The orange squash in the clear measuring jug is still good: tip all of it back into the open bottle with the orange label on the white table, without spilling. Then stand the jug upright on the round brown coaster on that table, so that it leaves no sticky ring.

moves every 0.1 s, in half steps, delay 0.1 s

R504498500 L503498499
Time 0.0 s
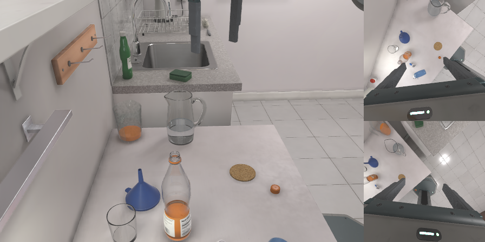C530 R573535539500600500576500565128e644483585 L519556439500600500576500565128e542495358

L503504499
L499512502
L490532501499504502500
L479554504497508501500
L469582505495516501500
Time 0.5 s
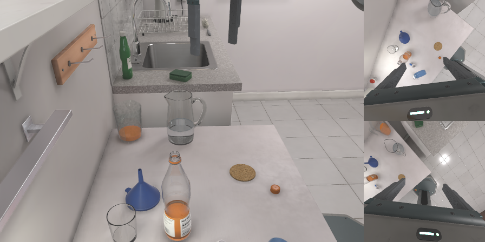C530 R573535539500600500576500565128e644483585 L518558440500600500576500565128e542496358

L460606509492526502500
L458618508488536505500
L461618508485542505500
L466608508484544507500
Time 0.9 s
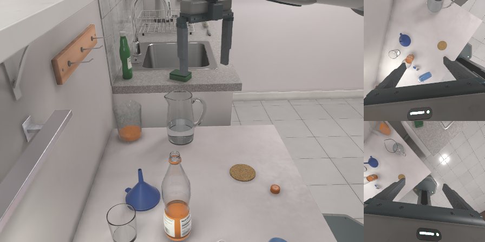C530 R573535540500600500576500565128e644483585 L512574441499600496584503554128e535506362

L468598507486546508500
L472590505485546510500
L475584504485546510500
L479580504484546512500
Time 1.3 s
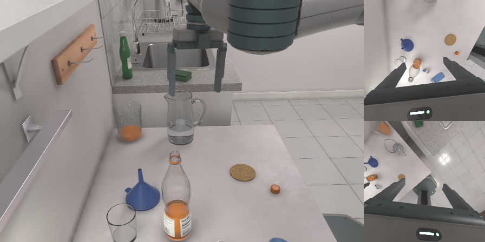C530 R573535540500600500576500565128e644482585 L505592442494599488595510530128e530524367

L479578504484544512500
L480576503485544514500
L482574503484544516500
L482572503484544516500
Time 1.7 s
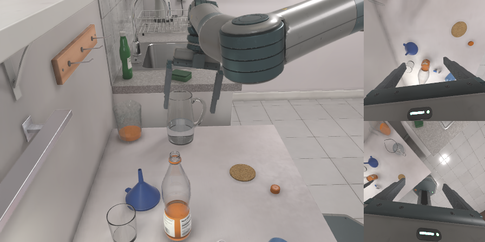C530 R573535540500600500576500565128e644482585 L501606443484597482598517503128e528537371

L484570504483544518500
L484568504485542519500
L485568505484542521500
L486568504483540522500
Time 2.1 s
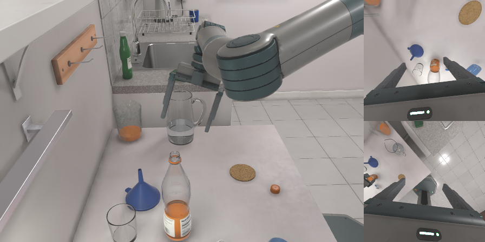C530 R573535540500600500576500565128e644482585 L498618443469593479594526476128e529546374

L488566505483540522460
L489566503482540524460
L489564503481538526460
L489564503480536528468
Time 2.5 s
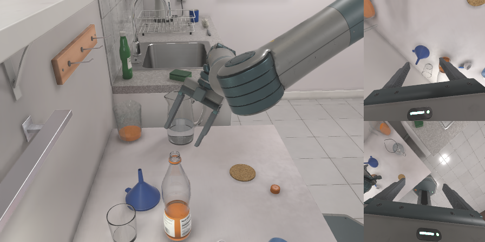C530 R573535540500600500576500565128e644482585 L495630444453586479582533452088e530554375

L489564503479532529500
L490562501476530530500
L490560501473528531500
L489556499471524532500
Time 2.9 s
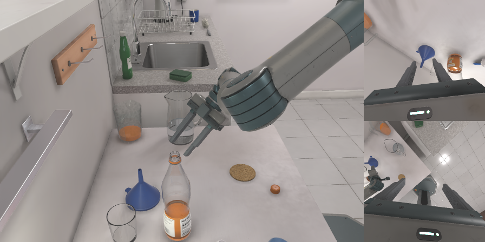C530 R573535539500600500576500565128e644482585 L493641444436574479565537433056e533565378

L489554499470520533500
L489550496467514534500
L488546493465510533500
L486538492462504531500
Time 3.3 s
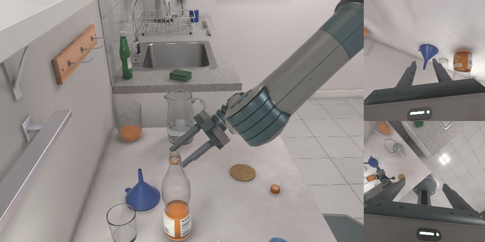C530 R573535539500600500576500565128e644482585 L490651444421557476549534420056e537577383

L484532491461500528500
L480526491459496527500
L476522489460494526500
L471516486458492525500
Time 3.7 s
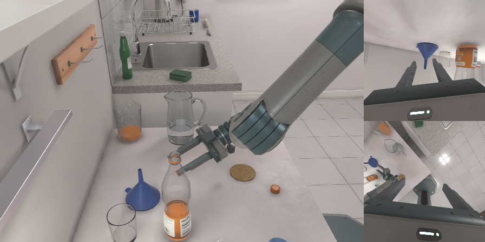C530 R573535539500600500576500565128e644482585 L487658443413536467543523413056e541589392

L465508485459490523500
L459502483462488518500
L454496483469490514500
L457496482478494510500
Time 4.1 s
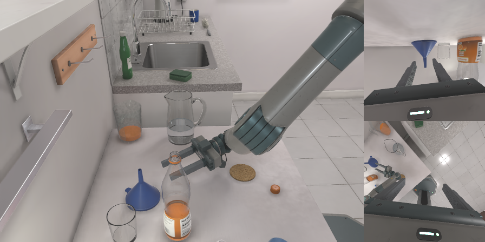C530 R573535540500600500576500565128e644482585 L481660440412515456546508411056e544597403

L467496486484498507500
L480496491
hold
hold
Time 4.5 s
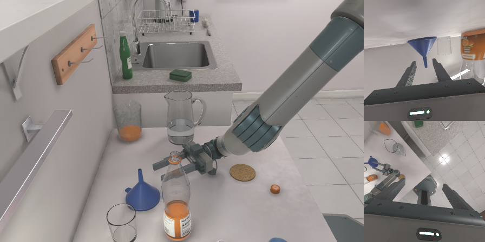C530 R573535539500600500576500565128e644482585 L474660438412505452548500412056e544598408

hold
hold
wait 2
L505496499
hold
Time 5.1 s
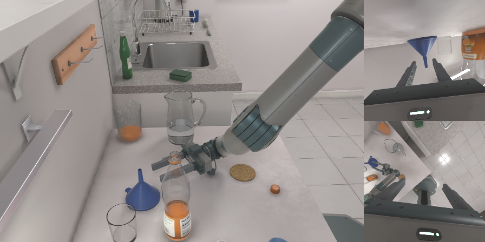C530 R573535540500600500576500565128e644482585 L474660438412505452548500412056e544598408

hold
L503496499
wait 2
L494496494
L484496488
L465494477
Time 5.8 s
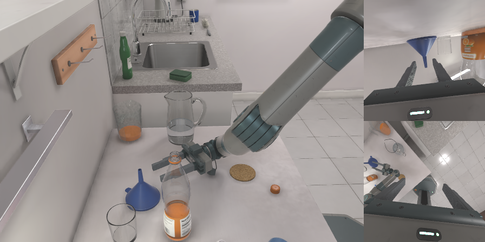C530 R573535540500600500576500565128e644482585 L474660437412506452548500412056e544598408

L451492470
L445492467
L449494469
L459496474
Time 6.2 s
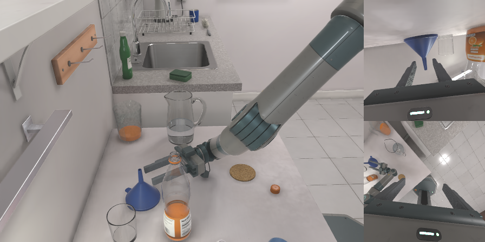C530 R573535539500600500576500565128e644482585 L467659433412505452548500412056e542596406

L468498479
L479498488
L488498493
L496498495
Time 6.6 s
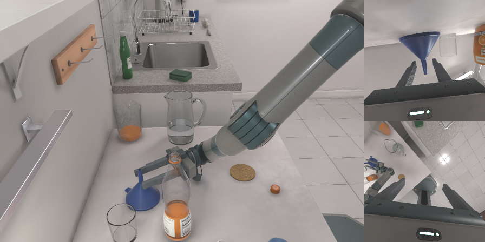C530 R573535539500600500576500565128e644482585 L460659429412505452548500412056e541594406

L499498497
hold
L503496499500500500497
hold
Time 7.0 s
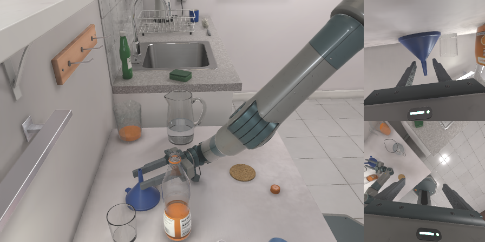C530 R573535540500600500576500565128e644482585 L459659429412505452548500412056e541594406

L503496499500500500497
hold
L503498499500500500497
hold
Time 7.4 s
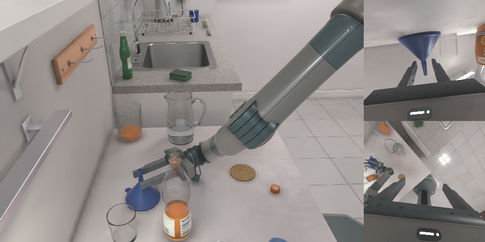C530 R573535540500600500576500565128e644482585 L459659429412506452548500412050e541594406

L502498501499500502497
hold
L502496501500500500497
hold
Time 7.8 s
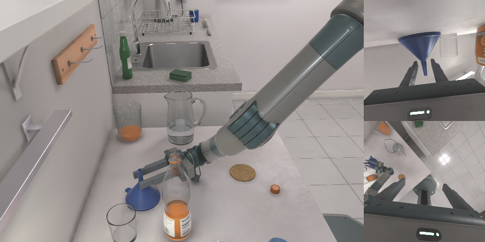C530 R573535539500600500576500565128e644482585 L459659429412505452548500412044e541594406

L503496499502500501497
hold
L504496500500500500497
hold
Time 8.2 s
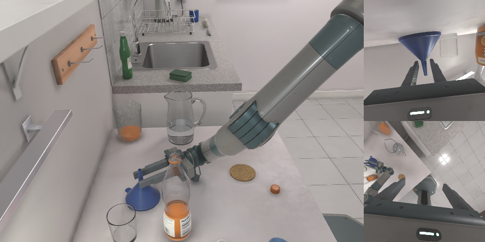C530 R573535539500600500576500565128e644482585 L459659429412505452548500412038e541594406

L503496499500500500497
Le496498507
L503498499500500500497
hold
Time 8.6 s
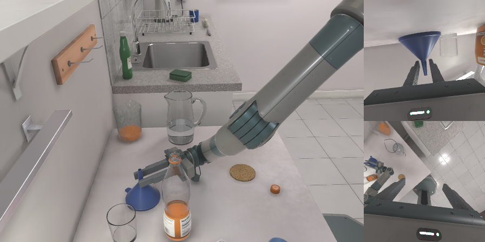C530 R573535539500600500576500565128e644482585 L459659429412505452548500412032e541594406

L503496499500500500497
hold
L503496499499500502497
hold
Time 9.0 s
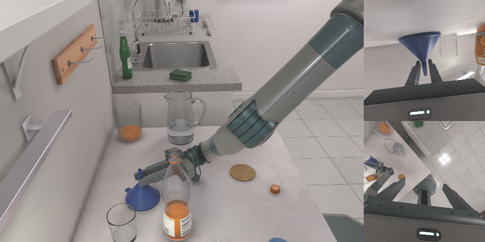C530 R573535540500600500576500565128e644482585 L459659429412506452548500412026e540594406

L502498501500500500497
L502496501
L502496501500500500497
L503496499
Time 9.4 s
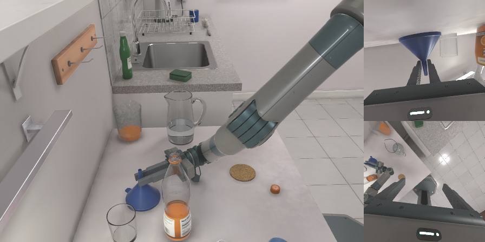C530 R573535540500600500576500565128e644482585 L459659429412505452548500412020e540594406

L503496499500500500497
hold
hold
hold
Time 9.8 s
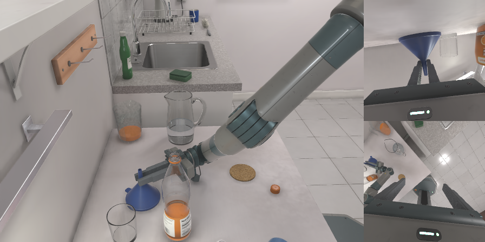C530 R573535539500600500576500565128e644482585 L459659429412505452548500412018e540594406

L503490499
L503478499
L503456499
L503432499502500504500
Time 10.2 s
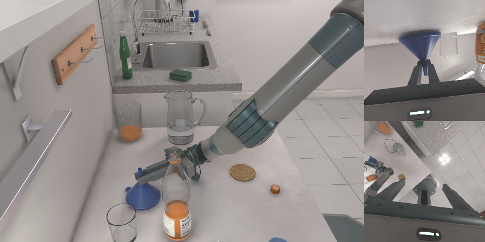C530 R573535540500600500576500565128e644482585 L459657429412506452548500412018e540593405

L500406500512500507500
L499388497521498512500
L499394497532496516500
L499412497537494519500
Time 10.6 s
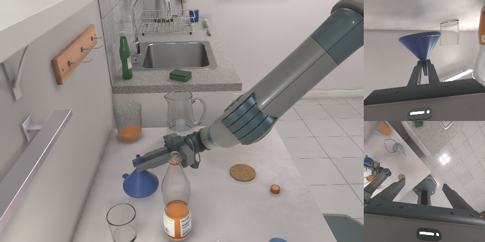C530 R573535539500600500576500565128e644482585 L459643429412506452548508413018e536586398

L499434497540494523500
L499448497542494524500
L500458496543494525500
L500464496543496525500e497488489
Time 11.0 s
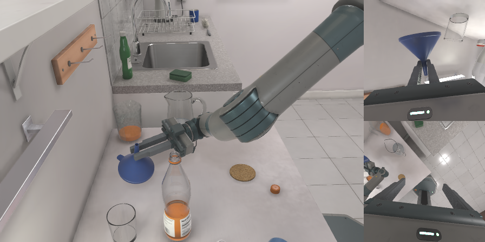C530 R573535540500600500576500565128e644482585 L458632428413507451548534419018e534580393

L501468494542496524500
L501472494542496524500
L504474493542496524500
L504478493542496524500
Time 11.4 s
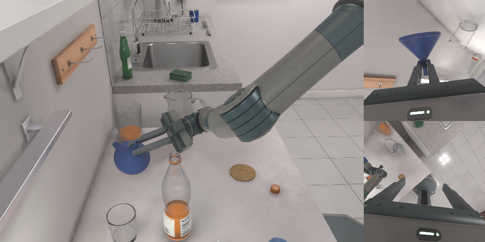C530 R573535539500600500576500565128e644482585 L458627427413507451544559432018e534578390

L506478494542496524500
L506480494542498524500
L507480492542498524500
L507480492542498526500
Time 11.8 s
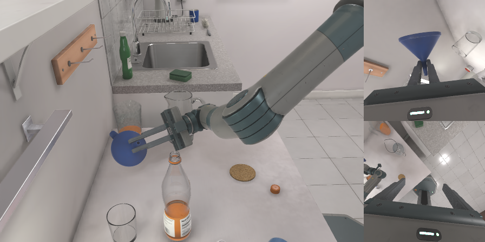C530 R573535539500600500576500565128e644482585 L459624426413508451535579450018e535578387

L508480491542498526500
L510480490542498526500
L510480490541500526500
L513480489542500524500
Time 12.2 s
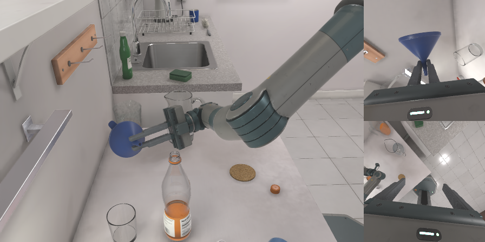C530 R573535539500600500576500565128e644482585 L460621425413507452522593472018e537578384

L514480487542500524500
L517478487541500526500
L518478485541502526500
L518476485541502526500e507488476
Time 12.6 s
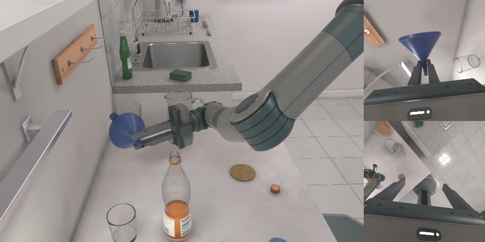C530 R573535539500600500576500565128e644482585 L462618423412506454509600495018e539577380

L520474481542502526500
L522470482542502526500
L525470480541502526500
L526466478541502526500
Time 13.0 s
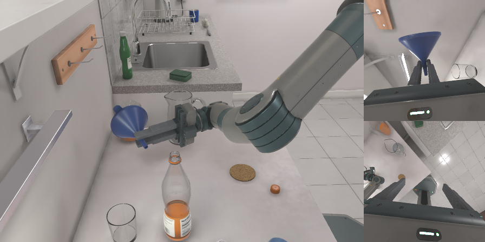C530 R573535539500600500576500565128e644483585 L464614420410503456494598520018e540574376

L529464477541504526500
L530460476541504526500
L532458472542502524500
L533456470542502524500
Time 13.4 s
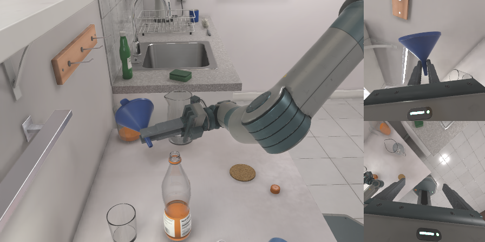C530 R573535539500600500576500565128e644483585 L469609416409501458481588543018e542571370

L535454471543502525500e526488462
L536454470542502526500e542502455
L537452468542500526500e557518452
L539450464541500526500e566524453
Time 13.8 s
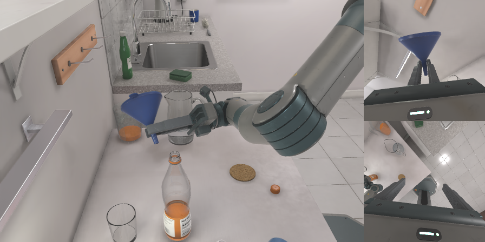C530 R573535540500600500576500565128e644483585 L474602411409498460471572563018e546567363

L539450464542498524500e579538455
L540452463542498524500e590548459
L538454462542496524500e600560465
L538458462542496524500e610572477
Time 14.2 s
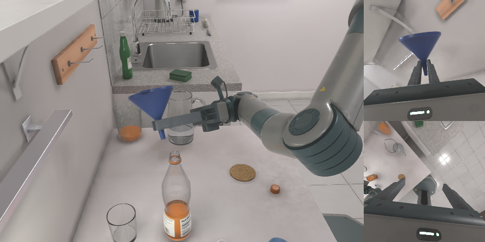C530 R573535539500600500576500565128e644483585 L480594406409497458462549578018e558572355

L535464463541494526500e614582489
L534474464541494526500e615586504
L533490466541494526500e599576513
L529506468540494523500e577558514
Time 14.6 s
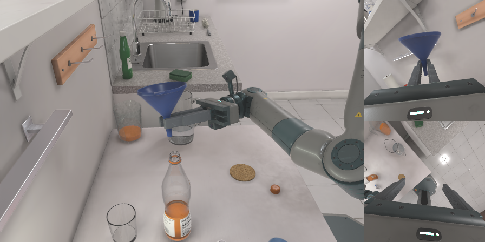C530 R573535539500600500576500565128e644483585 L485589400411495454455523586018e577584352

L523526476533494519500e554542515
R503498499 L516538484524496514500e538532515
L509538492
L506526497506500506500
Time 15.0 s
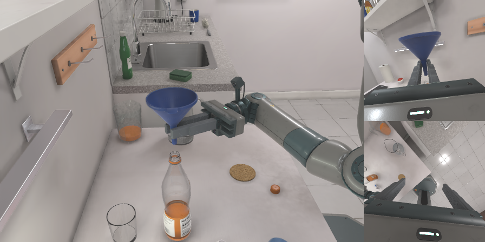C530 R573535539500600500576500565128e644483585 L489593396413495451451502587018e588593354

L503514499
L503504499502500501500
hold
hold
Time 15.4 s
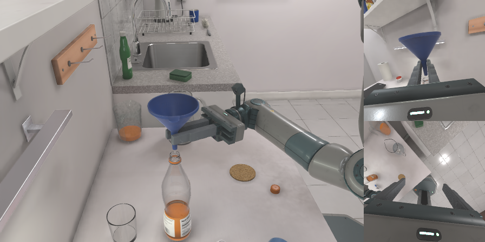C530 R573535539500600500576500565128e644483585 L489596395413494451451500587018e590595355

hold
L503498499
L503502499
L503506499
L503512499
L503520499
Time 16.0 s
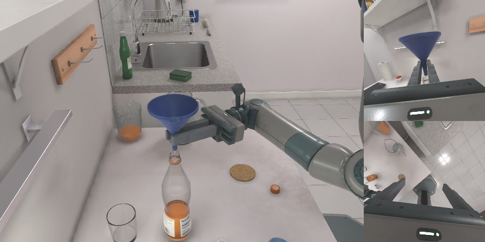C530 R573535539500600500576500565128e644483585 L489597395413495451450500587018e591595355

L503528499
L503532499
L504530500e501506505
L504524500
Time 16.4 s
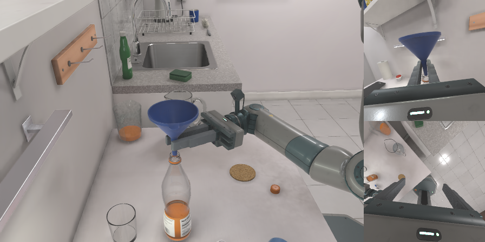C530 R573535539500600500576500565128e644483585 L489601395413495450450500587018e592596357

L503516499
hold
hold
hold
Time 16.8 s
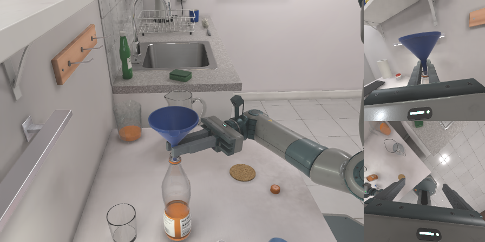C530 R573535539500600500576500565128e644483585 L489605395413495451450500587018e592597357

hold
L504498500500500500508
hold
hold
L503496499
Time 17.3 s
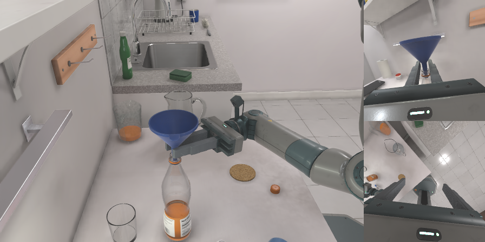C530 R573535539500600500576500565128e644483585 L489605395413495451450500587027e592597357

L503496499500500500511
hold
hold
hold
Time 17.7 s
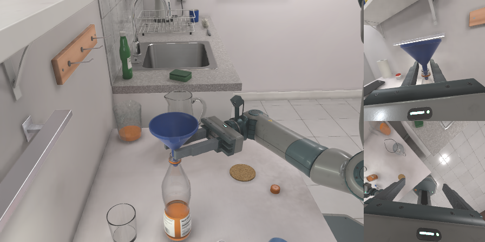C530 R573535539500600500576500565128e644483585 L489605395413495451450500587038e592597357

L502498501500500500514
hold
L502498501500500500497
hold
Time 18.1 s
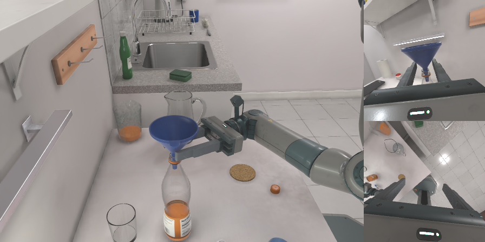C530 R573535539500600500576500565128e644483585 L489605395413495451450500587053e592597357

L503496499500500500490
hold
L503496499499500502520
hold
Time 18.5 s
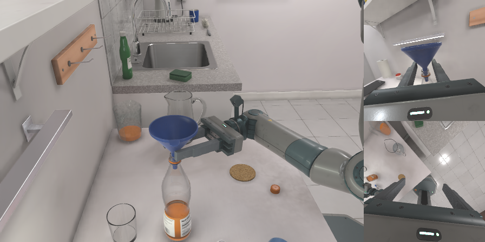C530 R573535539500600500576500565128e644483585 L489605395413495451450500587052e592597357

hold
L504498500
L504498500500500500515
hold
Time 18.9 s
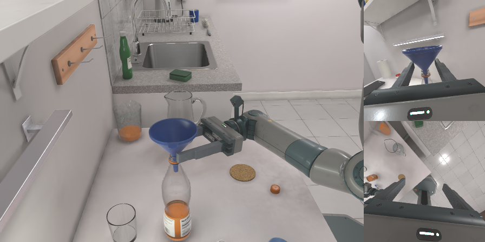C530 R573535539500600500576500565128e644483585 L489605395413494451450500587083e592597357

hold
hold
hold
hold
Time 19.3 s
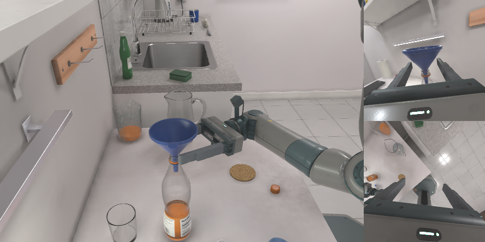C530 R573535539500600500576500565128e644483585 L489605395413494451450501587085e592597357

L510498503
L520498509
L541500521
L561500535502500501500e523522516
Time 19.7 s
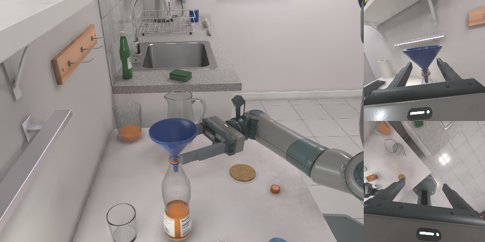C530 R573535539500600500576500565128e644483585 L490605396413495451450501587085e593597357

L573506558504502498500e528534528
L574512581506504494500e524544543
L545520604509508489500e505554565
L511526619511510485500e482556580
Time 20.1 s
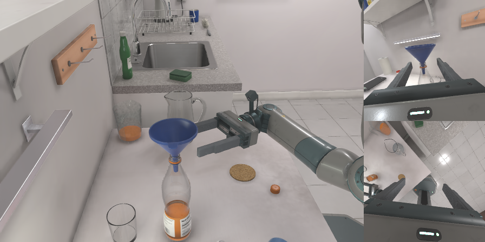C530 R573535539500600500576500565128e644483585 L501607406412498452452500588085e597602361

L477530625510512478500e458552589
L457532628509516473500e444544590
L445530625507518467500e434534587
L440530622506520465500e429524584
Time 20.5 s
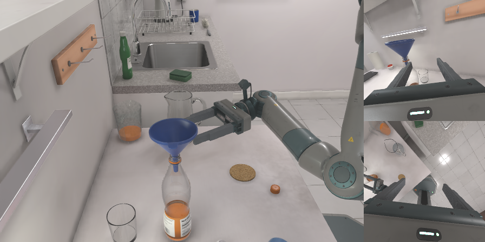C530 R573535540500600500576500565128e644483585 L498613427410511458458500591085e593611375

L436528620505522464500e423514583
L433528618506524462500e422508580
L432528620506526462500e420500579
L431528617506528462497e421494577
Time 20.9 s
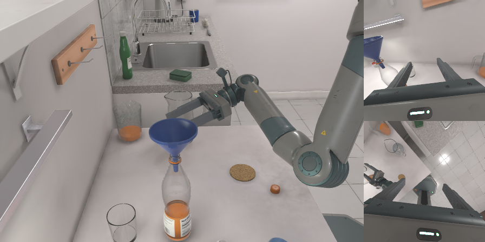C530 R573535539500600500576500565128e644483585 L486618447410532469470506595085e581615390

L431530617505528464500e420488576
L432530615505528464497e422484575
L432532615505528464500e424480576
L431534613505528466497e429476579
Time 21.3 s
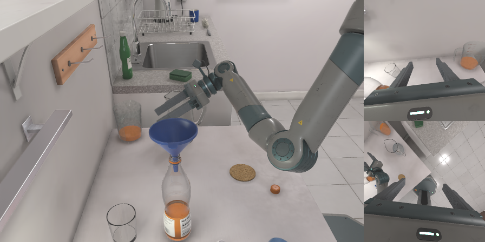C530 R573535539500600500576500565128e644483585 L474624467416551484486508599078e568614402

L430538610506526469500e434476580
L430544607507524472497e440474581
L428552602508522474500e445474581
L428560595508518477497e452472581
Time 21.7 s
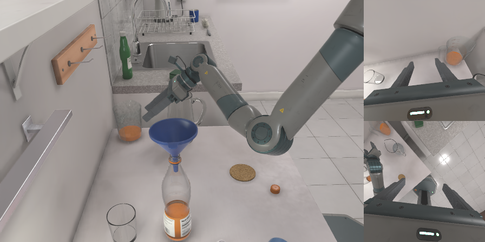C530 R573535539500600500576500565128e644482585 L462631485425566497501506600072e556610416

L429570579508514482500
L433576565509512484497
L444572546506508490500
L455562527504506493497
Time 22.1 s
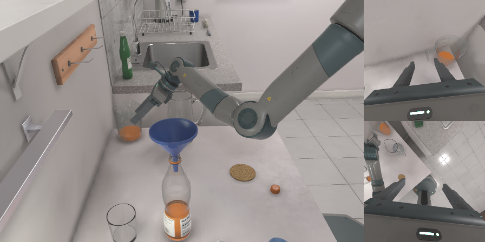C530 R573535540500600500576500565128e644482585 L449642499433574506510501599066e549606429

L471546514
L484532504501502498497
L493516501
L498506499500500500497
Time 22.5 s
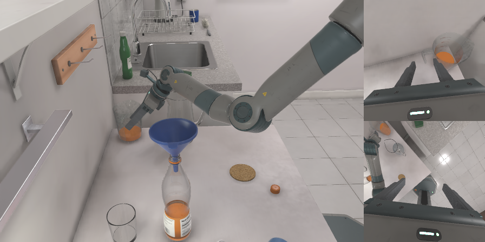C530 R573535539500600500576500565128e644482585 L444650502435575508512500599060e547604434

hold
L503498499500500500497
hold
L503496499500500500497
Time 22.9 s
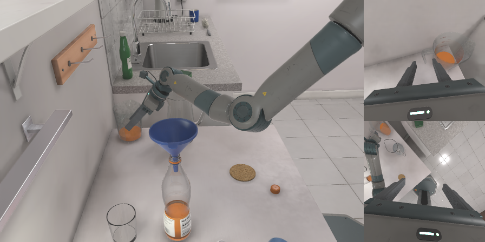C530 R573535539500600500576500565128e644482585 L443651502435575508512500599054e547603435

hold
L503496499499500502497
hold
L503496499500500500497
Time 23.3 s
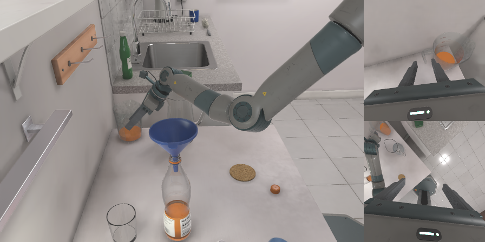C530 R573535539500600500576500565128e644482585 L443651502435575508512500599048e547603435

hold
L503496499500500500497
hold
L503498499502500501497
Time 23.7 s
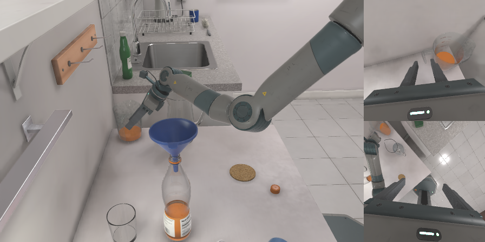C530 R573535539500600500576500565128e644482585 L443651502435575508512500599042e547603435

hold
L503496499500500500497
L503496499
L500498500499500502494
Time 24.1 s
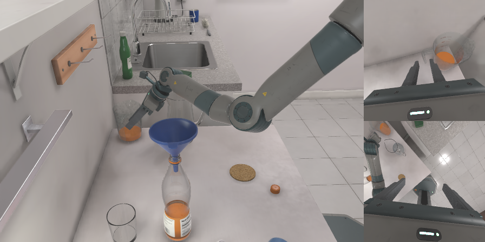C530 R573535539500600500576500565128e644482585 L443651502435575508512500599036e547604435

L495506501
L485518503502500501500
L470536504505500499500
L457552503508500498500
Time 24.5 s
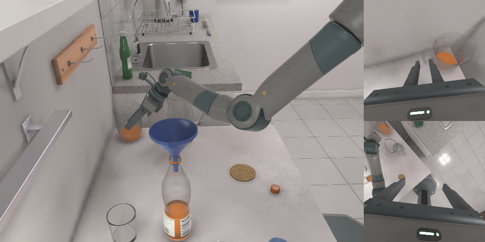C530 R573535539500600500576500565128e644482585 L441653502434575508512500599030e546603436

L453556506
L455552507
L467540506
L476528505
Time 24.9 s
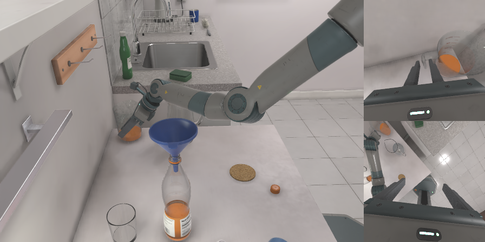C530 R573535539500600500576500565128e644482585 L433663503435575510512496599030e544600442

L486516504
L493508501
hold
hold
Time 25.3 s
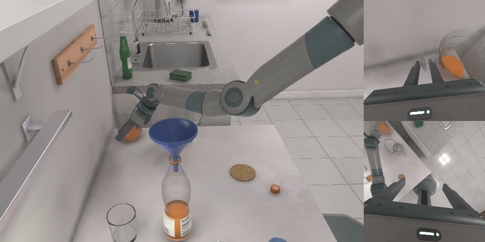C530 R573535539500600500576500565128e644482585 L430666504435575511512496599030e542597447

hold
L503498499500500500494
hold
L503496499500500500494
hold
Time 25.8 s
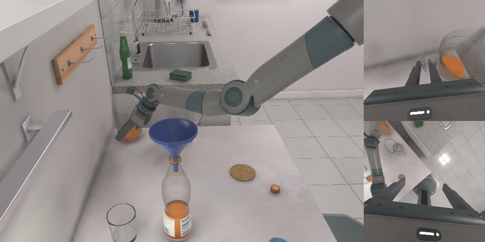C530 R573535539500600500576500565128e644482585 L430667504435575511512496599024e542597447

L503494499499500502494
hold
L503496499500500500496
hold
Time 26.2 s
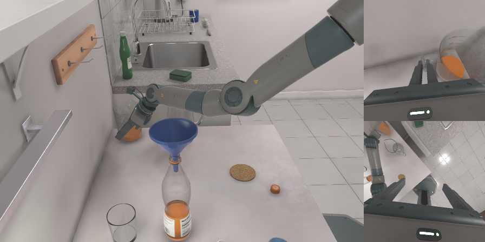C530 R573535539500600500576500565128e644482585 L430666504435575510512497599013e542597447

L504496498500498500497
hold
hold
L503496499500500500500
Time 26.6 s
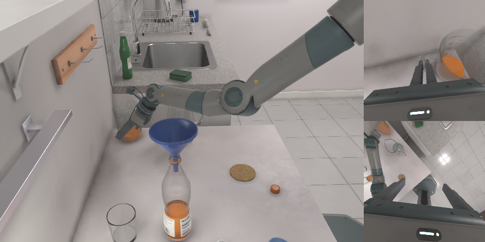C530 R573535539500600500576500565128e644482585 L430666503435575510512496599010e542597447

hold
hold
L503490499
L503482499
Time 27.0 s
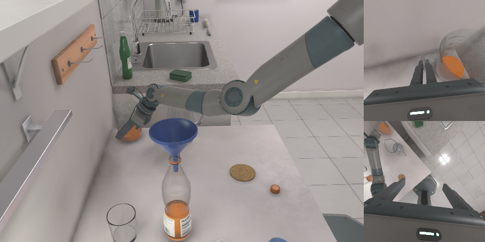C530 R573535539500600500576500565128e644482585 L430666503435575510512496599010e542597447

L503464499
L504448500
L504438500
L505438499
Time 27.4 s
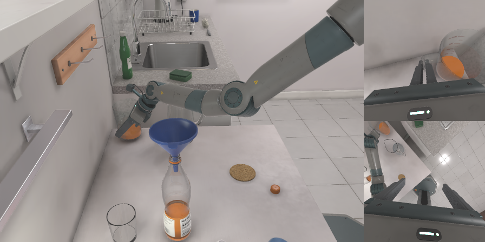C530 R573535540500600500576500565128e644482585 L430663503435575510512497599010e541597446

L505448499502500501500
L505462499
L503476499
L503486499
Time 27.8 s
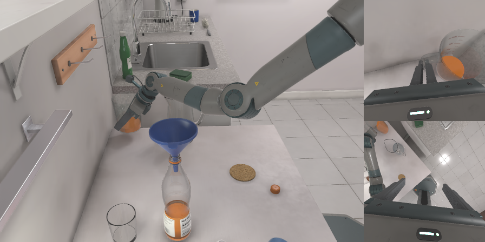C530 R573535539500600500576500565128e644482585 L430655503435575510512497599010e541597443

hold
hold
hold
L505488499
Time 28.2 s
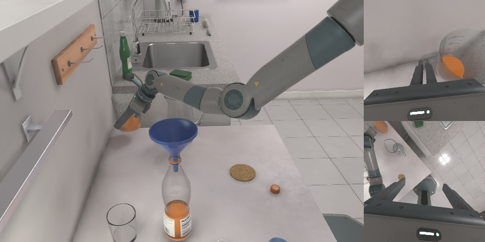C530 R573535539500600500576500565128e644482585 L430654503435575510512497599010e541597443

L506480497
L510464490502502501500
L514448483500502500500
L524426470497504501500e492498454
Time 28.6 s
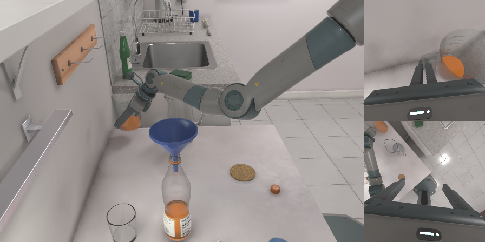C530 R573535540500600500576500565128e644482585 L431651503435575510512498599010e541597441

L533410459495504501500e491496439
L544398442492506502500
L552394433492506502500
L558392423492506502500
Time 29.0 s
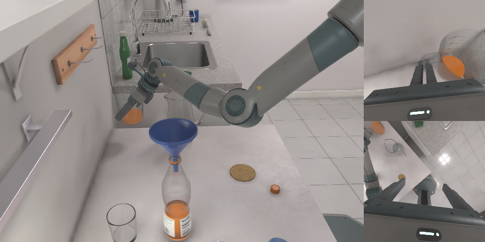C530 R573535539500600500576500565128e644482585 L435639496434575509515501599010e540598431

L559394416490506501500
L559396412489508503500
L559398409489508503500
L560400407489508503500
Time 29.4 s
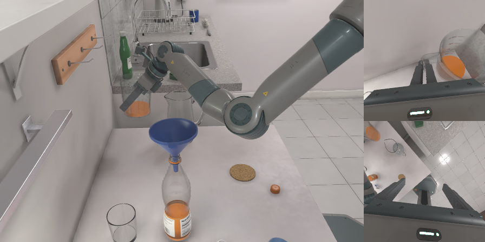C530 R573535539500600500576500565128e644482585 L444622483434575507519507598010e540596415

L558400406489508503500
L556402405489508503500
L554402404489508503500e494446405
L551402402487508502500e497440404
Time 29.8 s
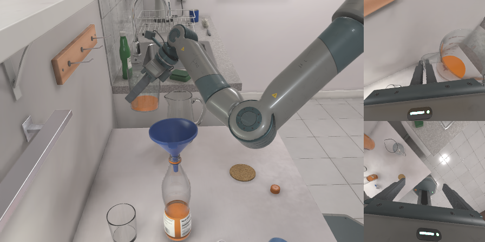C530 R573535539500600500576500565128e644482585 L454606468433574506524514596010e540590398

L549402401487510502500e501438406
L546400399486510504500
L544400398488510505500
L541400397488510505500
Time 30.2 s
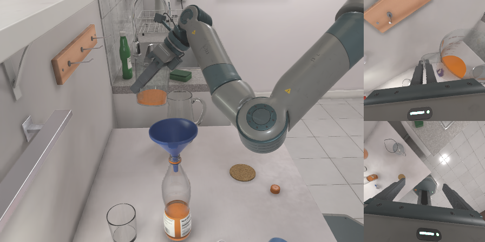C530 R573535539500600500576500565128e644483585 L462590452432573504530522593010e541580381

L536400396488512505500
L531402393485512505500
L523402391484512507500
L516406387484512507500
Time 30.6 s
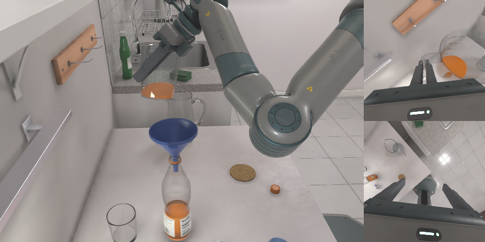C530 R573535539500600500576500565128e644483585 L467574435430572504536530588010e545574369

L511410384483514509500e534482453
L502416379481516510500e538476446
L496422373480516511500e542484450
L485434369476516514500
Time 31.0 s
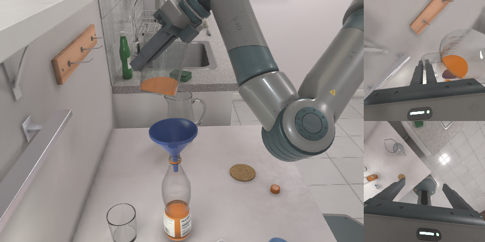C530 R573535539500600500576500565128e644483585 L469560416428569503542540581010e551571361

L476448364475516516500
L466470361473516519500
L460490360473516519500
L459510362475514520500
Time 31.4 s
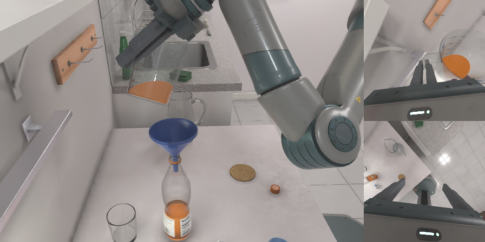C530 R573535539500600500576500565128e644483585 L465551394422563502546555569010e559572355

L459524366477512519500
L464534378481508517500
L469536393486506513500
L478532414491502508500
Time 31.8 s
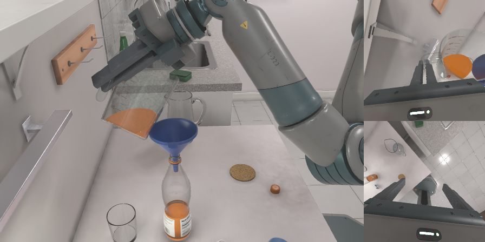C530 R573535539500600500576500565128e644483585 L458554373416554500545569557010e569579352

L483528433494502506500
L488520452
L493516464499500502500
L498508476
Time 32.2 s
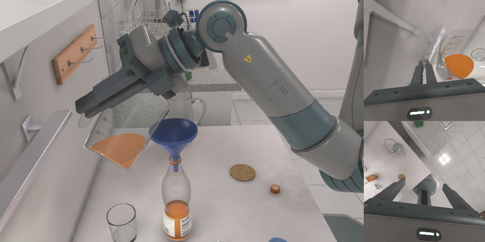C530 R573535539500600500576500565128e644483585 L454560360414551499543573553010e575582352

L500504484
L502500492500500500500
hold
hold
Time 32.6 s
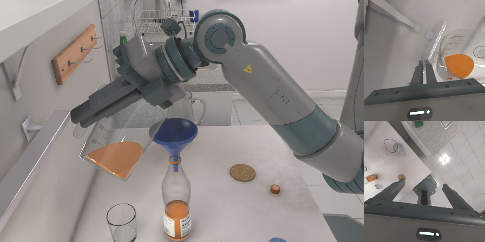C530 R573535539500600500576500565128e644483585 L453561357414550499543574552010e576583352

hold
hold
hold
L504494500500500500500
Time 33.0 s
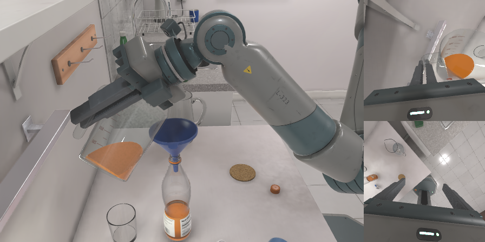C530 R573535539500600500576500565128e644483585 L453561357414550499543574552010e576583351

hold
hold
L509490505495500504500
L514486512492500507500
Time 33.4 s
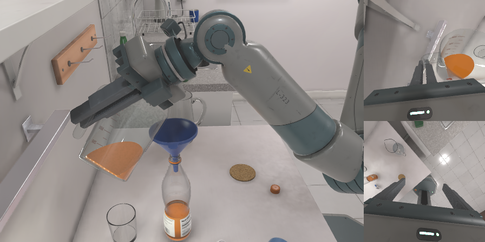C530 R573535539500600500576500565128e644483585 L453561357414550499543574552010e576582351

L519482520486500513500
L523478525483500513500
L525478526481500517500
L524476527481500517500
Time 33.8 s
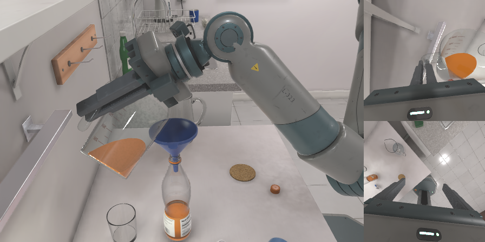C530 R573535539500600500576500565128e644483585 L455559360410544495537581545010e578585352

L523480525482500515500
L518480522486502513500
L514482515490502510500
L513486510492502507500
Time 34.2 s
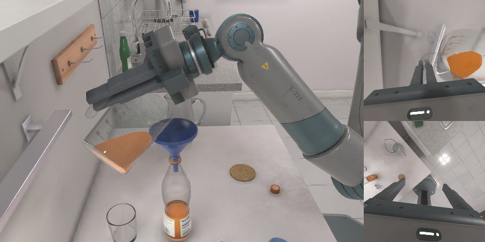C530 R573535539500600500576500565128e644483585 L458556364407535491530588536010e582588353

L511488509494500506500
L510488506494500506500
L509488508494500506500
L509488508493500505500
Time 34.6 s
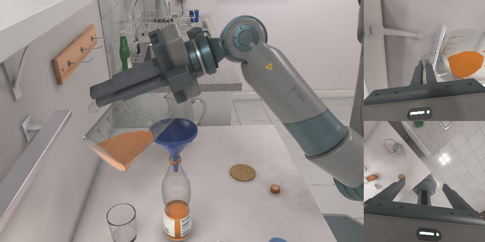C530 R573535539500600500576500565128e644483585 L459555365406532489527591533010e584589353

L511490509493500505500
L512490507494500506500
L512488507493500508500
L511486509493500508500
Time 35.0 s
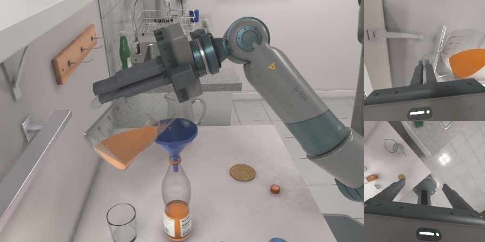C530 R573535539500600500576500565128e644483585 L460554367405528488524593529010e585590354

L511486509493500505500
L511488509493500505500
L511488509494500506500
L511488509493500508500
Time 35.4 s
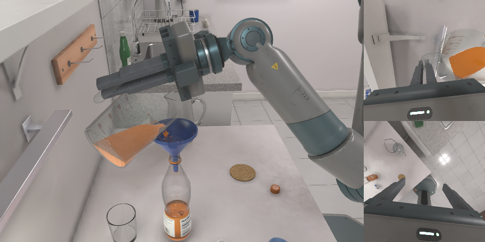C530 R573535539500600500576500565128e644483585 L462552368404524487521595524010e586592354

L511488509494500506500
L511488509494500506500
L513488510493500505500
L512490511492500507500
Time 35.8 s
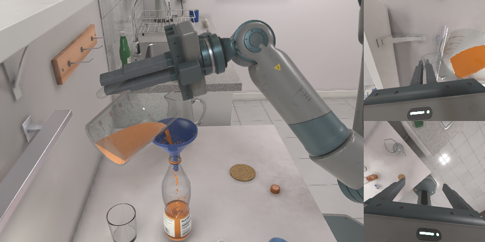C530 R573535539500600500576500565128e644483585 L463551370403520486517596521010e587593355

L513488510492500507500
L511490509494500506500
L511488509494500506500
L513490510494500506500
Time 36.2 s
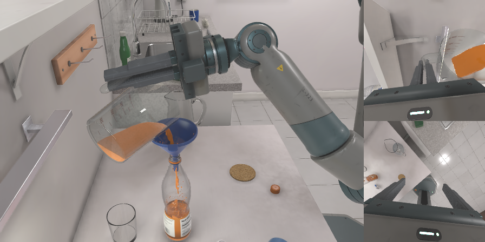C530 R573535539500600500576500565128e644483585 L464550371403516485514598517009e588594356

L513490510493500508500
L513490510492500507500
L512490511492500507500
L512488511492500507500
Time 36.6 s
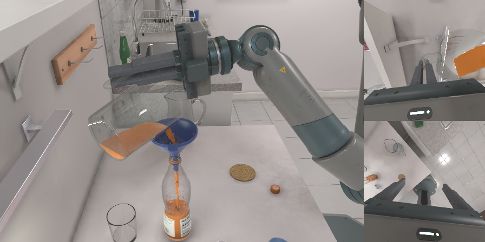C530 R573535539500600500576500565128e644483585 L465549373402512484510599512009e590596357

L512488511494502506500
L513490510494500506500
L513492510494500506500
L515492511492500507500
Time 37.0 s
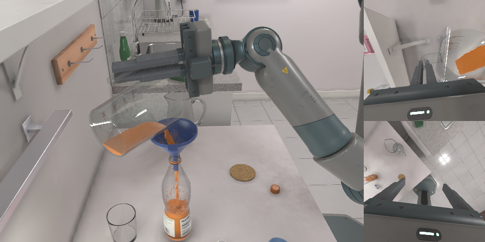C530 R573535539500600500576500565128e644483585 L467547375402508484507599508009e591597358

L514490512492500507500
L514490512492500507500
L514490512492500507500
L515490513492500507500
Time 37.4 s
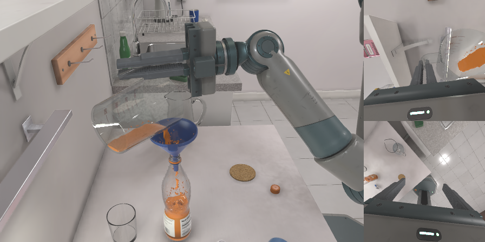C530 R573535539500600500576500565128e644483585 L469546377401504484503600504009e593599359

L518490517491500508500
L520490518490500510500
L520490521489500512500
L522490522486502513500
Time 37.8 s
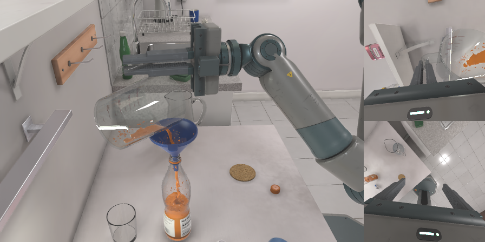C530 R573535539500600500576500565128e644483585 L471545379401498483498600498009e595601361

L526488527483502513500
L529488530482500515500
L531488531482500515500
L531490531482500515500
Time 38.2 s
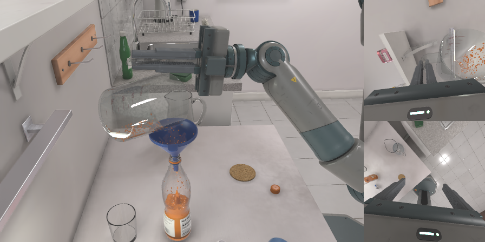C530 R573535539500600500576500565128e644483585 L475544384402489484491599489009e599604364

L530490533482500515500
L531490531482500515500
L526492527485500514500
L522492522486502513500
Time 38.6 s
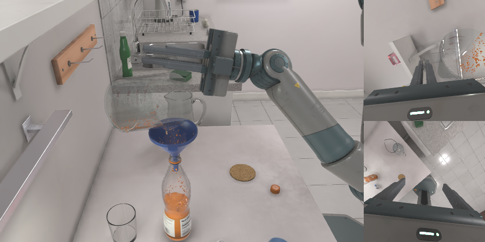C530 R573535539500600500576500565128e644483585 L479543389403479486483596478009e603609369

L516494516
hold
hold
hold
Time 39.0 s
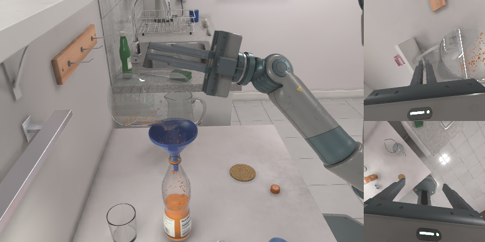C530 R573535539500600500576500565128e644483585 L481542392404475488478594474009e607611371

hold
hold
hold
hold
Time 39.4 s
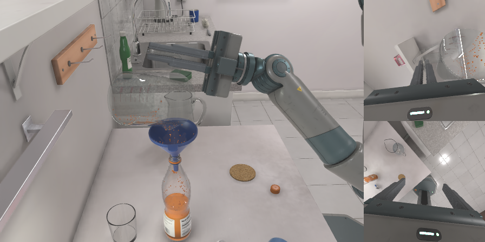C530 R573535539500600500576500565128e644483585 L481542392404475488478594474009e607611371

hold
hold
hold
hold
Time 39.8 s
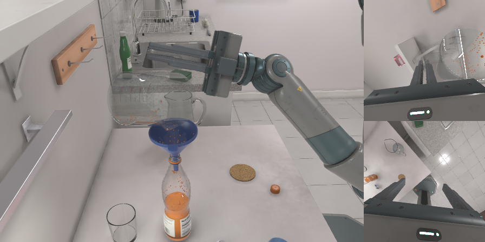C530 R573535539500600500576500565128e644483585 L481542392404475488478594474009e607611371

hold
hold
hold
hold
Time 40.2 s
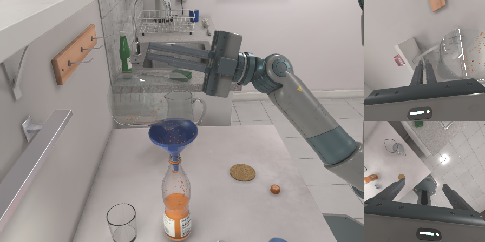C530 R573535539500600500576500565128e644483585 L481542392404475488478594474009e607611371

hold
hold
hold
hold
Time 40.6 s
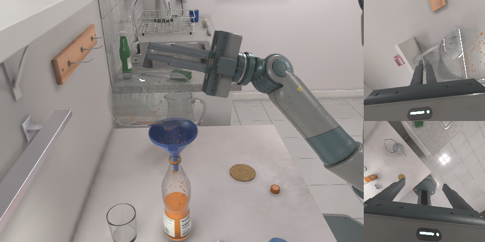C530 R573535539500600500576500565128e644483585 L481542392404475488478594474009e607611371

hold
hold
hold
hold
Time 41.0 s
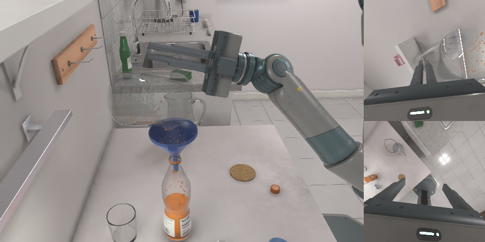C530 R573535539500600500576500565128e644483585 L481542392404475488478594474009e607611371

hold
hold
hold
hold
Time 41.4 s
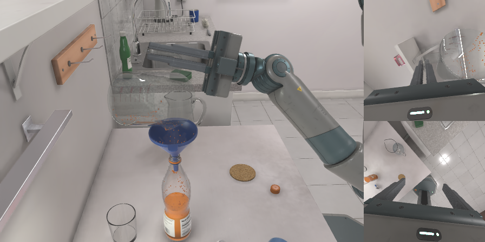C530 R573535539500600500576500565128e644483585 L481542392404475488478594474009e607611371

hold
hold
hold
hold
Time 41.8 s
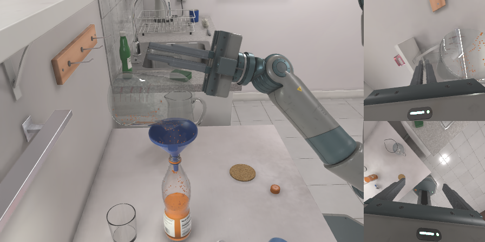C530 R573535539500600500576500565128e644483585 L481542392404475488478594474009e607611371

hold
hold
hold
hold
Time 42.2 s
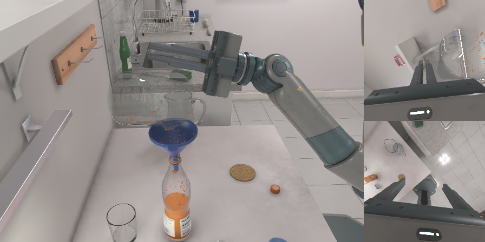C530 R573535539500600500576500565128e644483585 L481542392404475488478594474009e607611371

hold
hold
hold
hold
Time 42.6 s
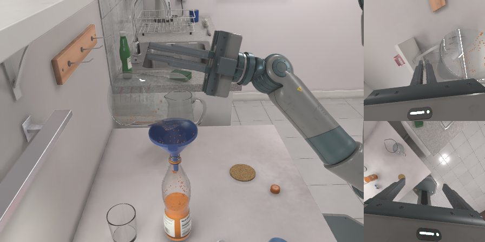C530 R573535539500600500576500565128e644483585 L481542392404475488478594474009e607611371

hold
hold
hold
hold
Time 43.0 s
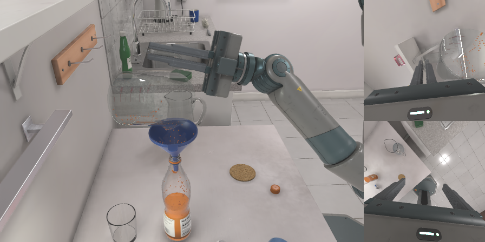C530 R573535539500600500576500565128e644483585 L481542392404475488478594474009e607611371

hold
hold
hold
hold
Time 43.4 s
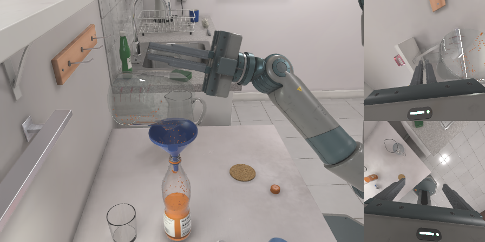C530 R573535539500600500576500565128e644483585 L481542392404475488478594474009e607611371

hold
hold
hold
hold
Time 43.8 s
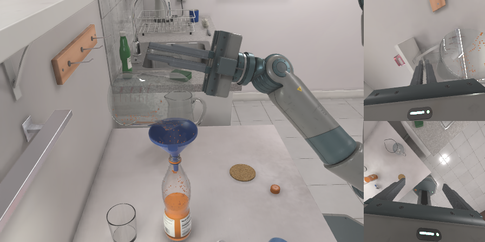C530 R573535539500600500576500565128e644483585 L481542392404475488478594474009e607611371

hold
hold
hold
hold
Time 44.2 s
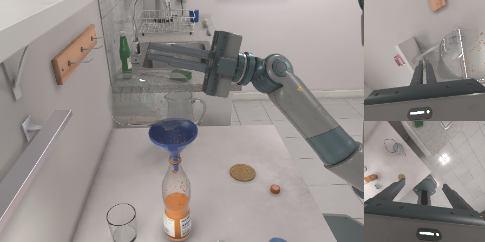C530 R573535539500600500576500565128e644483585 L481542392404475488478594474009e607611371

hold
hold
hold
hold
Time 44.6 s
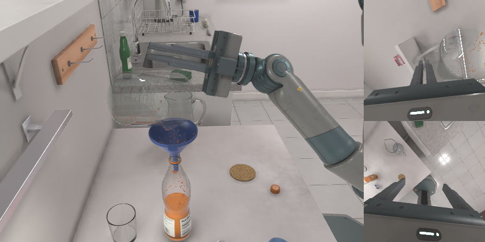C530 R573535539500600500576500565128e644483585 L481542392404475488478594474009e607611371

hold
hold
hold
hold
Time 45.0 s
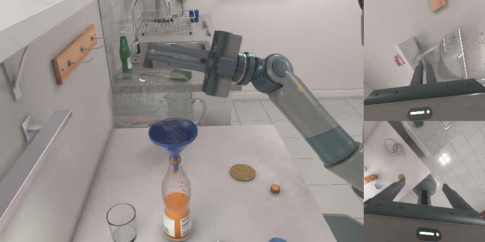C530 R573535539500600500576500565128e644483585 L481542392404475488478594474009e607611371

hold
hold
hold
hold
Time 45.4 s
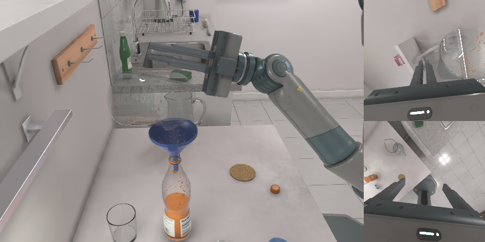C530 R573535539500600500576500565128e644483585 L481542392404475488478594474009e607611371

hold
hold
hold
hold
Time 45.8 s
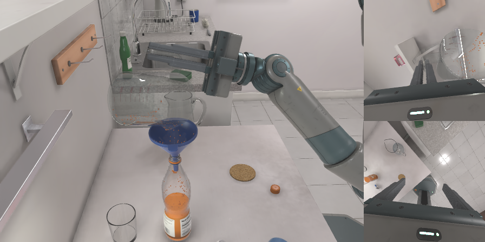C530 R573535539500600500576500565128e644483585 L481542392404475488478594474009e607611371

hold
hold
hold
hold
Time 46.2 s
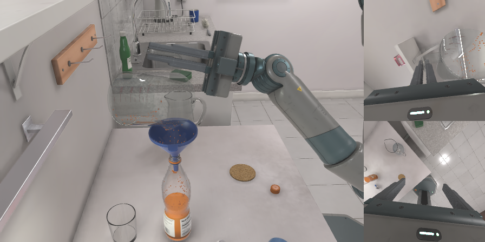C530 R573535539500600500576500565128e644483585 L481542392404475488478594474009e607611371

hold
hold
hold
hold
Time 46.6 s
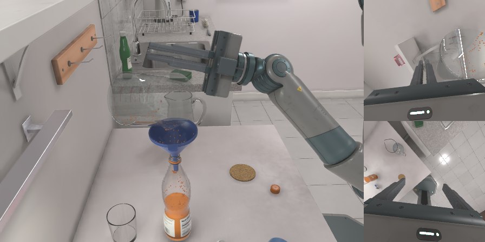C530 R573535539500600500576500565128e644483585 L481542392404475488478594474009e607611371

hold
hold
hold
hold
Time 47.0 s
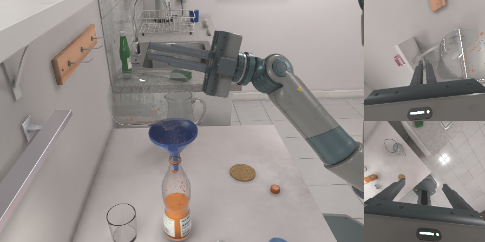C530 R573535539500600500576500565128e644483585 L481542392404475488478594474009e607611371

hold
hold
hold
hold
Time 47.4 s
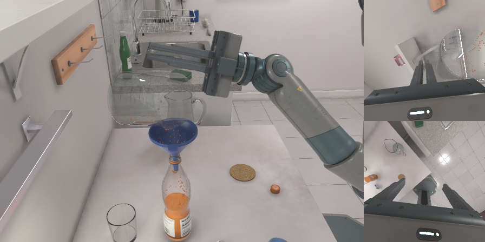C530 R573535539500600500576500565128e644483585 L481542392404475488478594474009e607611371

hold
hold
hold
hold
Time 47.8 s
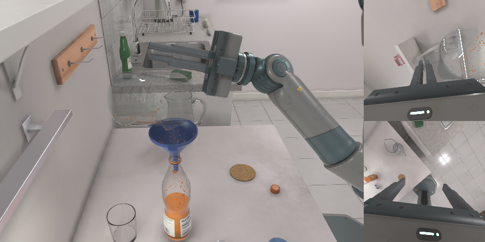C530 R573535539500600500576500565128e644483585 L481542392404475488478594474009e607611371

hold
hold
hold
hold
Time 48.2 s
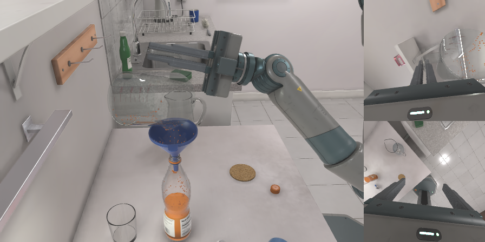C530 R573535539500600500576500565128e644483585 L481542392404475488478594474009e607611371

hold
hold
hold
hold
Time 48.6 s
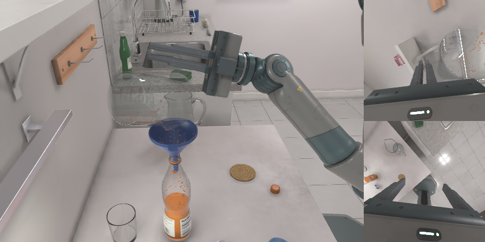C530 R573535539500600500576500565128e644483585 L481542392404475488478594474009e607611371

hold
hold
hold
hold
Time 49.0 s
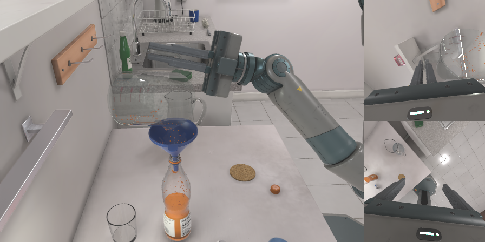C530 R573535539500600500576500565128e644483585 L481542392404475488478594474009e607611371

hold
hold
hold
hold
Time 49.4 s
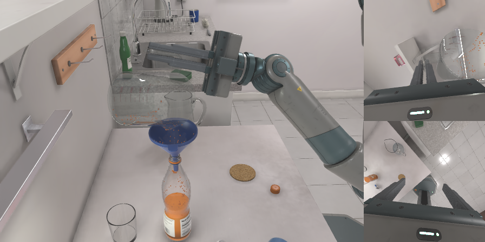C530 R573535539500600500576500565128e644483585 L481542392404475488478594474009e607611371

hold
hold
hold
hold
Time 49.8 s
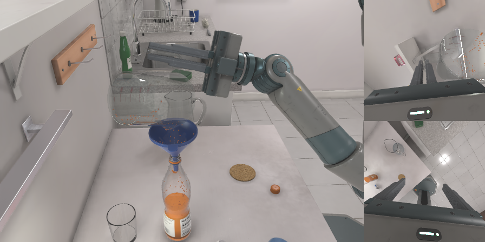C530 R573535539500600500576500565128e644483585 L481542392404475488478594474009e607611371

hold
hold
hold
hold
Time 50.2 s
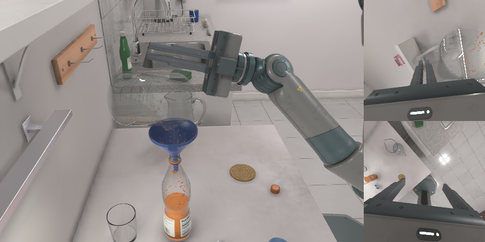C530 R573535539500600500576500565128e644483585 L481542392404475488478594474009e607611371

hold
hold
hold
hold
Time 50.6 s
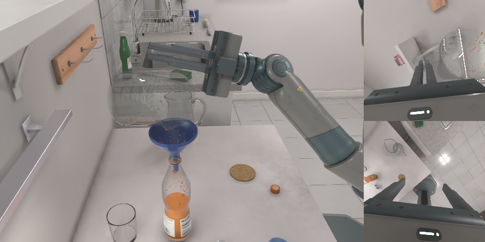C530 R573535539500600500576500565128e644483585 L481542392404475488478594474009e607611371

hold
hold
hold
hold
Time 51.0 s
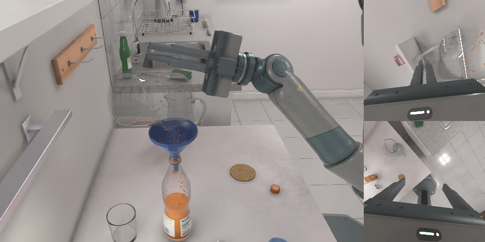C530 R573535539500600500576500565128e644483585 L481542392404475488478594474009e607611371

hold
hold
hold
hold
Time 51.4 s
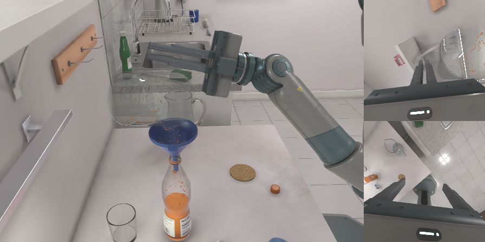C530 R573535539500600500576500565128e644483585 L481542392404475488478594474009e607611371

hold
hold
hold
hold
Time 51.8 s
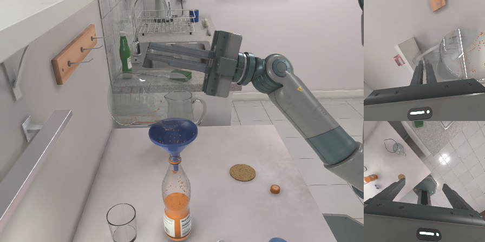C530 R573535539500600500576500565128e644483585 L481542392404475488478594474009e607611371

hold
hold
hold
hold
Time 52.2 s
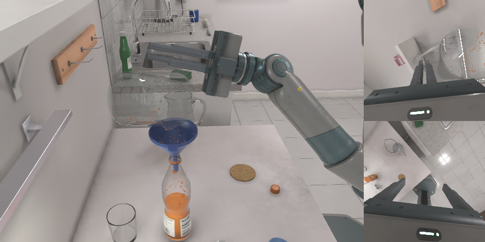C530 R573535539500600500576500565128e644483585 L481542392404475488478594474009e607611371

hold
hold
L499498493503498499500
L492498486507498495500
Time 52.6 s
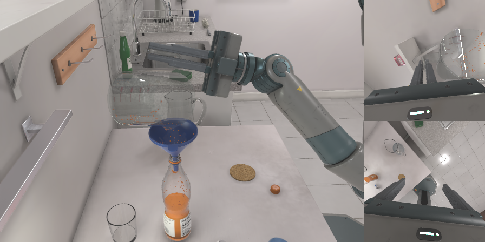C530 R573535539500600500576500565128e644483585 L481542392404475488478594474009e607611371

L481498473513500489500
L472498461522500482500
L462500449527500476500
L458504441534500473500
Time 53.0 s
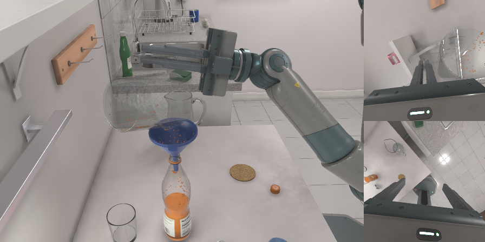C530 R573535539500600500576500565128e644483585 L477543387403483485485597482009e603609368

L454508439536500470500
L454510439536500470500
L455514442537500468500
L458518444537500471500
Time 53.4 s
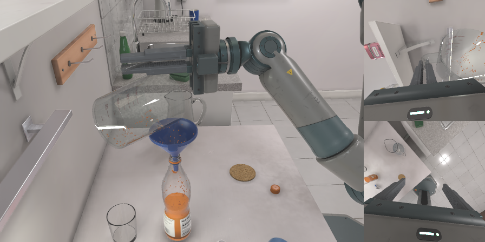C530 R573535539500600500576500565128e644483585 L469545377401503484503600503009e594599359

L460522445536498470500
L459530442535498471500
L454544432527500476500
L450560418522500482500
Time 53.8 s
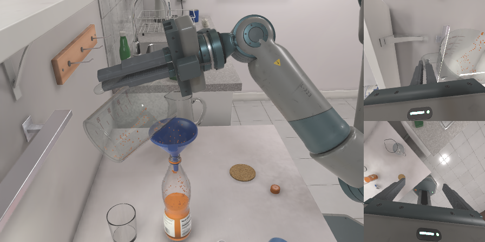C530 R573535539500600500576500565128e644483585 L461550367404523487520595524009e586591353

L458580412517502487500
L475598414514502487500
L501614429514504487500e545518498
L524622445514506487500e557524500
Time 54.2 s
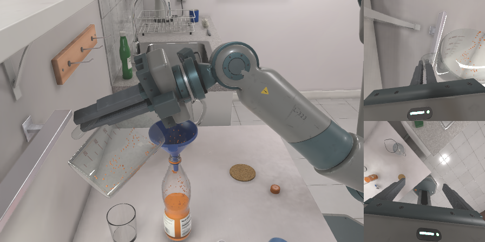C530 R573535539500600500576500565128e644483585 L454564354406533491528590533009e587588351

L547626462516508488500
L563624478517510487500
L576622492516510484500
L585616505517512482500e585514500
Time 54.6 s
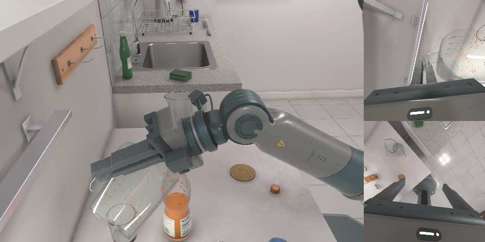C530 R573535539500600500576500565128e644483585 L461585348408540499536584540009e599592351

L593612519518512480500
L598606530518514480500
L602600544519514479500
L603592554521514475500
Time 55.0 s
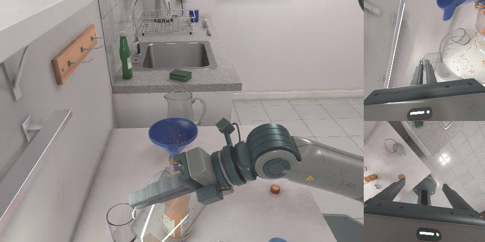C530 R573535539500600500576500565128e644483585 L476605351414549510548575545009e614595351

L605582567523514472500e565500503
L605574578525514468500e556498502
L602564592526514466500e548500504
L597554604527512465500
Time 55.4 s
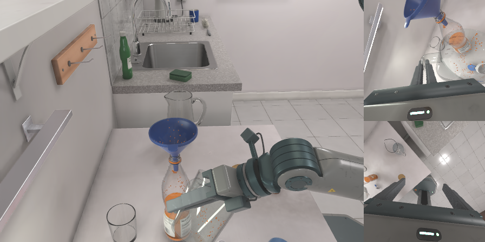C530 R573535539500600500576500565128e644483585 L493619362424560523563560550009e626595352

L590542616527508465500
L584534624527506465500
L576528629526502466500e507514516
L570524632523500467500e501522523
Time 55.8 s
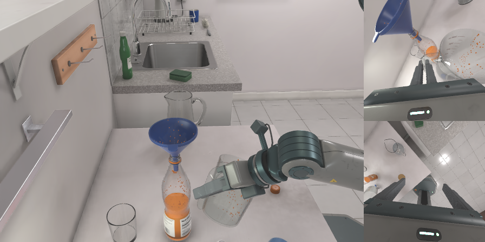C530 R573535539500600500576500565128e644483585 L507627381437569537574539554009e633595353

L563522635522496469500e496532532
L557520634520494472500e493538537
L553522634518492476500e495546550
L551524633517490478500
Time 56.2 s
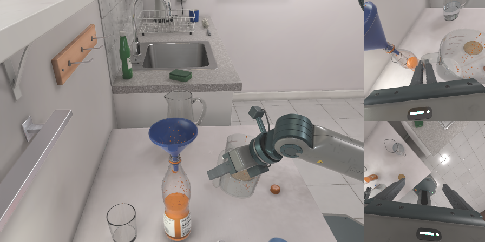C530 R573535539500600500576500565128e644483585 L517631404448574544578519560009e633600358

L548530633515488481500
L546536630514486483500
L543546626512484486500e520562601
L541558618511484488500e531560612
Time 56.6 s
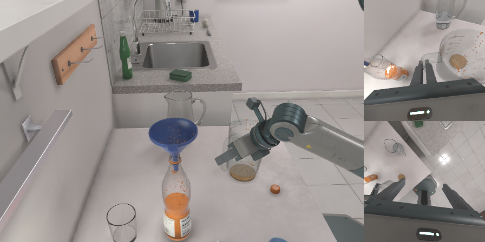C530 R573535539500600500576500565128e644483585 L524637426453575546574506567009e634609370

L537570604509486492500e540552612
L533578588507488492500e542538600
L525572561506492494500e535524575
L517562535
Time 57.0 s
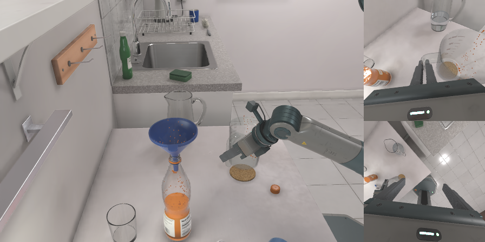C530 R573535540500600500576500565128e644483585 L530649443452575546568499573009e641618388

L510544515504498498500
L506528506
hold
hold
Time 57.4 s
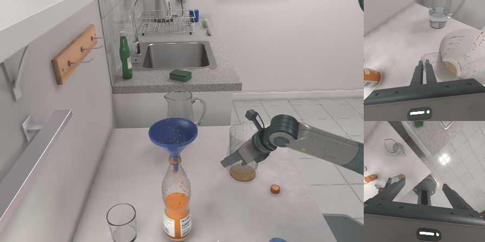C530 R573535539500600500576500565128e644483584 L531657446453575546567497574009e645620395

L503498499
L503498499
hold
hold
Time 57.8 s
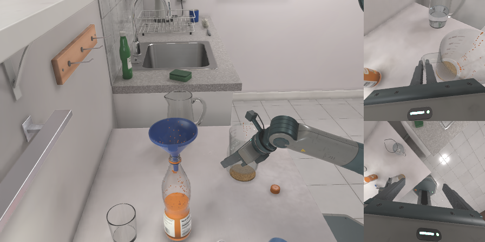C530 R573535539500600500576500565128e644483584 L531657446453575546567497574009e645620395

hold
hold
hold
L501498498
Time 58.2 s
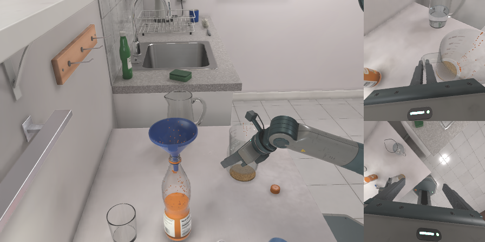C530 R573535539500600500576500565128e644483584 L531657446453575546567497574009e645620395

hold
hold
hold
hold
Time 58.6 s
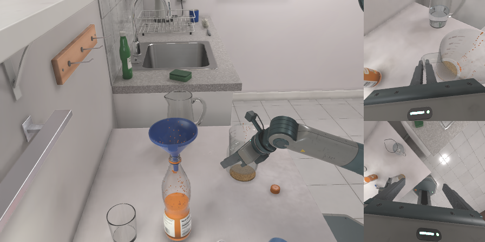C530 R573535539500600500576500565128e644483584 L531657446453575546567497574009e645620394

L503496502
hold
hold
hold
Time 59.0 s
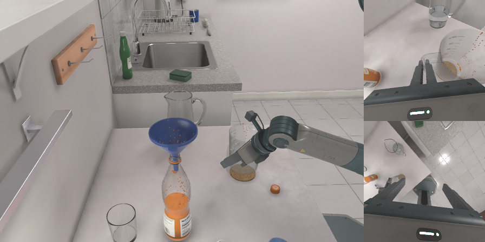C530 R573535539500600500576500565128e644483584 L531657446453575546567497574009e645620395

hold
hold
hold
hold
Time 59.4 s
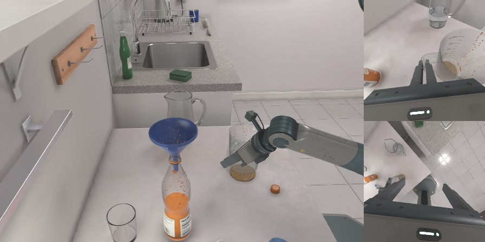C530 R573535539500600500576500565128e644483584 L531657446453575546567497574009e645620395

hold
hold
hold
hold
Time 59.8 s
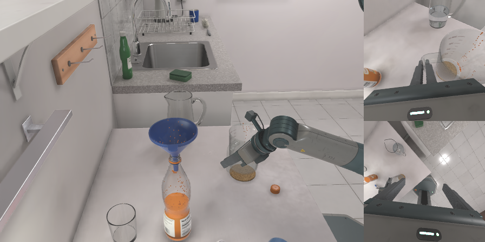C530 R573535539500600500576500565128e644483584 L531657446453575546567497574009e645620395

hold
hold
hold
hold
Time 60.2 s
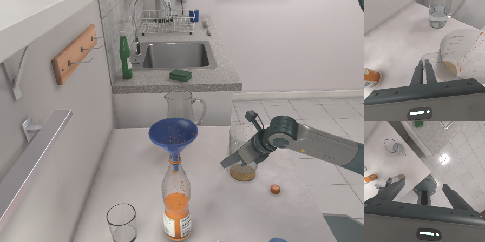C530 R573535539500600500576500565128e644483584 L531657446453575546567497574009e645620395

hold
hold
hold
hold
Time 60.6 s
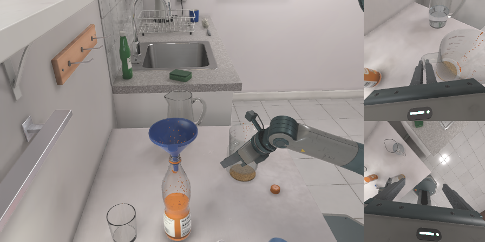C530 R573535539500600500576500565128e644483584 L531657446453575546567497574009e645620395

hold
hold
hold
hold
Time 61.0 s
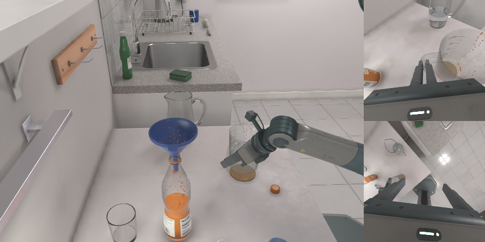C530 R573535539500600500576500565128e644483584 L531657446453575546567497574009e645620395

hold
hold
hold
hold
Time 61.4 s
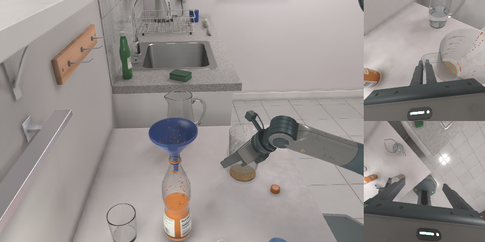C530 R573535539500600500576500565128e644483584 L531657446453575546567497574009e645620395

hold
hold
hold
hold
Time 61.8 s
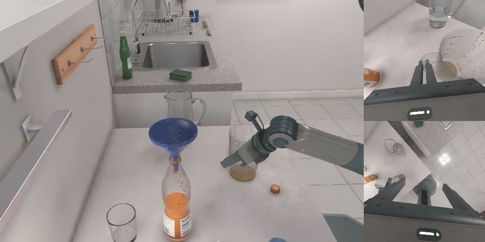C530 R573535539500600500576500565128e644483584 L531657446453575546567497574009e645620395

hold
hold
hold
hold
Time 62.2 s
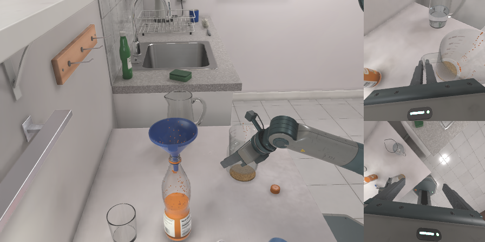C530 R573535539500600500576500565128e644483584 L531657446453575546567497574009e645620395

hold
hold
hold
hold
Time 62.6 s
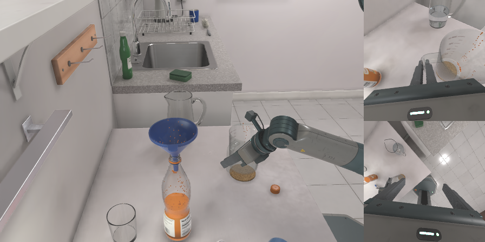C530 R573535539500600500576500565128e644483584 L531657446453575546567497574009e645620395

hold
hold
hold
hold
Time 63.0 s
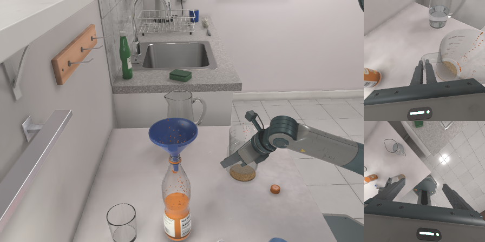C530 R573535539500600500576500565128e644483584 L531657446453575546567497574009e645620395

hold
hold
hold
hold
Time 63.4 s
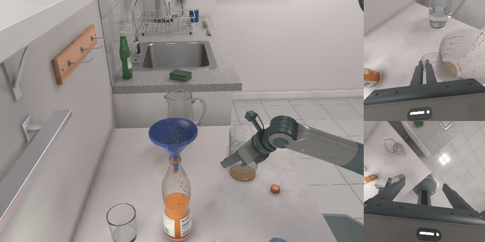C530 R573535539500600500576500565128e644483584 L531657446453575546567497574009e645620395

hold
hold
hold
hold
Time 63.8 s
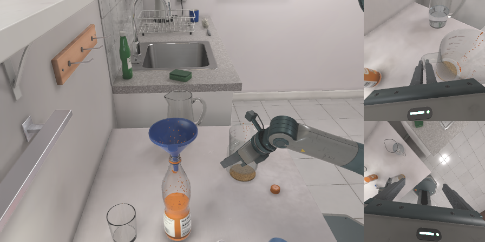C530 R573535539500600500576500565128e644483584 L531657446453575546567497574009e645620395

hold
hold
hold
hold
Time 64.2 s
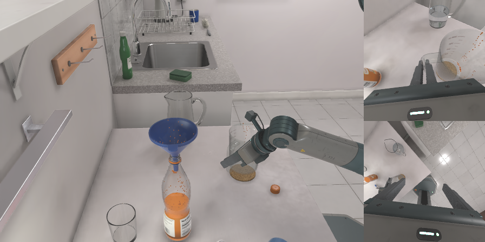C530 R573535539500600500576500565128e644483584 L531657446453575546567497574009e645620395

hold
hold
hold
hold
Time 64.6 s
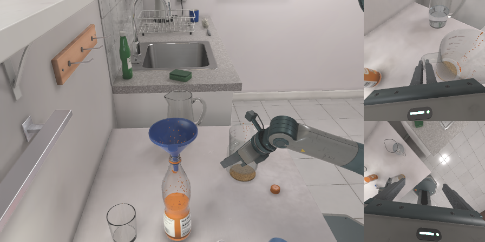C530 R573535539500600500576500565128e644483584 L531657446453575546567497574009e645620395

hold
hold
hold
hold
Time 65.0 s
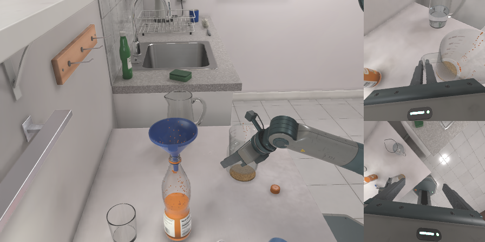C530 R573535539500600500576500565128e644483584 L531657446453575546567497574009e645620395

L503500499
L503510499
L503524499
L504532500501500498500
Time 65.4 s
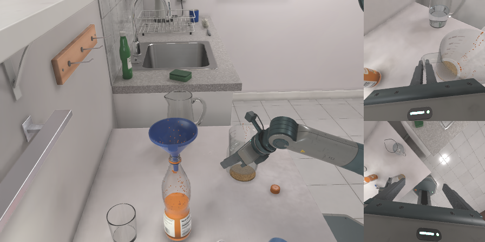C530 R573535539500600500576500565128e644483584 L531658446453575546567497574009e645620395

L504534500
L503526499
L503516499
L503506499
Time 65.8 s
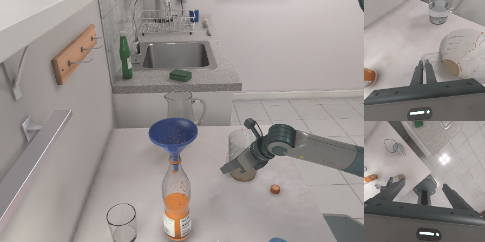C530 R573535539500600500576500565128e644483584 L531664446453575546567496574009e645620395

hold
hold
L502498501500500500523
hold
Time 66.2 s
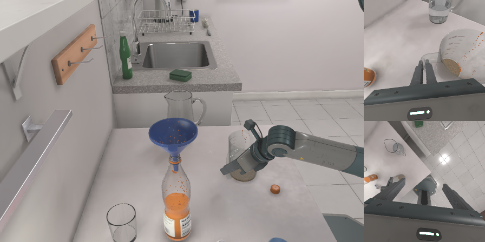C530 R573535539500600500576500565128e644483584 L531665446453575546567496574009e646620395

hold
hold
hold
hold
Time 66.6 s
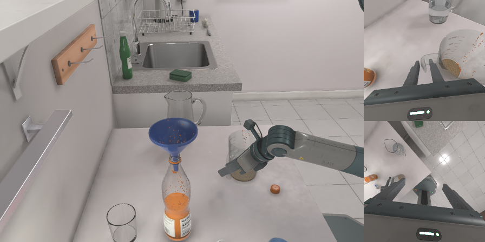C530 R573535539500600500576500565128e644483584 L531665446453575546567496574032e645620395

hold
hold
hold
hold
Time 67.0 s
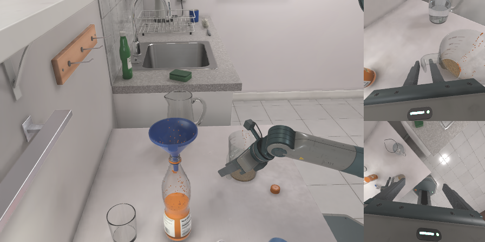C530 R573535539500600500576500565128e644483584 L531665446453575546567496574032e645620395

hold
hold
hold
hold
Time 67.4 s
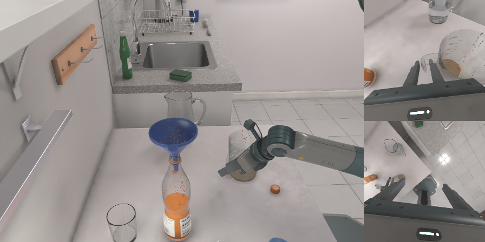C530 R573535539500600500576500565128e644483584 L531665446453575546567496574032e645620395

hold
hold
hold
hold
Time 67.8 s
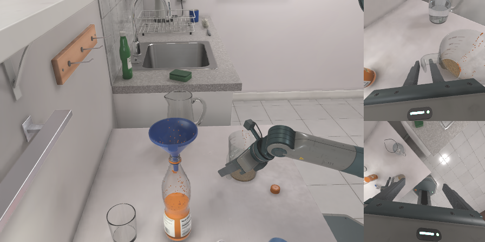C530 R573535539500600500576500565128e644483584 L531665446453575546567496574032e645620395

hold
hold
hold
hold
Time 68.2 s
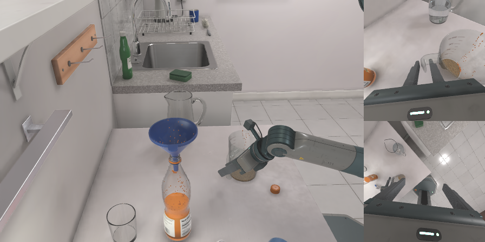C530 R573535539500600500576500565128e644483584 L531665446453575546567496574032e645620395

hold
hold
hold
hold
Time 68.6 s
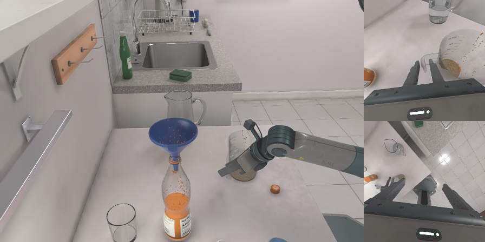C530 R573535539500600500576500565128e644483584 L531665446453575546567496574032e645620395

hold
hold
hold
hold
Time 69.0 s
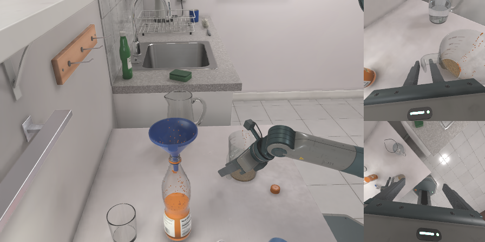C530 R573535539500600500576500565128e644483584 L531665446453575546567496574032e645620395

hold
hold
hold
hold
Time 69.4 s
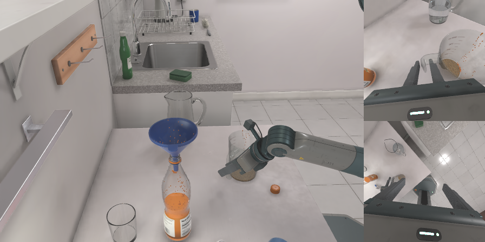C530 R573535539500600500576500565128e644483584 L531665446453575546567496574032e645620395

hold
hold
hold
hold
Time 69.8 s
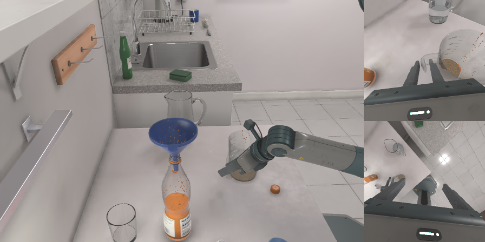C530 R573535539500600500576500565128e644483584 L531665446453575546567496574032e645620395

hold
hold
hold
hold
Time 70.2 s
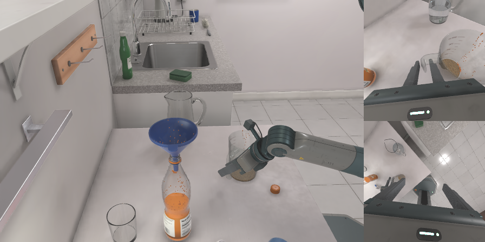C530 R573535539500600500576500565128e644483584 L531665446453575546567496574032e645620395

hold
hold
hold
hold
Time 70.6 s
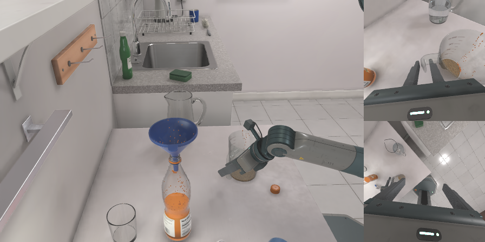C530 R573535539500600500576500565128e644483584 L531665446453575546567496574032e645620395

hold
hold
hold
hold
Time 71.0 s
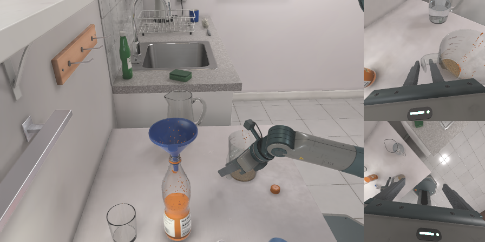C530 R573535539500600500576500565128e644483584 L531665446453575546567496574032e645620395

hold
hold
hold
hold
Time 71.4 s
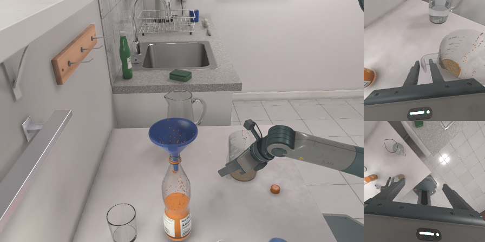C530 R573535539500600500576500565128e644483584 L531665446453575546567496574032e645620395

hold
hold
hold
hold
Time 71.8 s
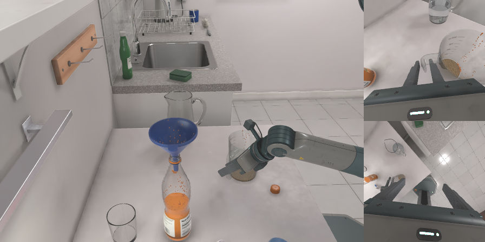C530 R573535539500600500576500565128e644483584 L531665446453575546567496574032e645620395

hold
hold
hold
hold
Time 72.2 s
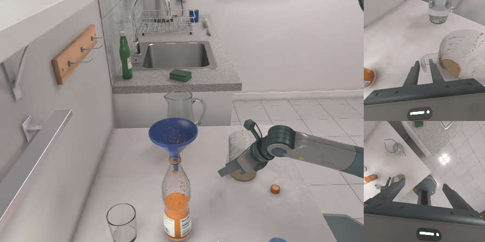C530 R573535539500600500576500565128e644483584 L531665446453575546567496574032e645620395

hold
hold
hold
hold
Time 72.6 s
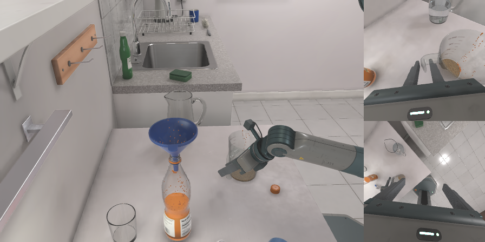C530 R573535539500600500576500565128e644483584 L531665446453575546567496574032e645620395

hold
hold
L508494493
L515486486501500503500
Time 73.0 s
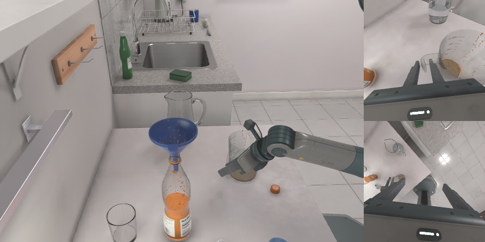C530 R573535539500600500576500565128e644483584 L531665446453575546567496574032e645620395

L532474472502500504500e535482483
L546460460504500505500
L560442442506498506500
L564428428504498509500
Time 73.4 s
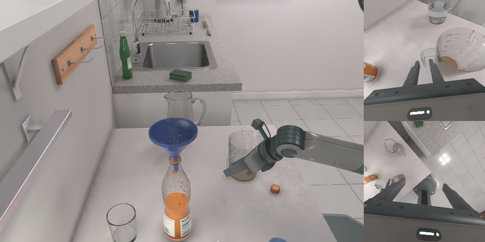C530 R573535539500600500576500565128e644483584 L536661441452574547567496574032e650617393

L531416417503494518500e569442447
L490410412502492529500e546454455
L455410410503488536500e528466467
L438414412504486541500e519474474
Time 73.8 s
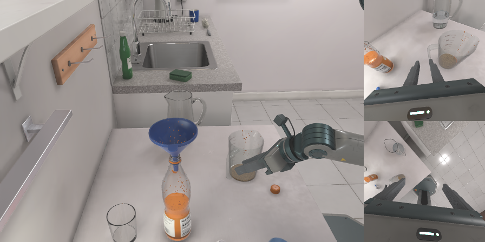C530 R574535539500600500576500565128e644483584 L540647428443567547565502576032e662608384

L437416413505482544500
L442420416509480544540
L449420420512476544540
L452422427514474540540
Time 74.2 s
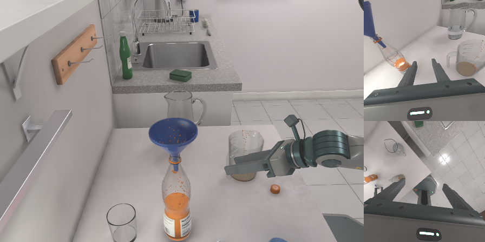C530 R573535539500600500576500565128e643483584 L530633413424549542555514582066e665603380

L455424433517472539500e511506520
L458426441519472536500e506512526
L458428448521472535500e498520531
L457430455524472534500e489526535
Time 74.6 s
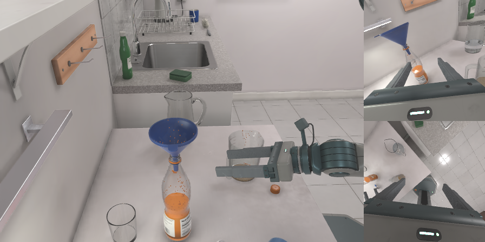C530 R573535539500600500576500565128e644483584 L522621402410528533538516591090e668603381

L453434462526474531500e477536540
L452438468527474529500
L450446478525478526500
L454456488522482522500
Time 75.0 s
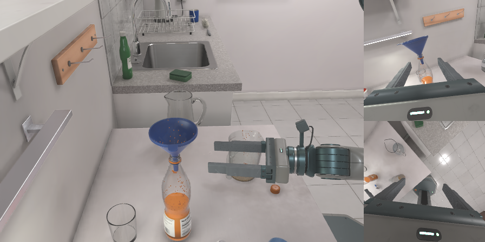C530 R573535539500600500576500565128e644483584 L513610396403507521522507597090e665608387

L462470494514488515500
L471480498508492509500
hold
L496494500
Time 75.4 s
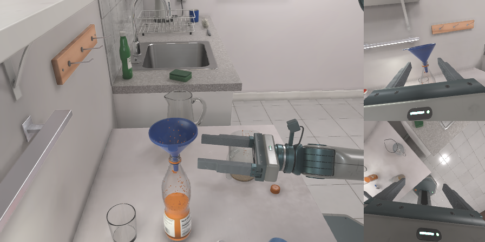C530 R573535539500600500576500565128e644483584 L506606395401497514514500599090e658614392

hold
hold
hold
hold
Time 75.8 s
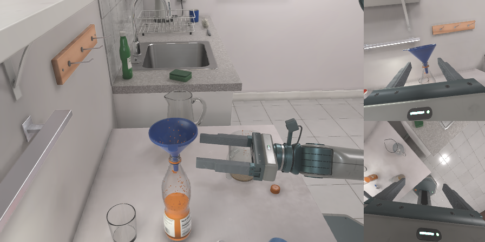C530 R573535539500600500576500565128e644483584 L506605395401497514514500599090e657614393

hold
hold
hold
hold
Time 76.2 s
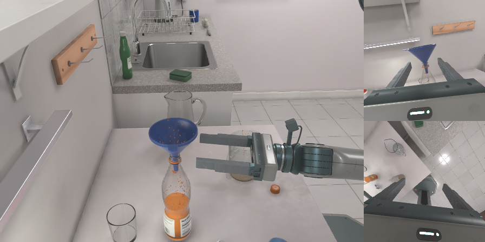C530 R573535539500600500576500565128e644483584 L506605395401497514514500599090e657615393

hold
hold
hold
hold
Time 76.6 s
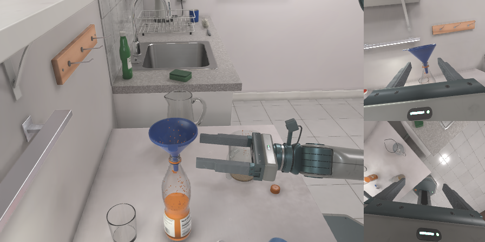C530 R573535539500600500576500565128e644483584 L506605395401497514514500599090e657615393

hold
hold
hold
hold
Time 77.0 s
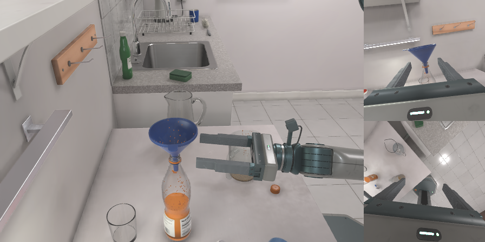C530 R573535539500600500576500565128e644483584 L506605395401497514514500599090e657615393

hold
hold
hold
hold
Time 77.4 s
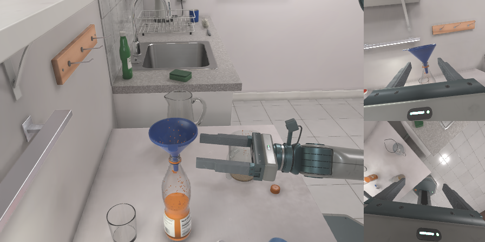C530 R573535539500600500576500565128e644483584 L506605395401497514514500599090e657614393

hold
hold
hold
hold
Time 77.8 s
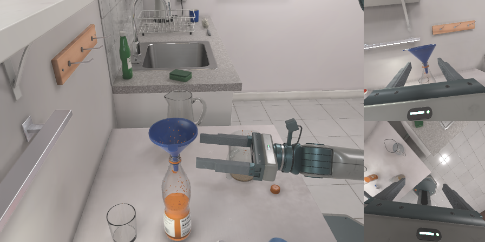C530 R573535539500600500576500565128e644483584 L506605395401497514514500599090e657614393

hold
hold
hold
hold
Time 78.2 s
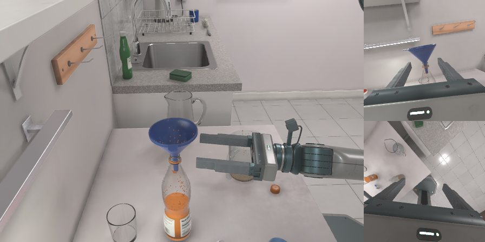C530 R573535539500600500576500565128e644483584 L506605395401497514514500599090e657615393

hold
hold
hold
hold
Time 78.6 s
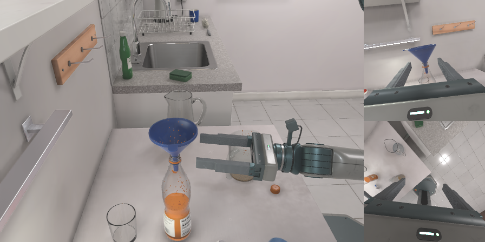C530 R573535539500600500576500565128e644483584 L506605395401497514514500599090e657615393

hold
hold
hold
hold
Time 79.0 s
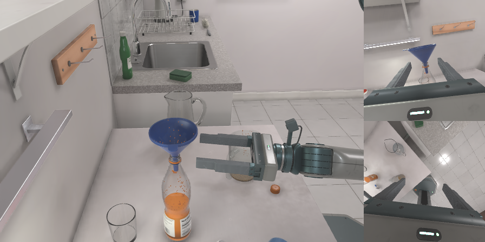C530 R573535539500600500576500565128e644483584 L506605395401497514514500599090e657615393

hold
hold
hold
hold
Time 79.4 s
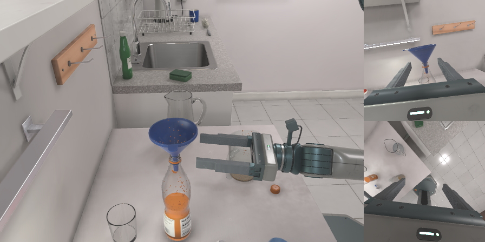C530 R573535539500600500576500565128e644483584 L506605395401497514514500599090e657615393

hold
hold
hold
hold
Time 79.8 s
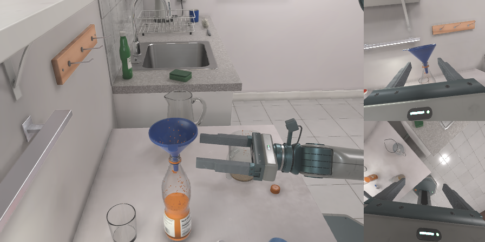C530 R573535539500600500576500565128e644483584 L506605395401497514514500599090e657615393

hold
hold
hold
hold
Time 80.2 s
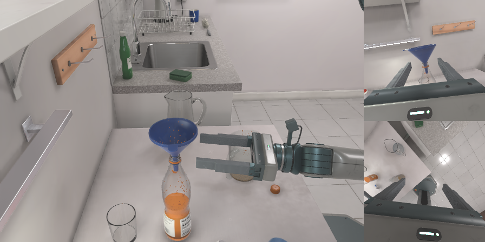C530 R573535539500600500576500565128e644483584 L506605395401497514514500599090e657615393

hold
hold
hold
hold
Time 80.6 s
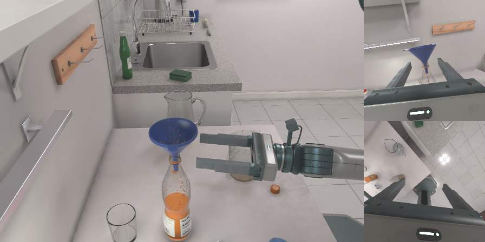C530 R573535539500600500576500565128e644483584 L506605395401497514514500599090e657615393

hold
hold
hold
hold
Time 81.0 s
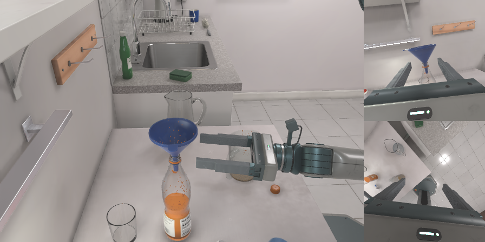C530 R573535539500600500576500565128e644483584 L506605395401497514514500599090e657615393

hold
hold
hold
hold
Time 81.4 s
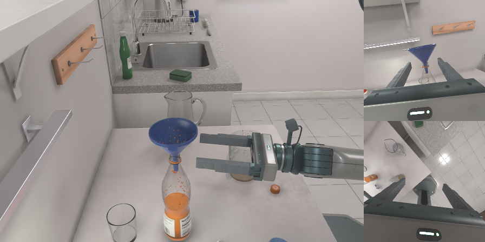C530 R573535539500600500576500565128e644483584 L506605395401497514514500599090e657615393

hold
hold
hold
hold
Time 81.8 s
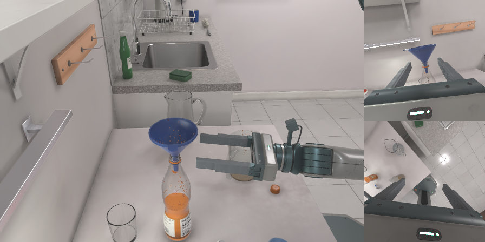C530 R573535539500600500576500565128e644483584 L506605395401497514514500599090e657615393

hold
hold
hold
hold
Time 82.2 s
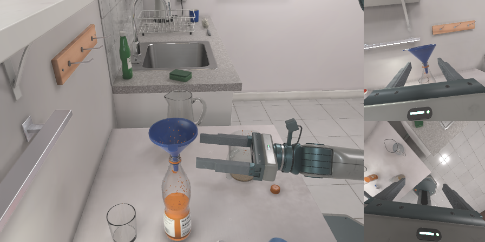C530 R573535539500600500576500565128e644483584 L506605395401497514514500599090e657615393

hold
hold
hold
hold
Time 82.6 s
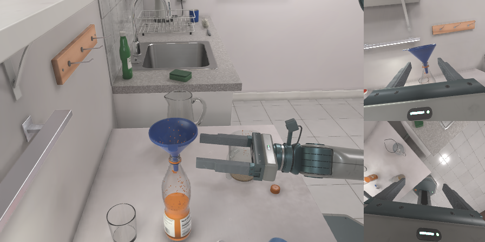C530 R573535539500600500576500565128e644483584 L506605395401497514514500599090e657615393

hold
hold
hold
hold
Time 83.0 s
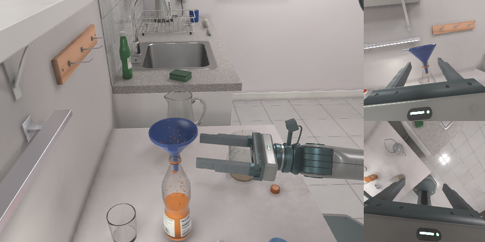C530 R573535539500600500576500565128e644483584 L506605395401497514514500599090e657615393

hold
hold
hold
hold
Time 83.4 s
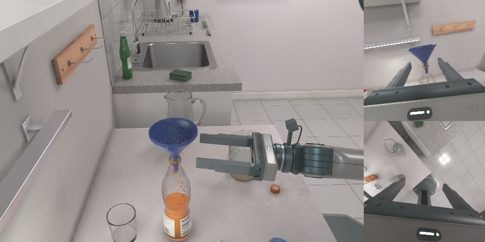C530 R573535539500600500576500565128e644483584 L506605395401497514514500599090e657615393

hold
hold
hold
L490498501
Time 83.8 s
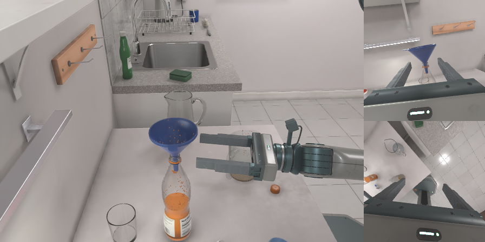C530 R573535539500600500576500565128e644483584 L506605395401497514514500599090e657615393

L472498505
L445498508
L427500511
L425498510
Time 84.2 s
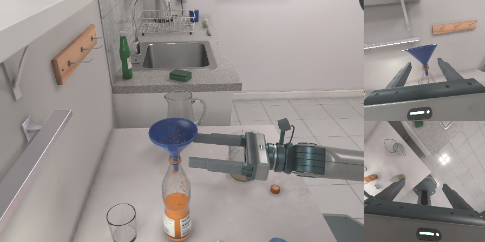C530 R573535539500600500576500565128e644483584 L500605396401497514514500599090e653617395

L438498508
L459496504
L477496503
hold
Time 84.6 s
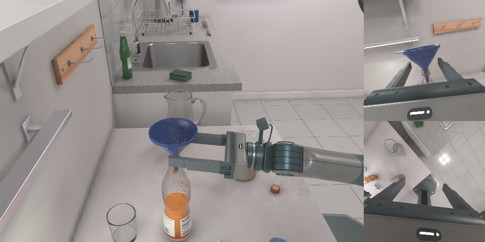C530 R573535539500600500576500565128e644483584 L490605397401497514514500599090e640622399

hold
hold
L503498499502500501495
hold
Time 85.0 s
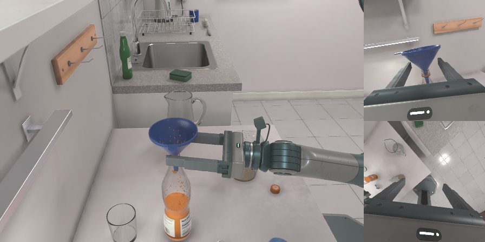C530 R573535539500600500576500565128e644483585 L489605397401497514514500599090e638623400

L503498499500500500495
hold
L502498501500500500495
hold
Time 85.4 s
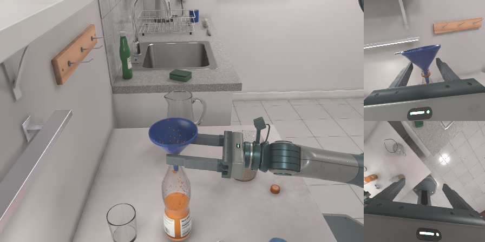C530 R573535539500600500576500565128e644483585 L489605397401497514514500599075e638623400

L503498499500500500495
hold
L503496499500500500495
hold
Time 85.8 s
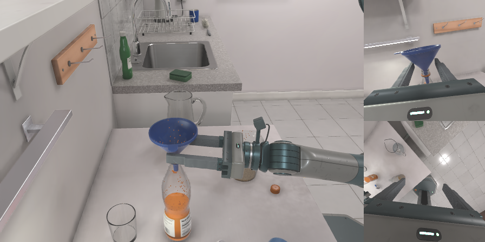C530 R573535539500600500576500565128e644483585 L489605397401497514514500599065e638623400

L504496500500500500495
L504498500
hold
hold
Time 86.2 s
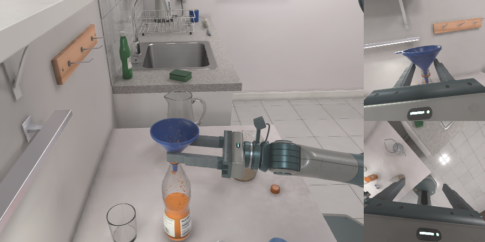C530 R573535539500600500576500565128e644483585 L489605397401497514514500599063e638623400

L503498499500500500495
Le497502505
hold
hold
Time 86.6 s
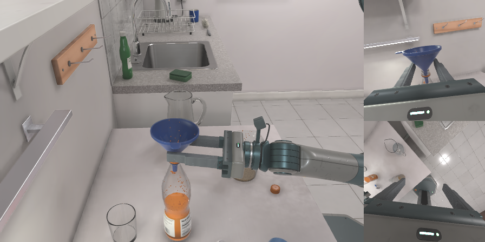C530 R573535539500600500576500565128e644483585 L489605397401497514514500599062e638623400

hold
L503498499500500500505
hold
hold
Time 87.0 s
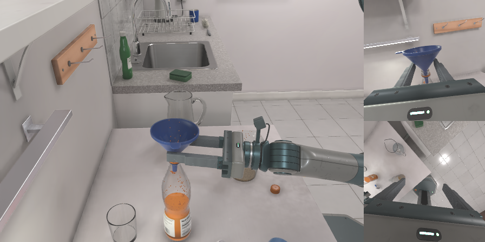C530 R573535539500600500576500565128e644483585 L489605397401497514514500599062e638623400

hold
hold
hold
hold
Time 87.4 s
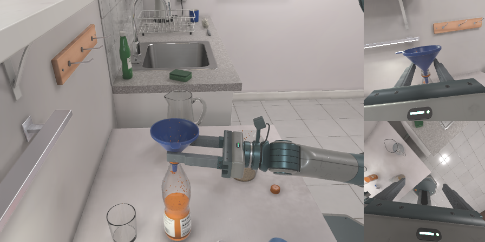C530 R573535539500600500576500565128e644483585 L489605397401497514514500599062e638623400

hold
hold
hold
hold
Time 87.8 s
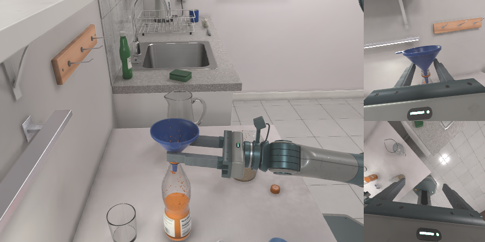C530 R573535539500600500576500565128e644483584 L489605397401497514514500599062e638623400

hold
hold
hold
hold
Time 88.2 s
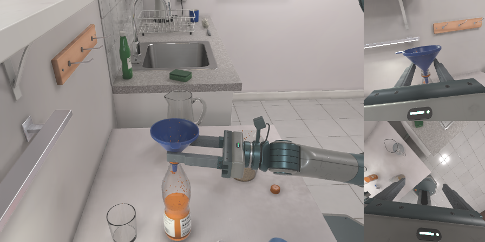C530 R573535539500600500576500565128e644483584 L489605397401497514514500599062e638623400

hold
hold
hold
hold
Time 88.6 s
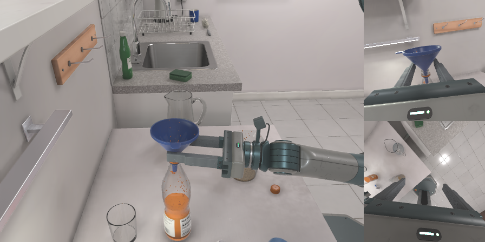C530 R573535539500600500576500565128e644483584 L489605397401497514514500599062e638623400

hold
hold
hold
hold
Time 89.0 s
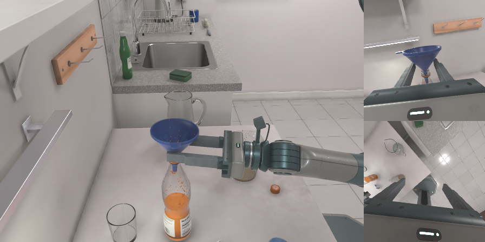C530 R573535539500600500576500565128e644483584 L489605397401497514514500599062e638623400

hold
hold
hold
hold
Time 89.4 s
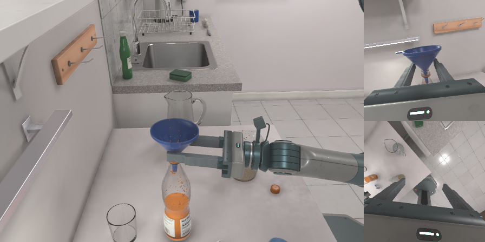C530 R573535539500600500576500565128e644483585 L489605397401497514514500599062e638623400

hold
hold
hold
hold
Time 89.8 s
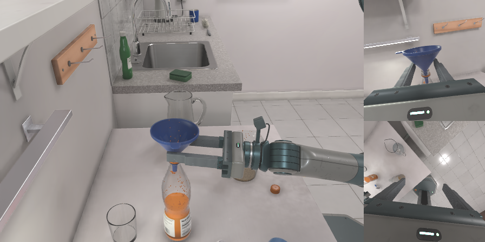C530 R573535539500600500576500565128e644483585 L489605397401497514514500599062e638623400

hold
hold
hold
hold
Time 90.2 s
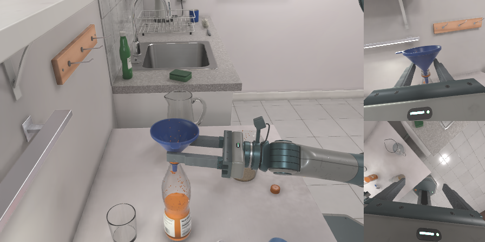C530 R573535539500600500576500565128e644483585 L489605397401497514514500599062e638623400

hold
hold
hold
hold
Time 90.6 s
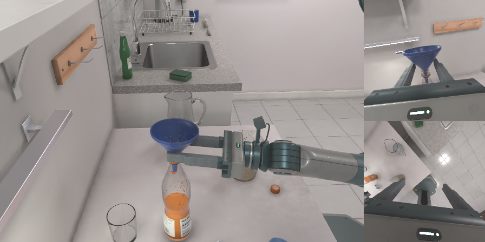C530 R573535539500600500576500565128e644483585 L489605397401497514514500599062e638623400

hold
hold
hold
L503488499
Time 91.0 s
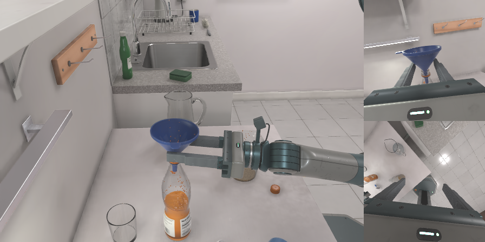C530 R573535539500600500576500565128e644483585 L489605397401497514514500599062e638623400

L503476499
L502456501
L504442500e477512528
L504434500e470514529
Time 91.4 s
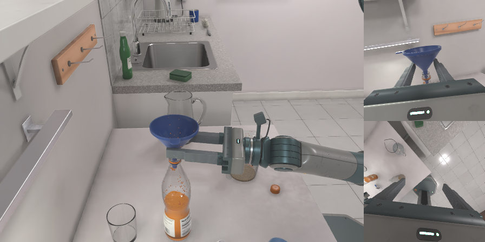C530 R573535539500600500576500565128e644483585 L488601397401497514514500599062e637624402

L504436500e469512526
L504448505501500503500e475510523
L505466512e484508523
L507482516e493506521
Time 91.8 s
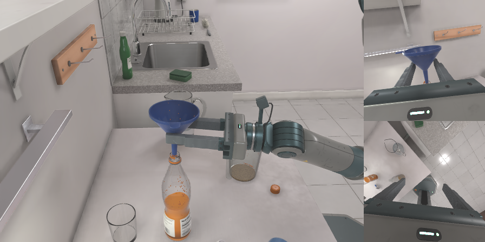C530 R573535539500600500576500565128e644483585 L489592398401497514514500599061e632626406

L505490515e497504517
hold
L504496505
hold
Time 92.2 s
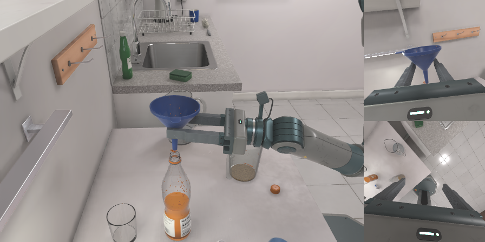C530 R573535539500600500576500565128e644483584 L489590400401496514514500599061e632626409

hold
hold
L504500498
L505504496
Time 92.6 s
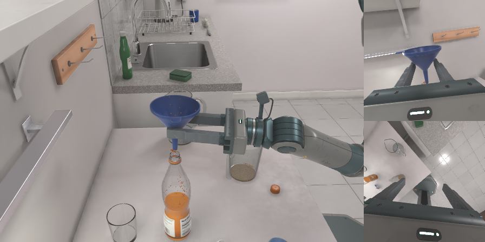C530 R573535539500600500576500565128e644483585 L489590400401496514514500599061e632626409

L505508496
L504508498
L504508498
L504508500
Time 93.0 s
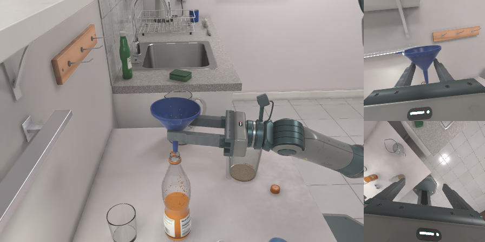C530 R573535539500600500576500565128e644483585 L489592400401496514514500599061e633626408

L504508500
L503512499
L503514499
L503514499499500497505
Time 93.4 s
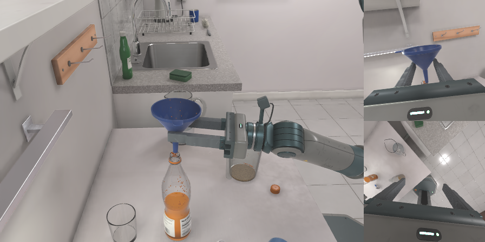C530 R574535540500600500576500565128e644483585 L490593400401496514514500599057e634626407

L503508499500500500505
L504504500500500500505
L504502500500500500505
L504500500500500500505
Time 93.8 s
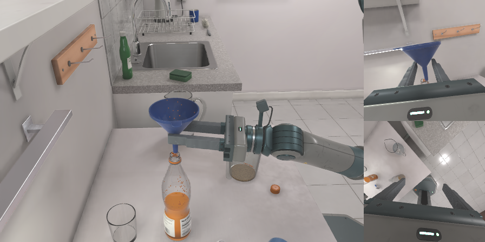C530 R573535539500600500576500565128e644483584 L490595400401496514514500599047e635625407

L503498499500500500505
L503498499500500500505
L503500499
L503504499
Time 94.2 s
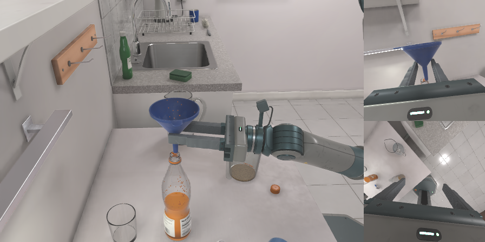C530 R573535539500600500576500565128e644483585 L490595400401497514514500599045e635625407

L503508499
L503512499
L503516499
L503516499501500498505
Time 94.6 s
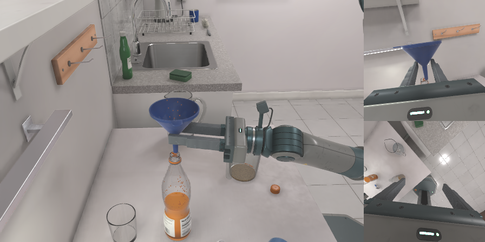C530 R573535539500600500576500565128e644483584 L490596400401496514514500599040e635625406

L503508499500500500505
L503504499
L503500499499500502495
hold
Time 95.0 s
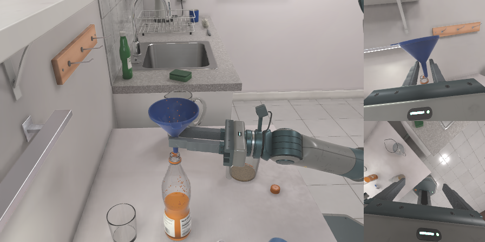C530 R573535539500600500576500565128e644483584 L490598400401497514514500599030e636625406

L502498501500500500495
hold
L504498500500500500495
L504498500
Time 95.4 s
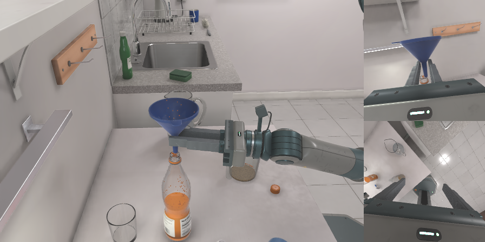C530 R573535539500600500576500565128e644483585 L489598400401497514514500599026e636625406

hold
L503498499
L503500499
L503504499
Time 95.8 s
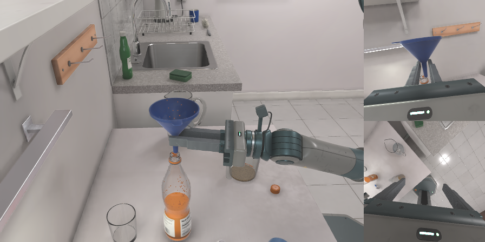C530 R573535539500600500576500565128e644483585 L490598400401496514514500599025e636625405

L503506499
L502510497
L502510497
hold
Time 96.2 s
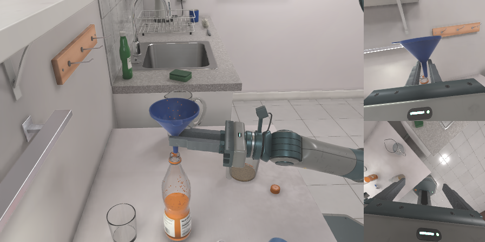C530 R574535539500600500576500565128e644483584 L489599400401495514514500599025e637625405

L503504499501500498495
L503498499500500500500
L504496500500500500495
hold
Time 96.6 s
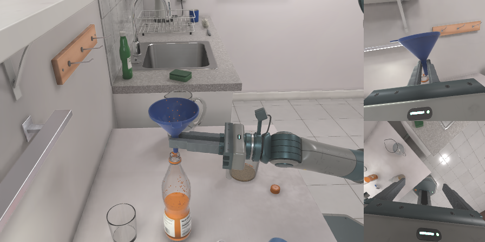C530 R573535539500600500576500565128e644483584 L489600399401496514514500599018e637624404

hold
L503492499500500500507
L503482499
L503462499
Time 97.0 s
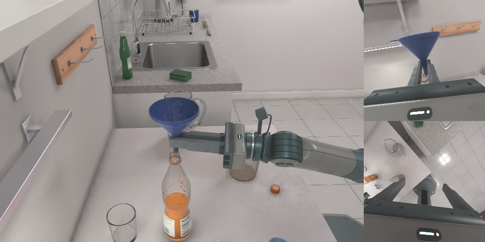C530 R573535539500600500576500565128e644483585 L489600399401497514514500599017e637624404

L502440501496500500500
L495418509486504492500
L490408513476506486500e415508488
L484420516468510479500e401498460
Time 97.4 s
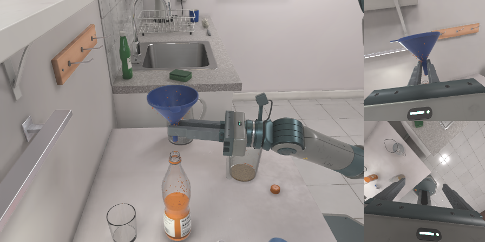C530 R573535539500600500576500565128e644483585 L489590400401499516516504599018e633626406

L482442515464510475500
L479464516462512474500
L478480518459512474500
L477492517459512474500
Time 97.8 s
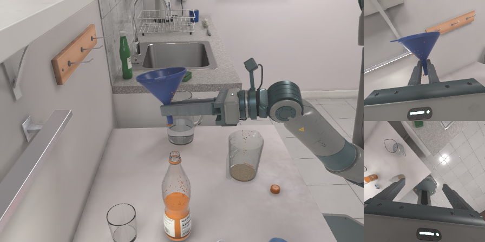C530 R573535539500600500576500565128e644483584 L485581403403517520523521595018e617624397

L476498518459512474500
L473506519459514474500
L473512519459514474500
L472516516458514476500e414448437
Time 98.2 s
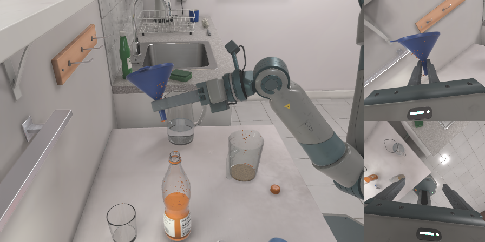C530 R573535539500600500576500565128e644483585 L480581406409536520534539585018e603618383

L472520516458512476500
L470524515458512476500
L468528516458512476500
L466534515458512476500
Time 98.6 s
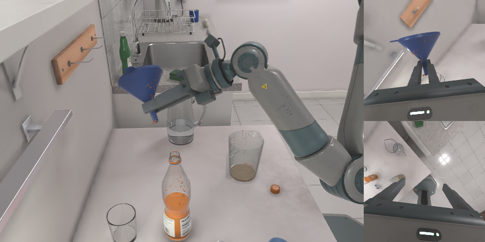C530 R573535539500600500576500565128e644483585 L475585409417553516547552571018e589609373

L465538517457512478500
L463542516457512478500
L463546516457512478500
L461552517457512478500
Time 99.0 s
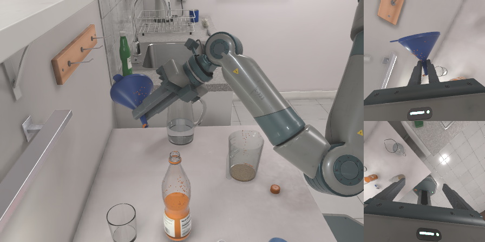C530 R573535539500600500576500565128e644483585 L468592412425566506559561553018e576599367

L460558518457510478500
L457562519458510481500
L457566519457508482500
L460570518456508484500
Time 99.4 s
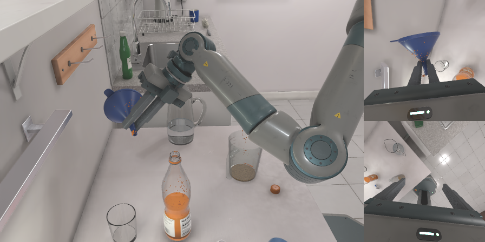C530 R573535539500600500576500565128e644483585 L460603415434575493569564534018e562588366

L462572518453506485500
L468570516454504488500
L471568514452504491500e439488562
L478564515453504494500
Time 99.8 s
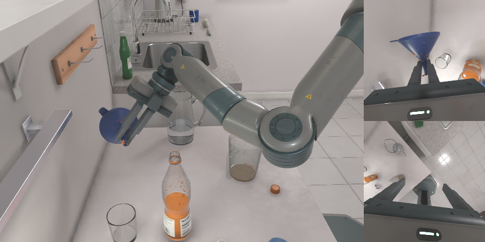C530 R573535539500600500576500565128e644483585 L454615418441576474576564514018e549581371

L485560514453504494500
L490554513453502494500
L495548513451502493500
L500544512451502493500
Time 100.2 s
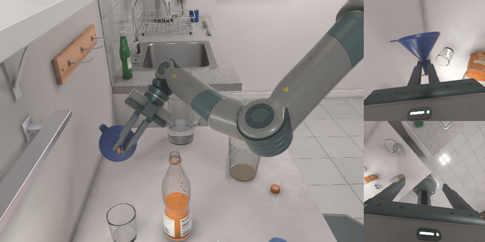C530 R573535539500600500576500565128e644482585 L450626420443568454578562495017e542582382

L505540512452504491500
L507538511452504491500
L510534510452502491500
L514532512453502489500
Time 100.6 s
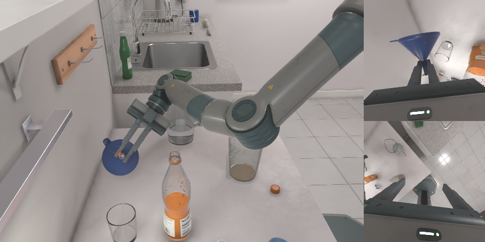C530 R573535539500600500576500565128e644482585 L450634422446556437581554477017e538586395

L516528512453502489500
L518526513454504488500
L519526511452504487500
L522526510452504487500
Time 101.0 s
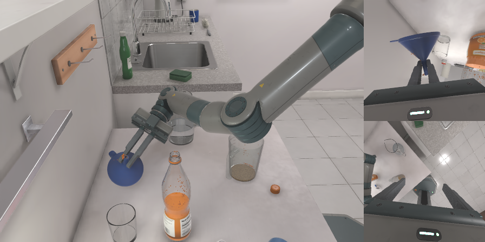C530 R573535540500600500576500565128e644482585 L452639424448540425584540463017e537590407

L524526511452504487500
L525526512453504485500
L525526512453504485500
L528528511454504483500
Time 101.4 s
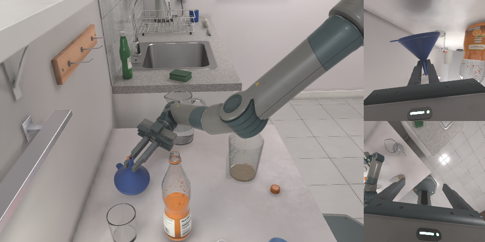C530 R573535539500600500576500565128e644482585 L456644426449522417586520453017e538594418

L528534511458504485500
L523546508468504487500
L515556506482502492500
L508554502
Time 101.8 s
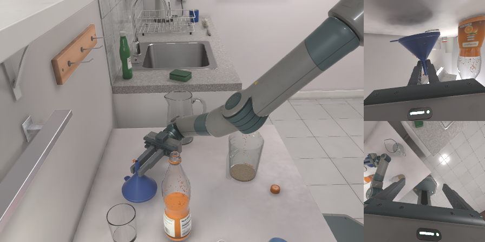C530 R573535539500600500576500565128e644482585 L459651427448507415586501448017e541599430

L504542500
L503526499
L503514499
hold
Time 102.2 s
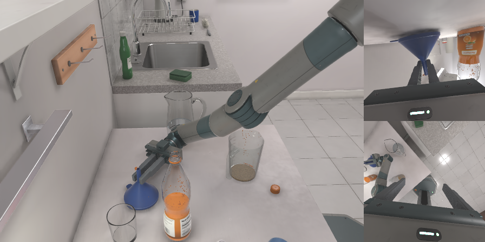C530 R573535540500600500576500565128e644482585 L460658428448506415586499448017e545601440

L503500499
hold
hold
hold
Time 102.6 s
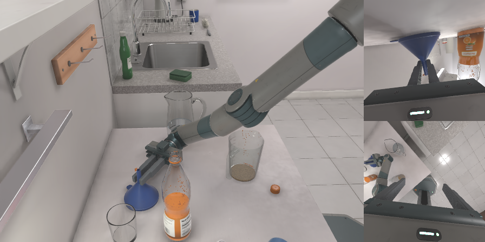C530 R573535539500600500576500565128e644482585 L460659428448505415586499448017e545601442

L504498500503500499533
hold
hold
hold
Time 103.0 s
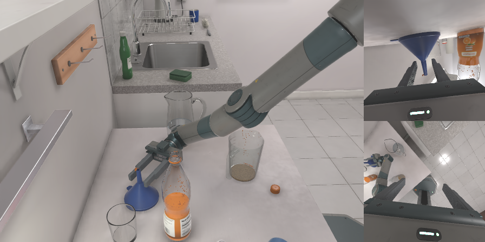C530 R573535539500600500576500565128e644482585 L460659428448506415586499448050e545601442

L503490499500500500530
L504478498
L504456498
L504428498
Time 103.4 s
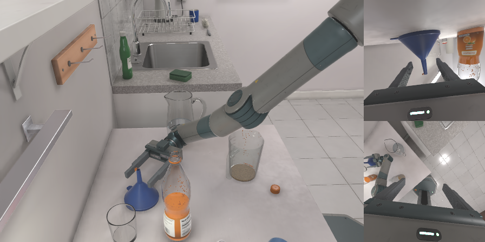C530 R573535540500600500576500565128e644482585 L460658428448507415586499448080e545601440

L504402498499500502540
L503380499499500502540
L504378500500500500517e485484434
L504386500e511510453
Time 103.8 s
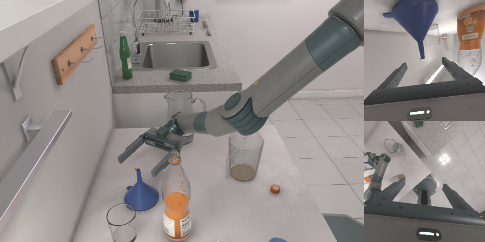C530 R573535539500600500576500565128e644482585 L460642428448507415585500448128e540597426

L504410498499498502500e527526476
L505434496e525524493
L504458498e514516503
Le508508507
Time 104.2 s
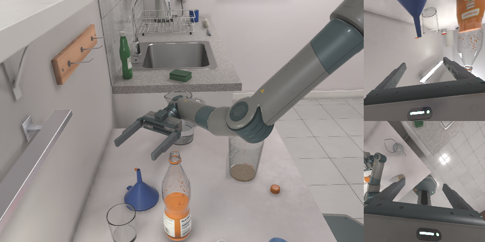C530 R573535540500600500576500565128e644482585 L460628428448507415586500448128e543599419

hold
L503496499
hold
hold
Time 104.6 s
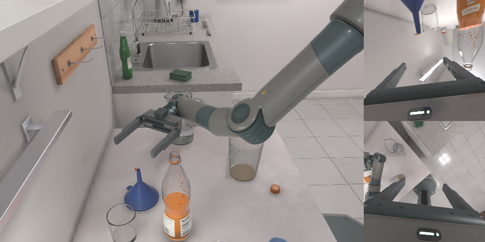C530 R573535539500600500576500565128e644482585 L460627427449507415586500448128e544600419

hold
hold
hold
hold
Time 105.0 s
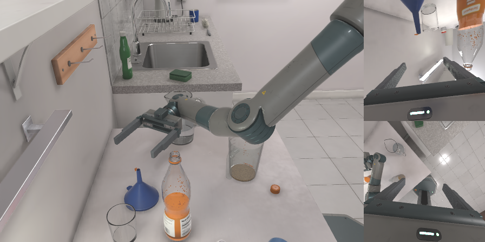C530 R573535539500600500576500565128e644482585 L460627427448506415586500448128e544600419

hold
hold
hold
hold
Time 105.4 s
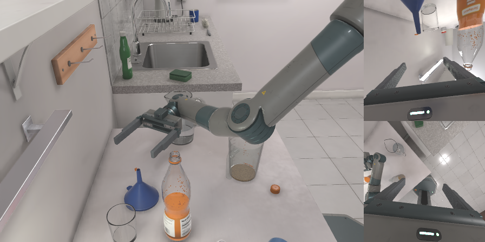C530 R573535539500600500576500565128e644482585 L460627428448506415586500448128e544600419

hold
hold
hold
hold
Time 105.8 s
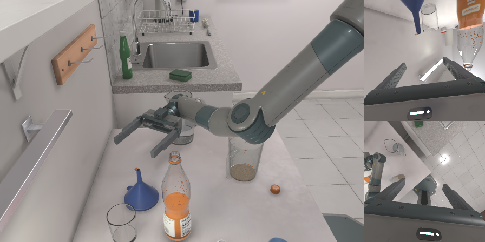C530 R573535539500600500576500565128e644482585 L460627428448506415586500448128e544600419

done
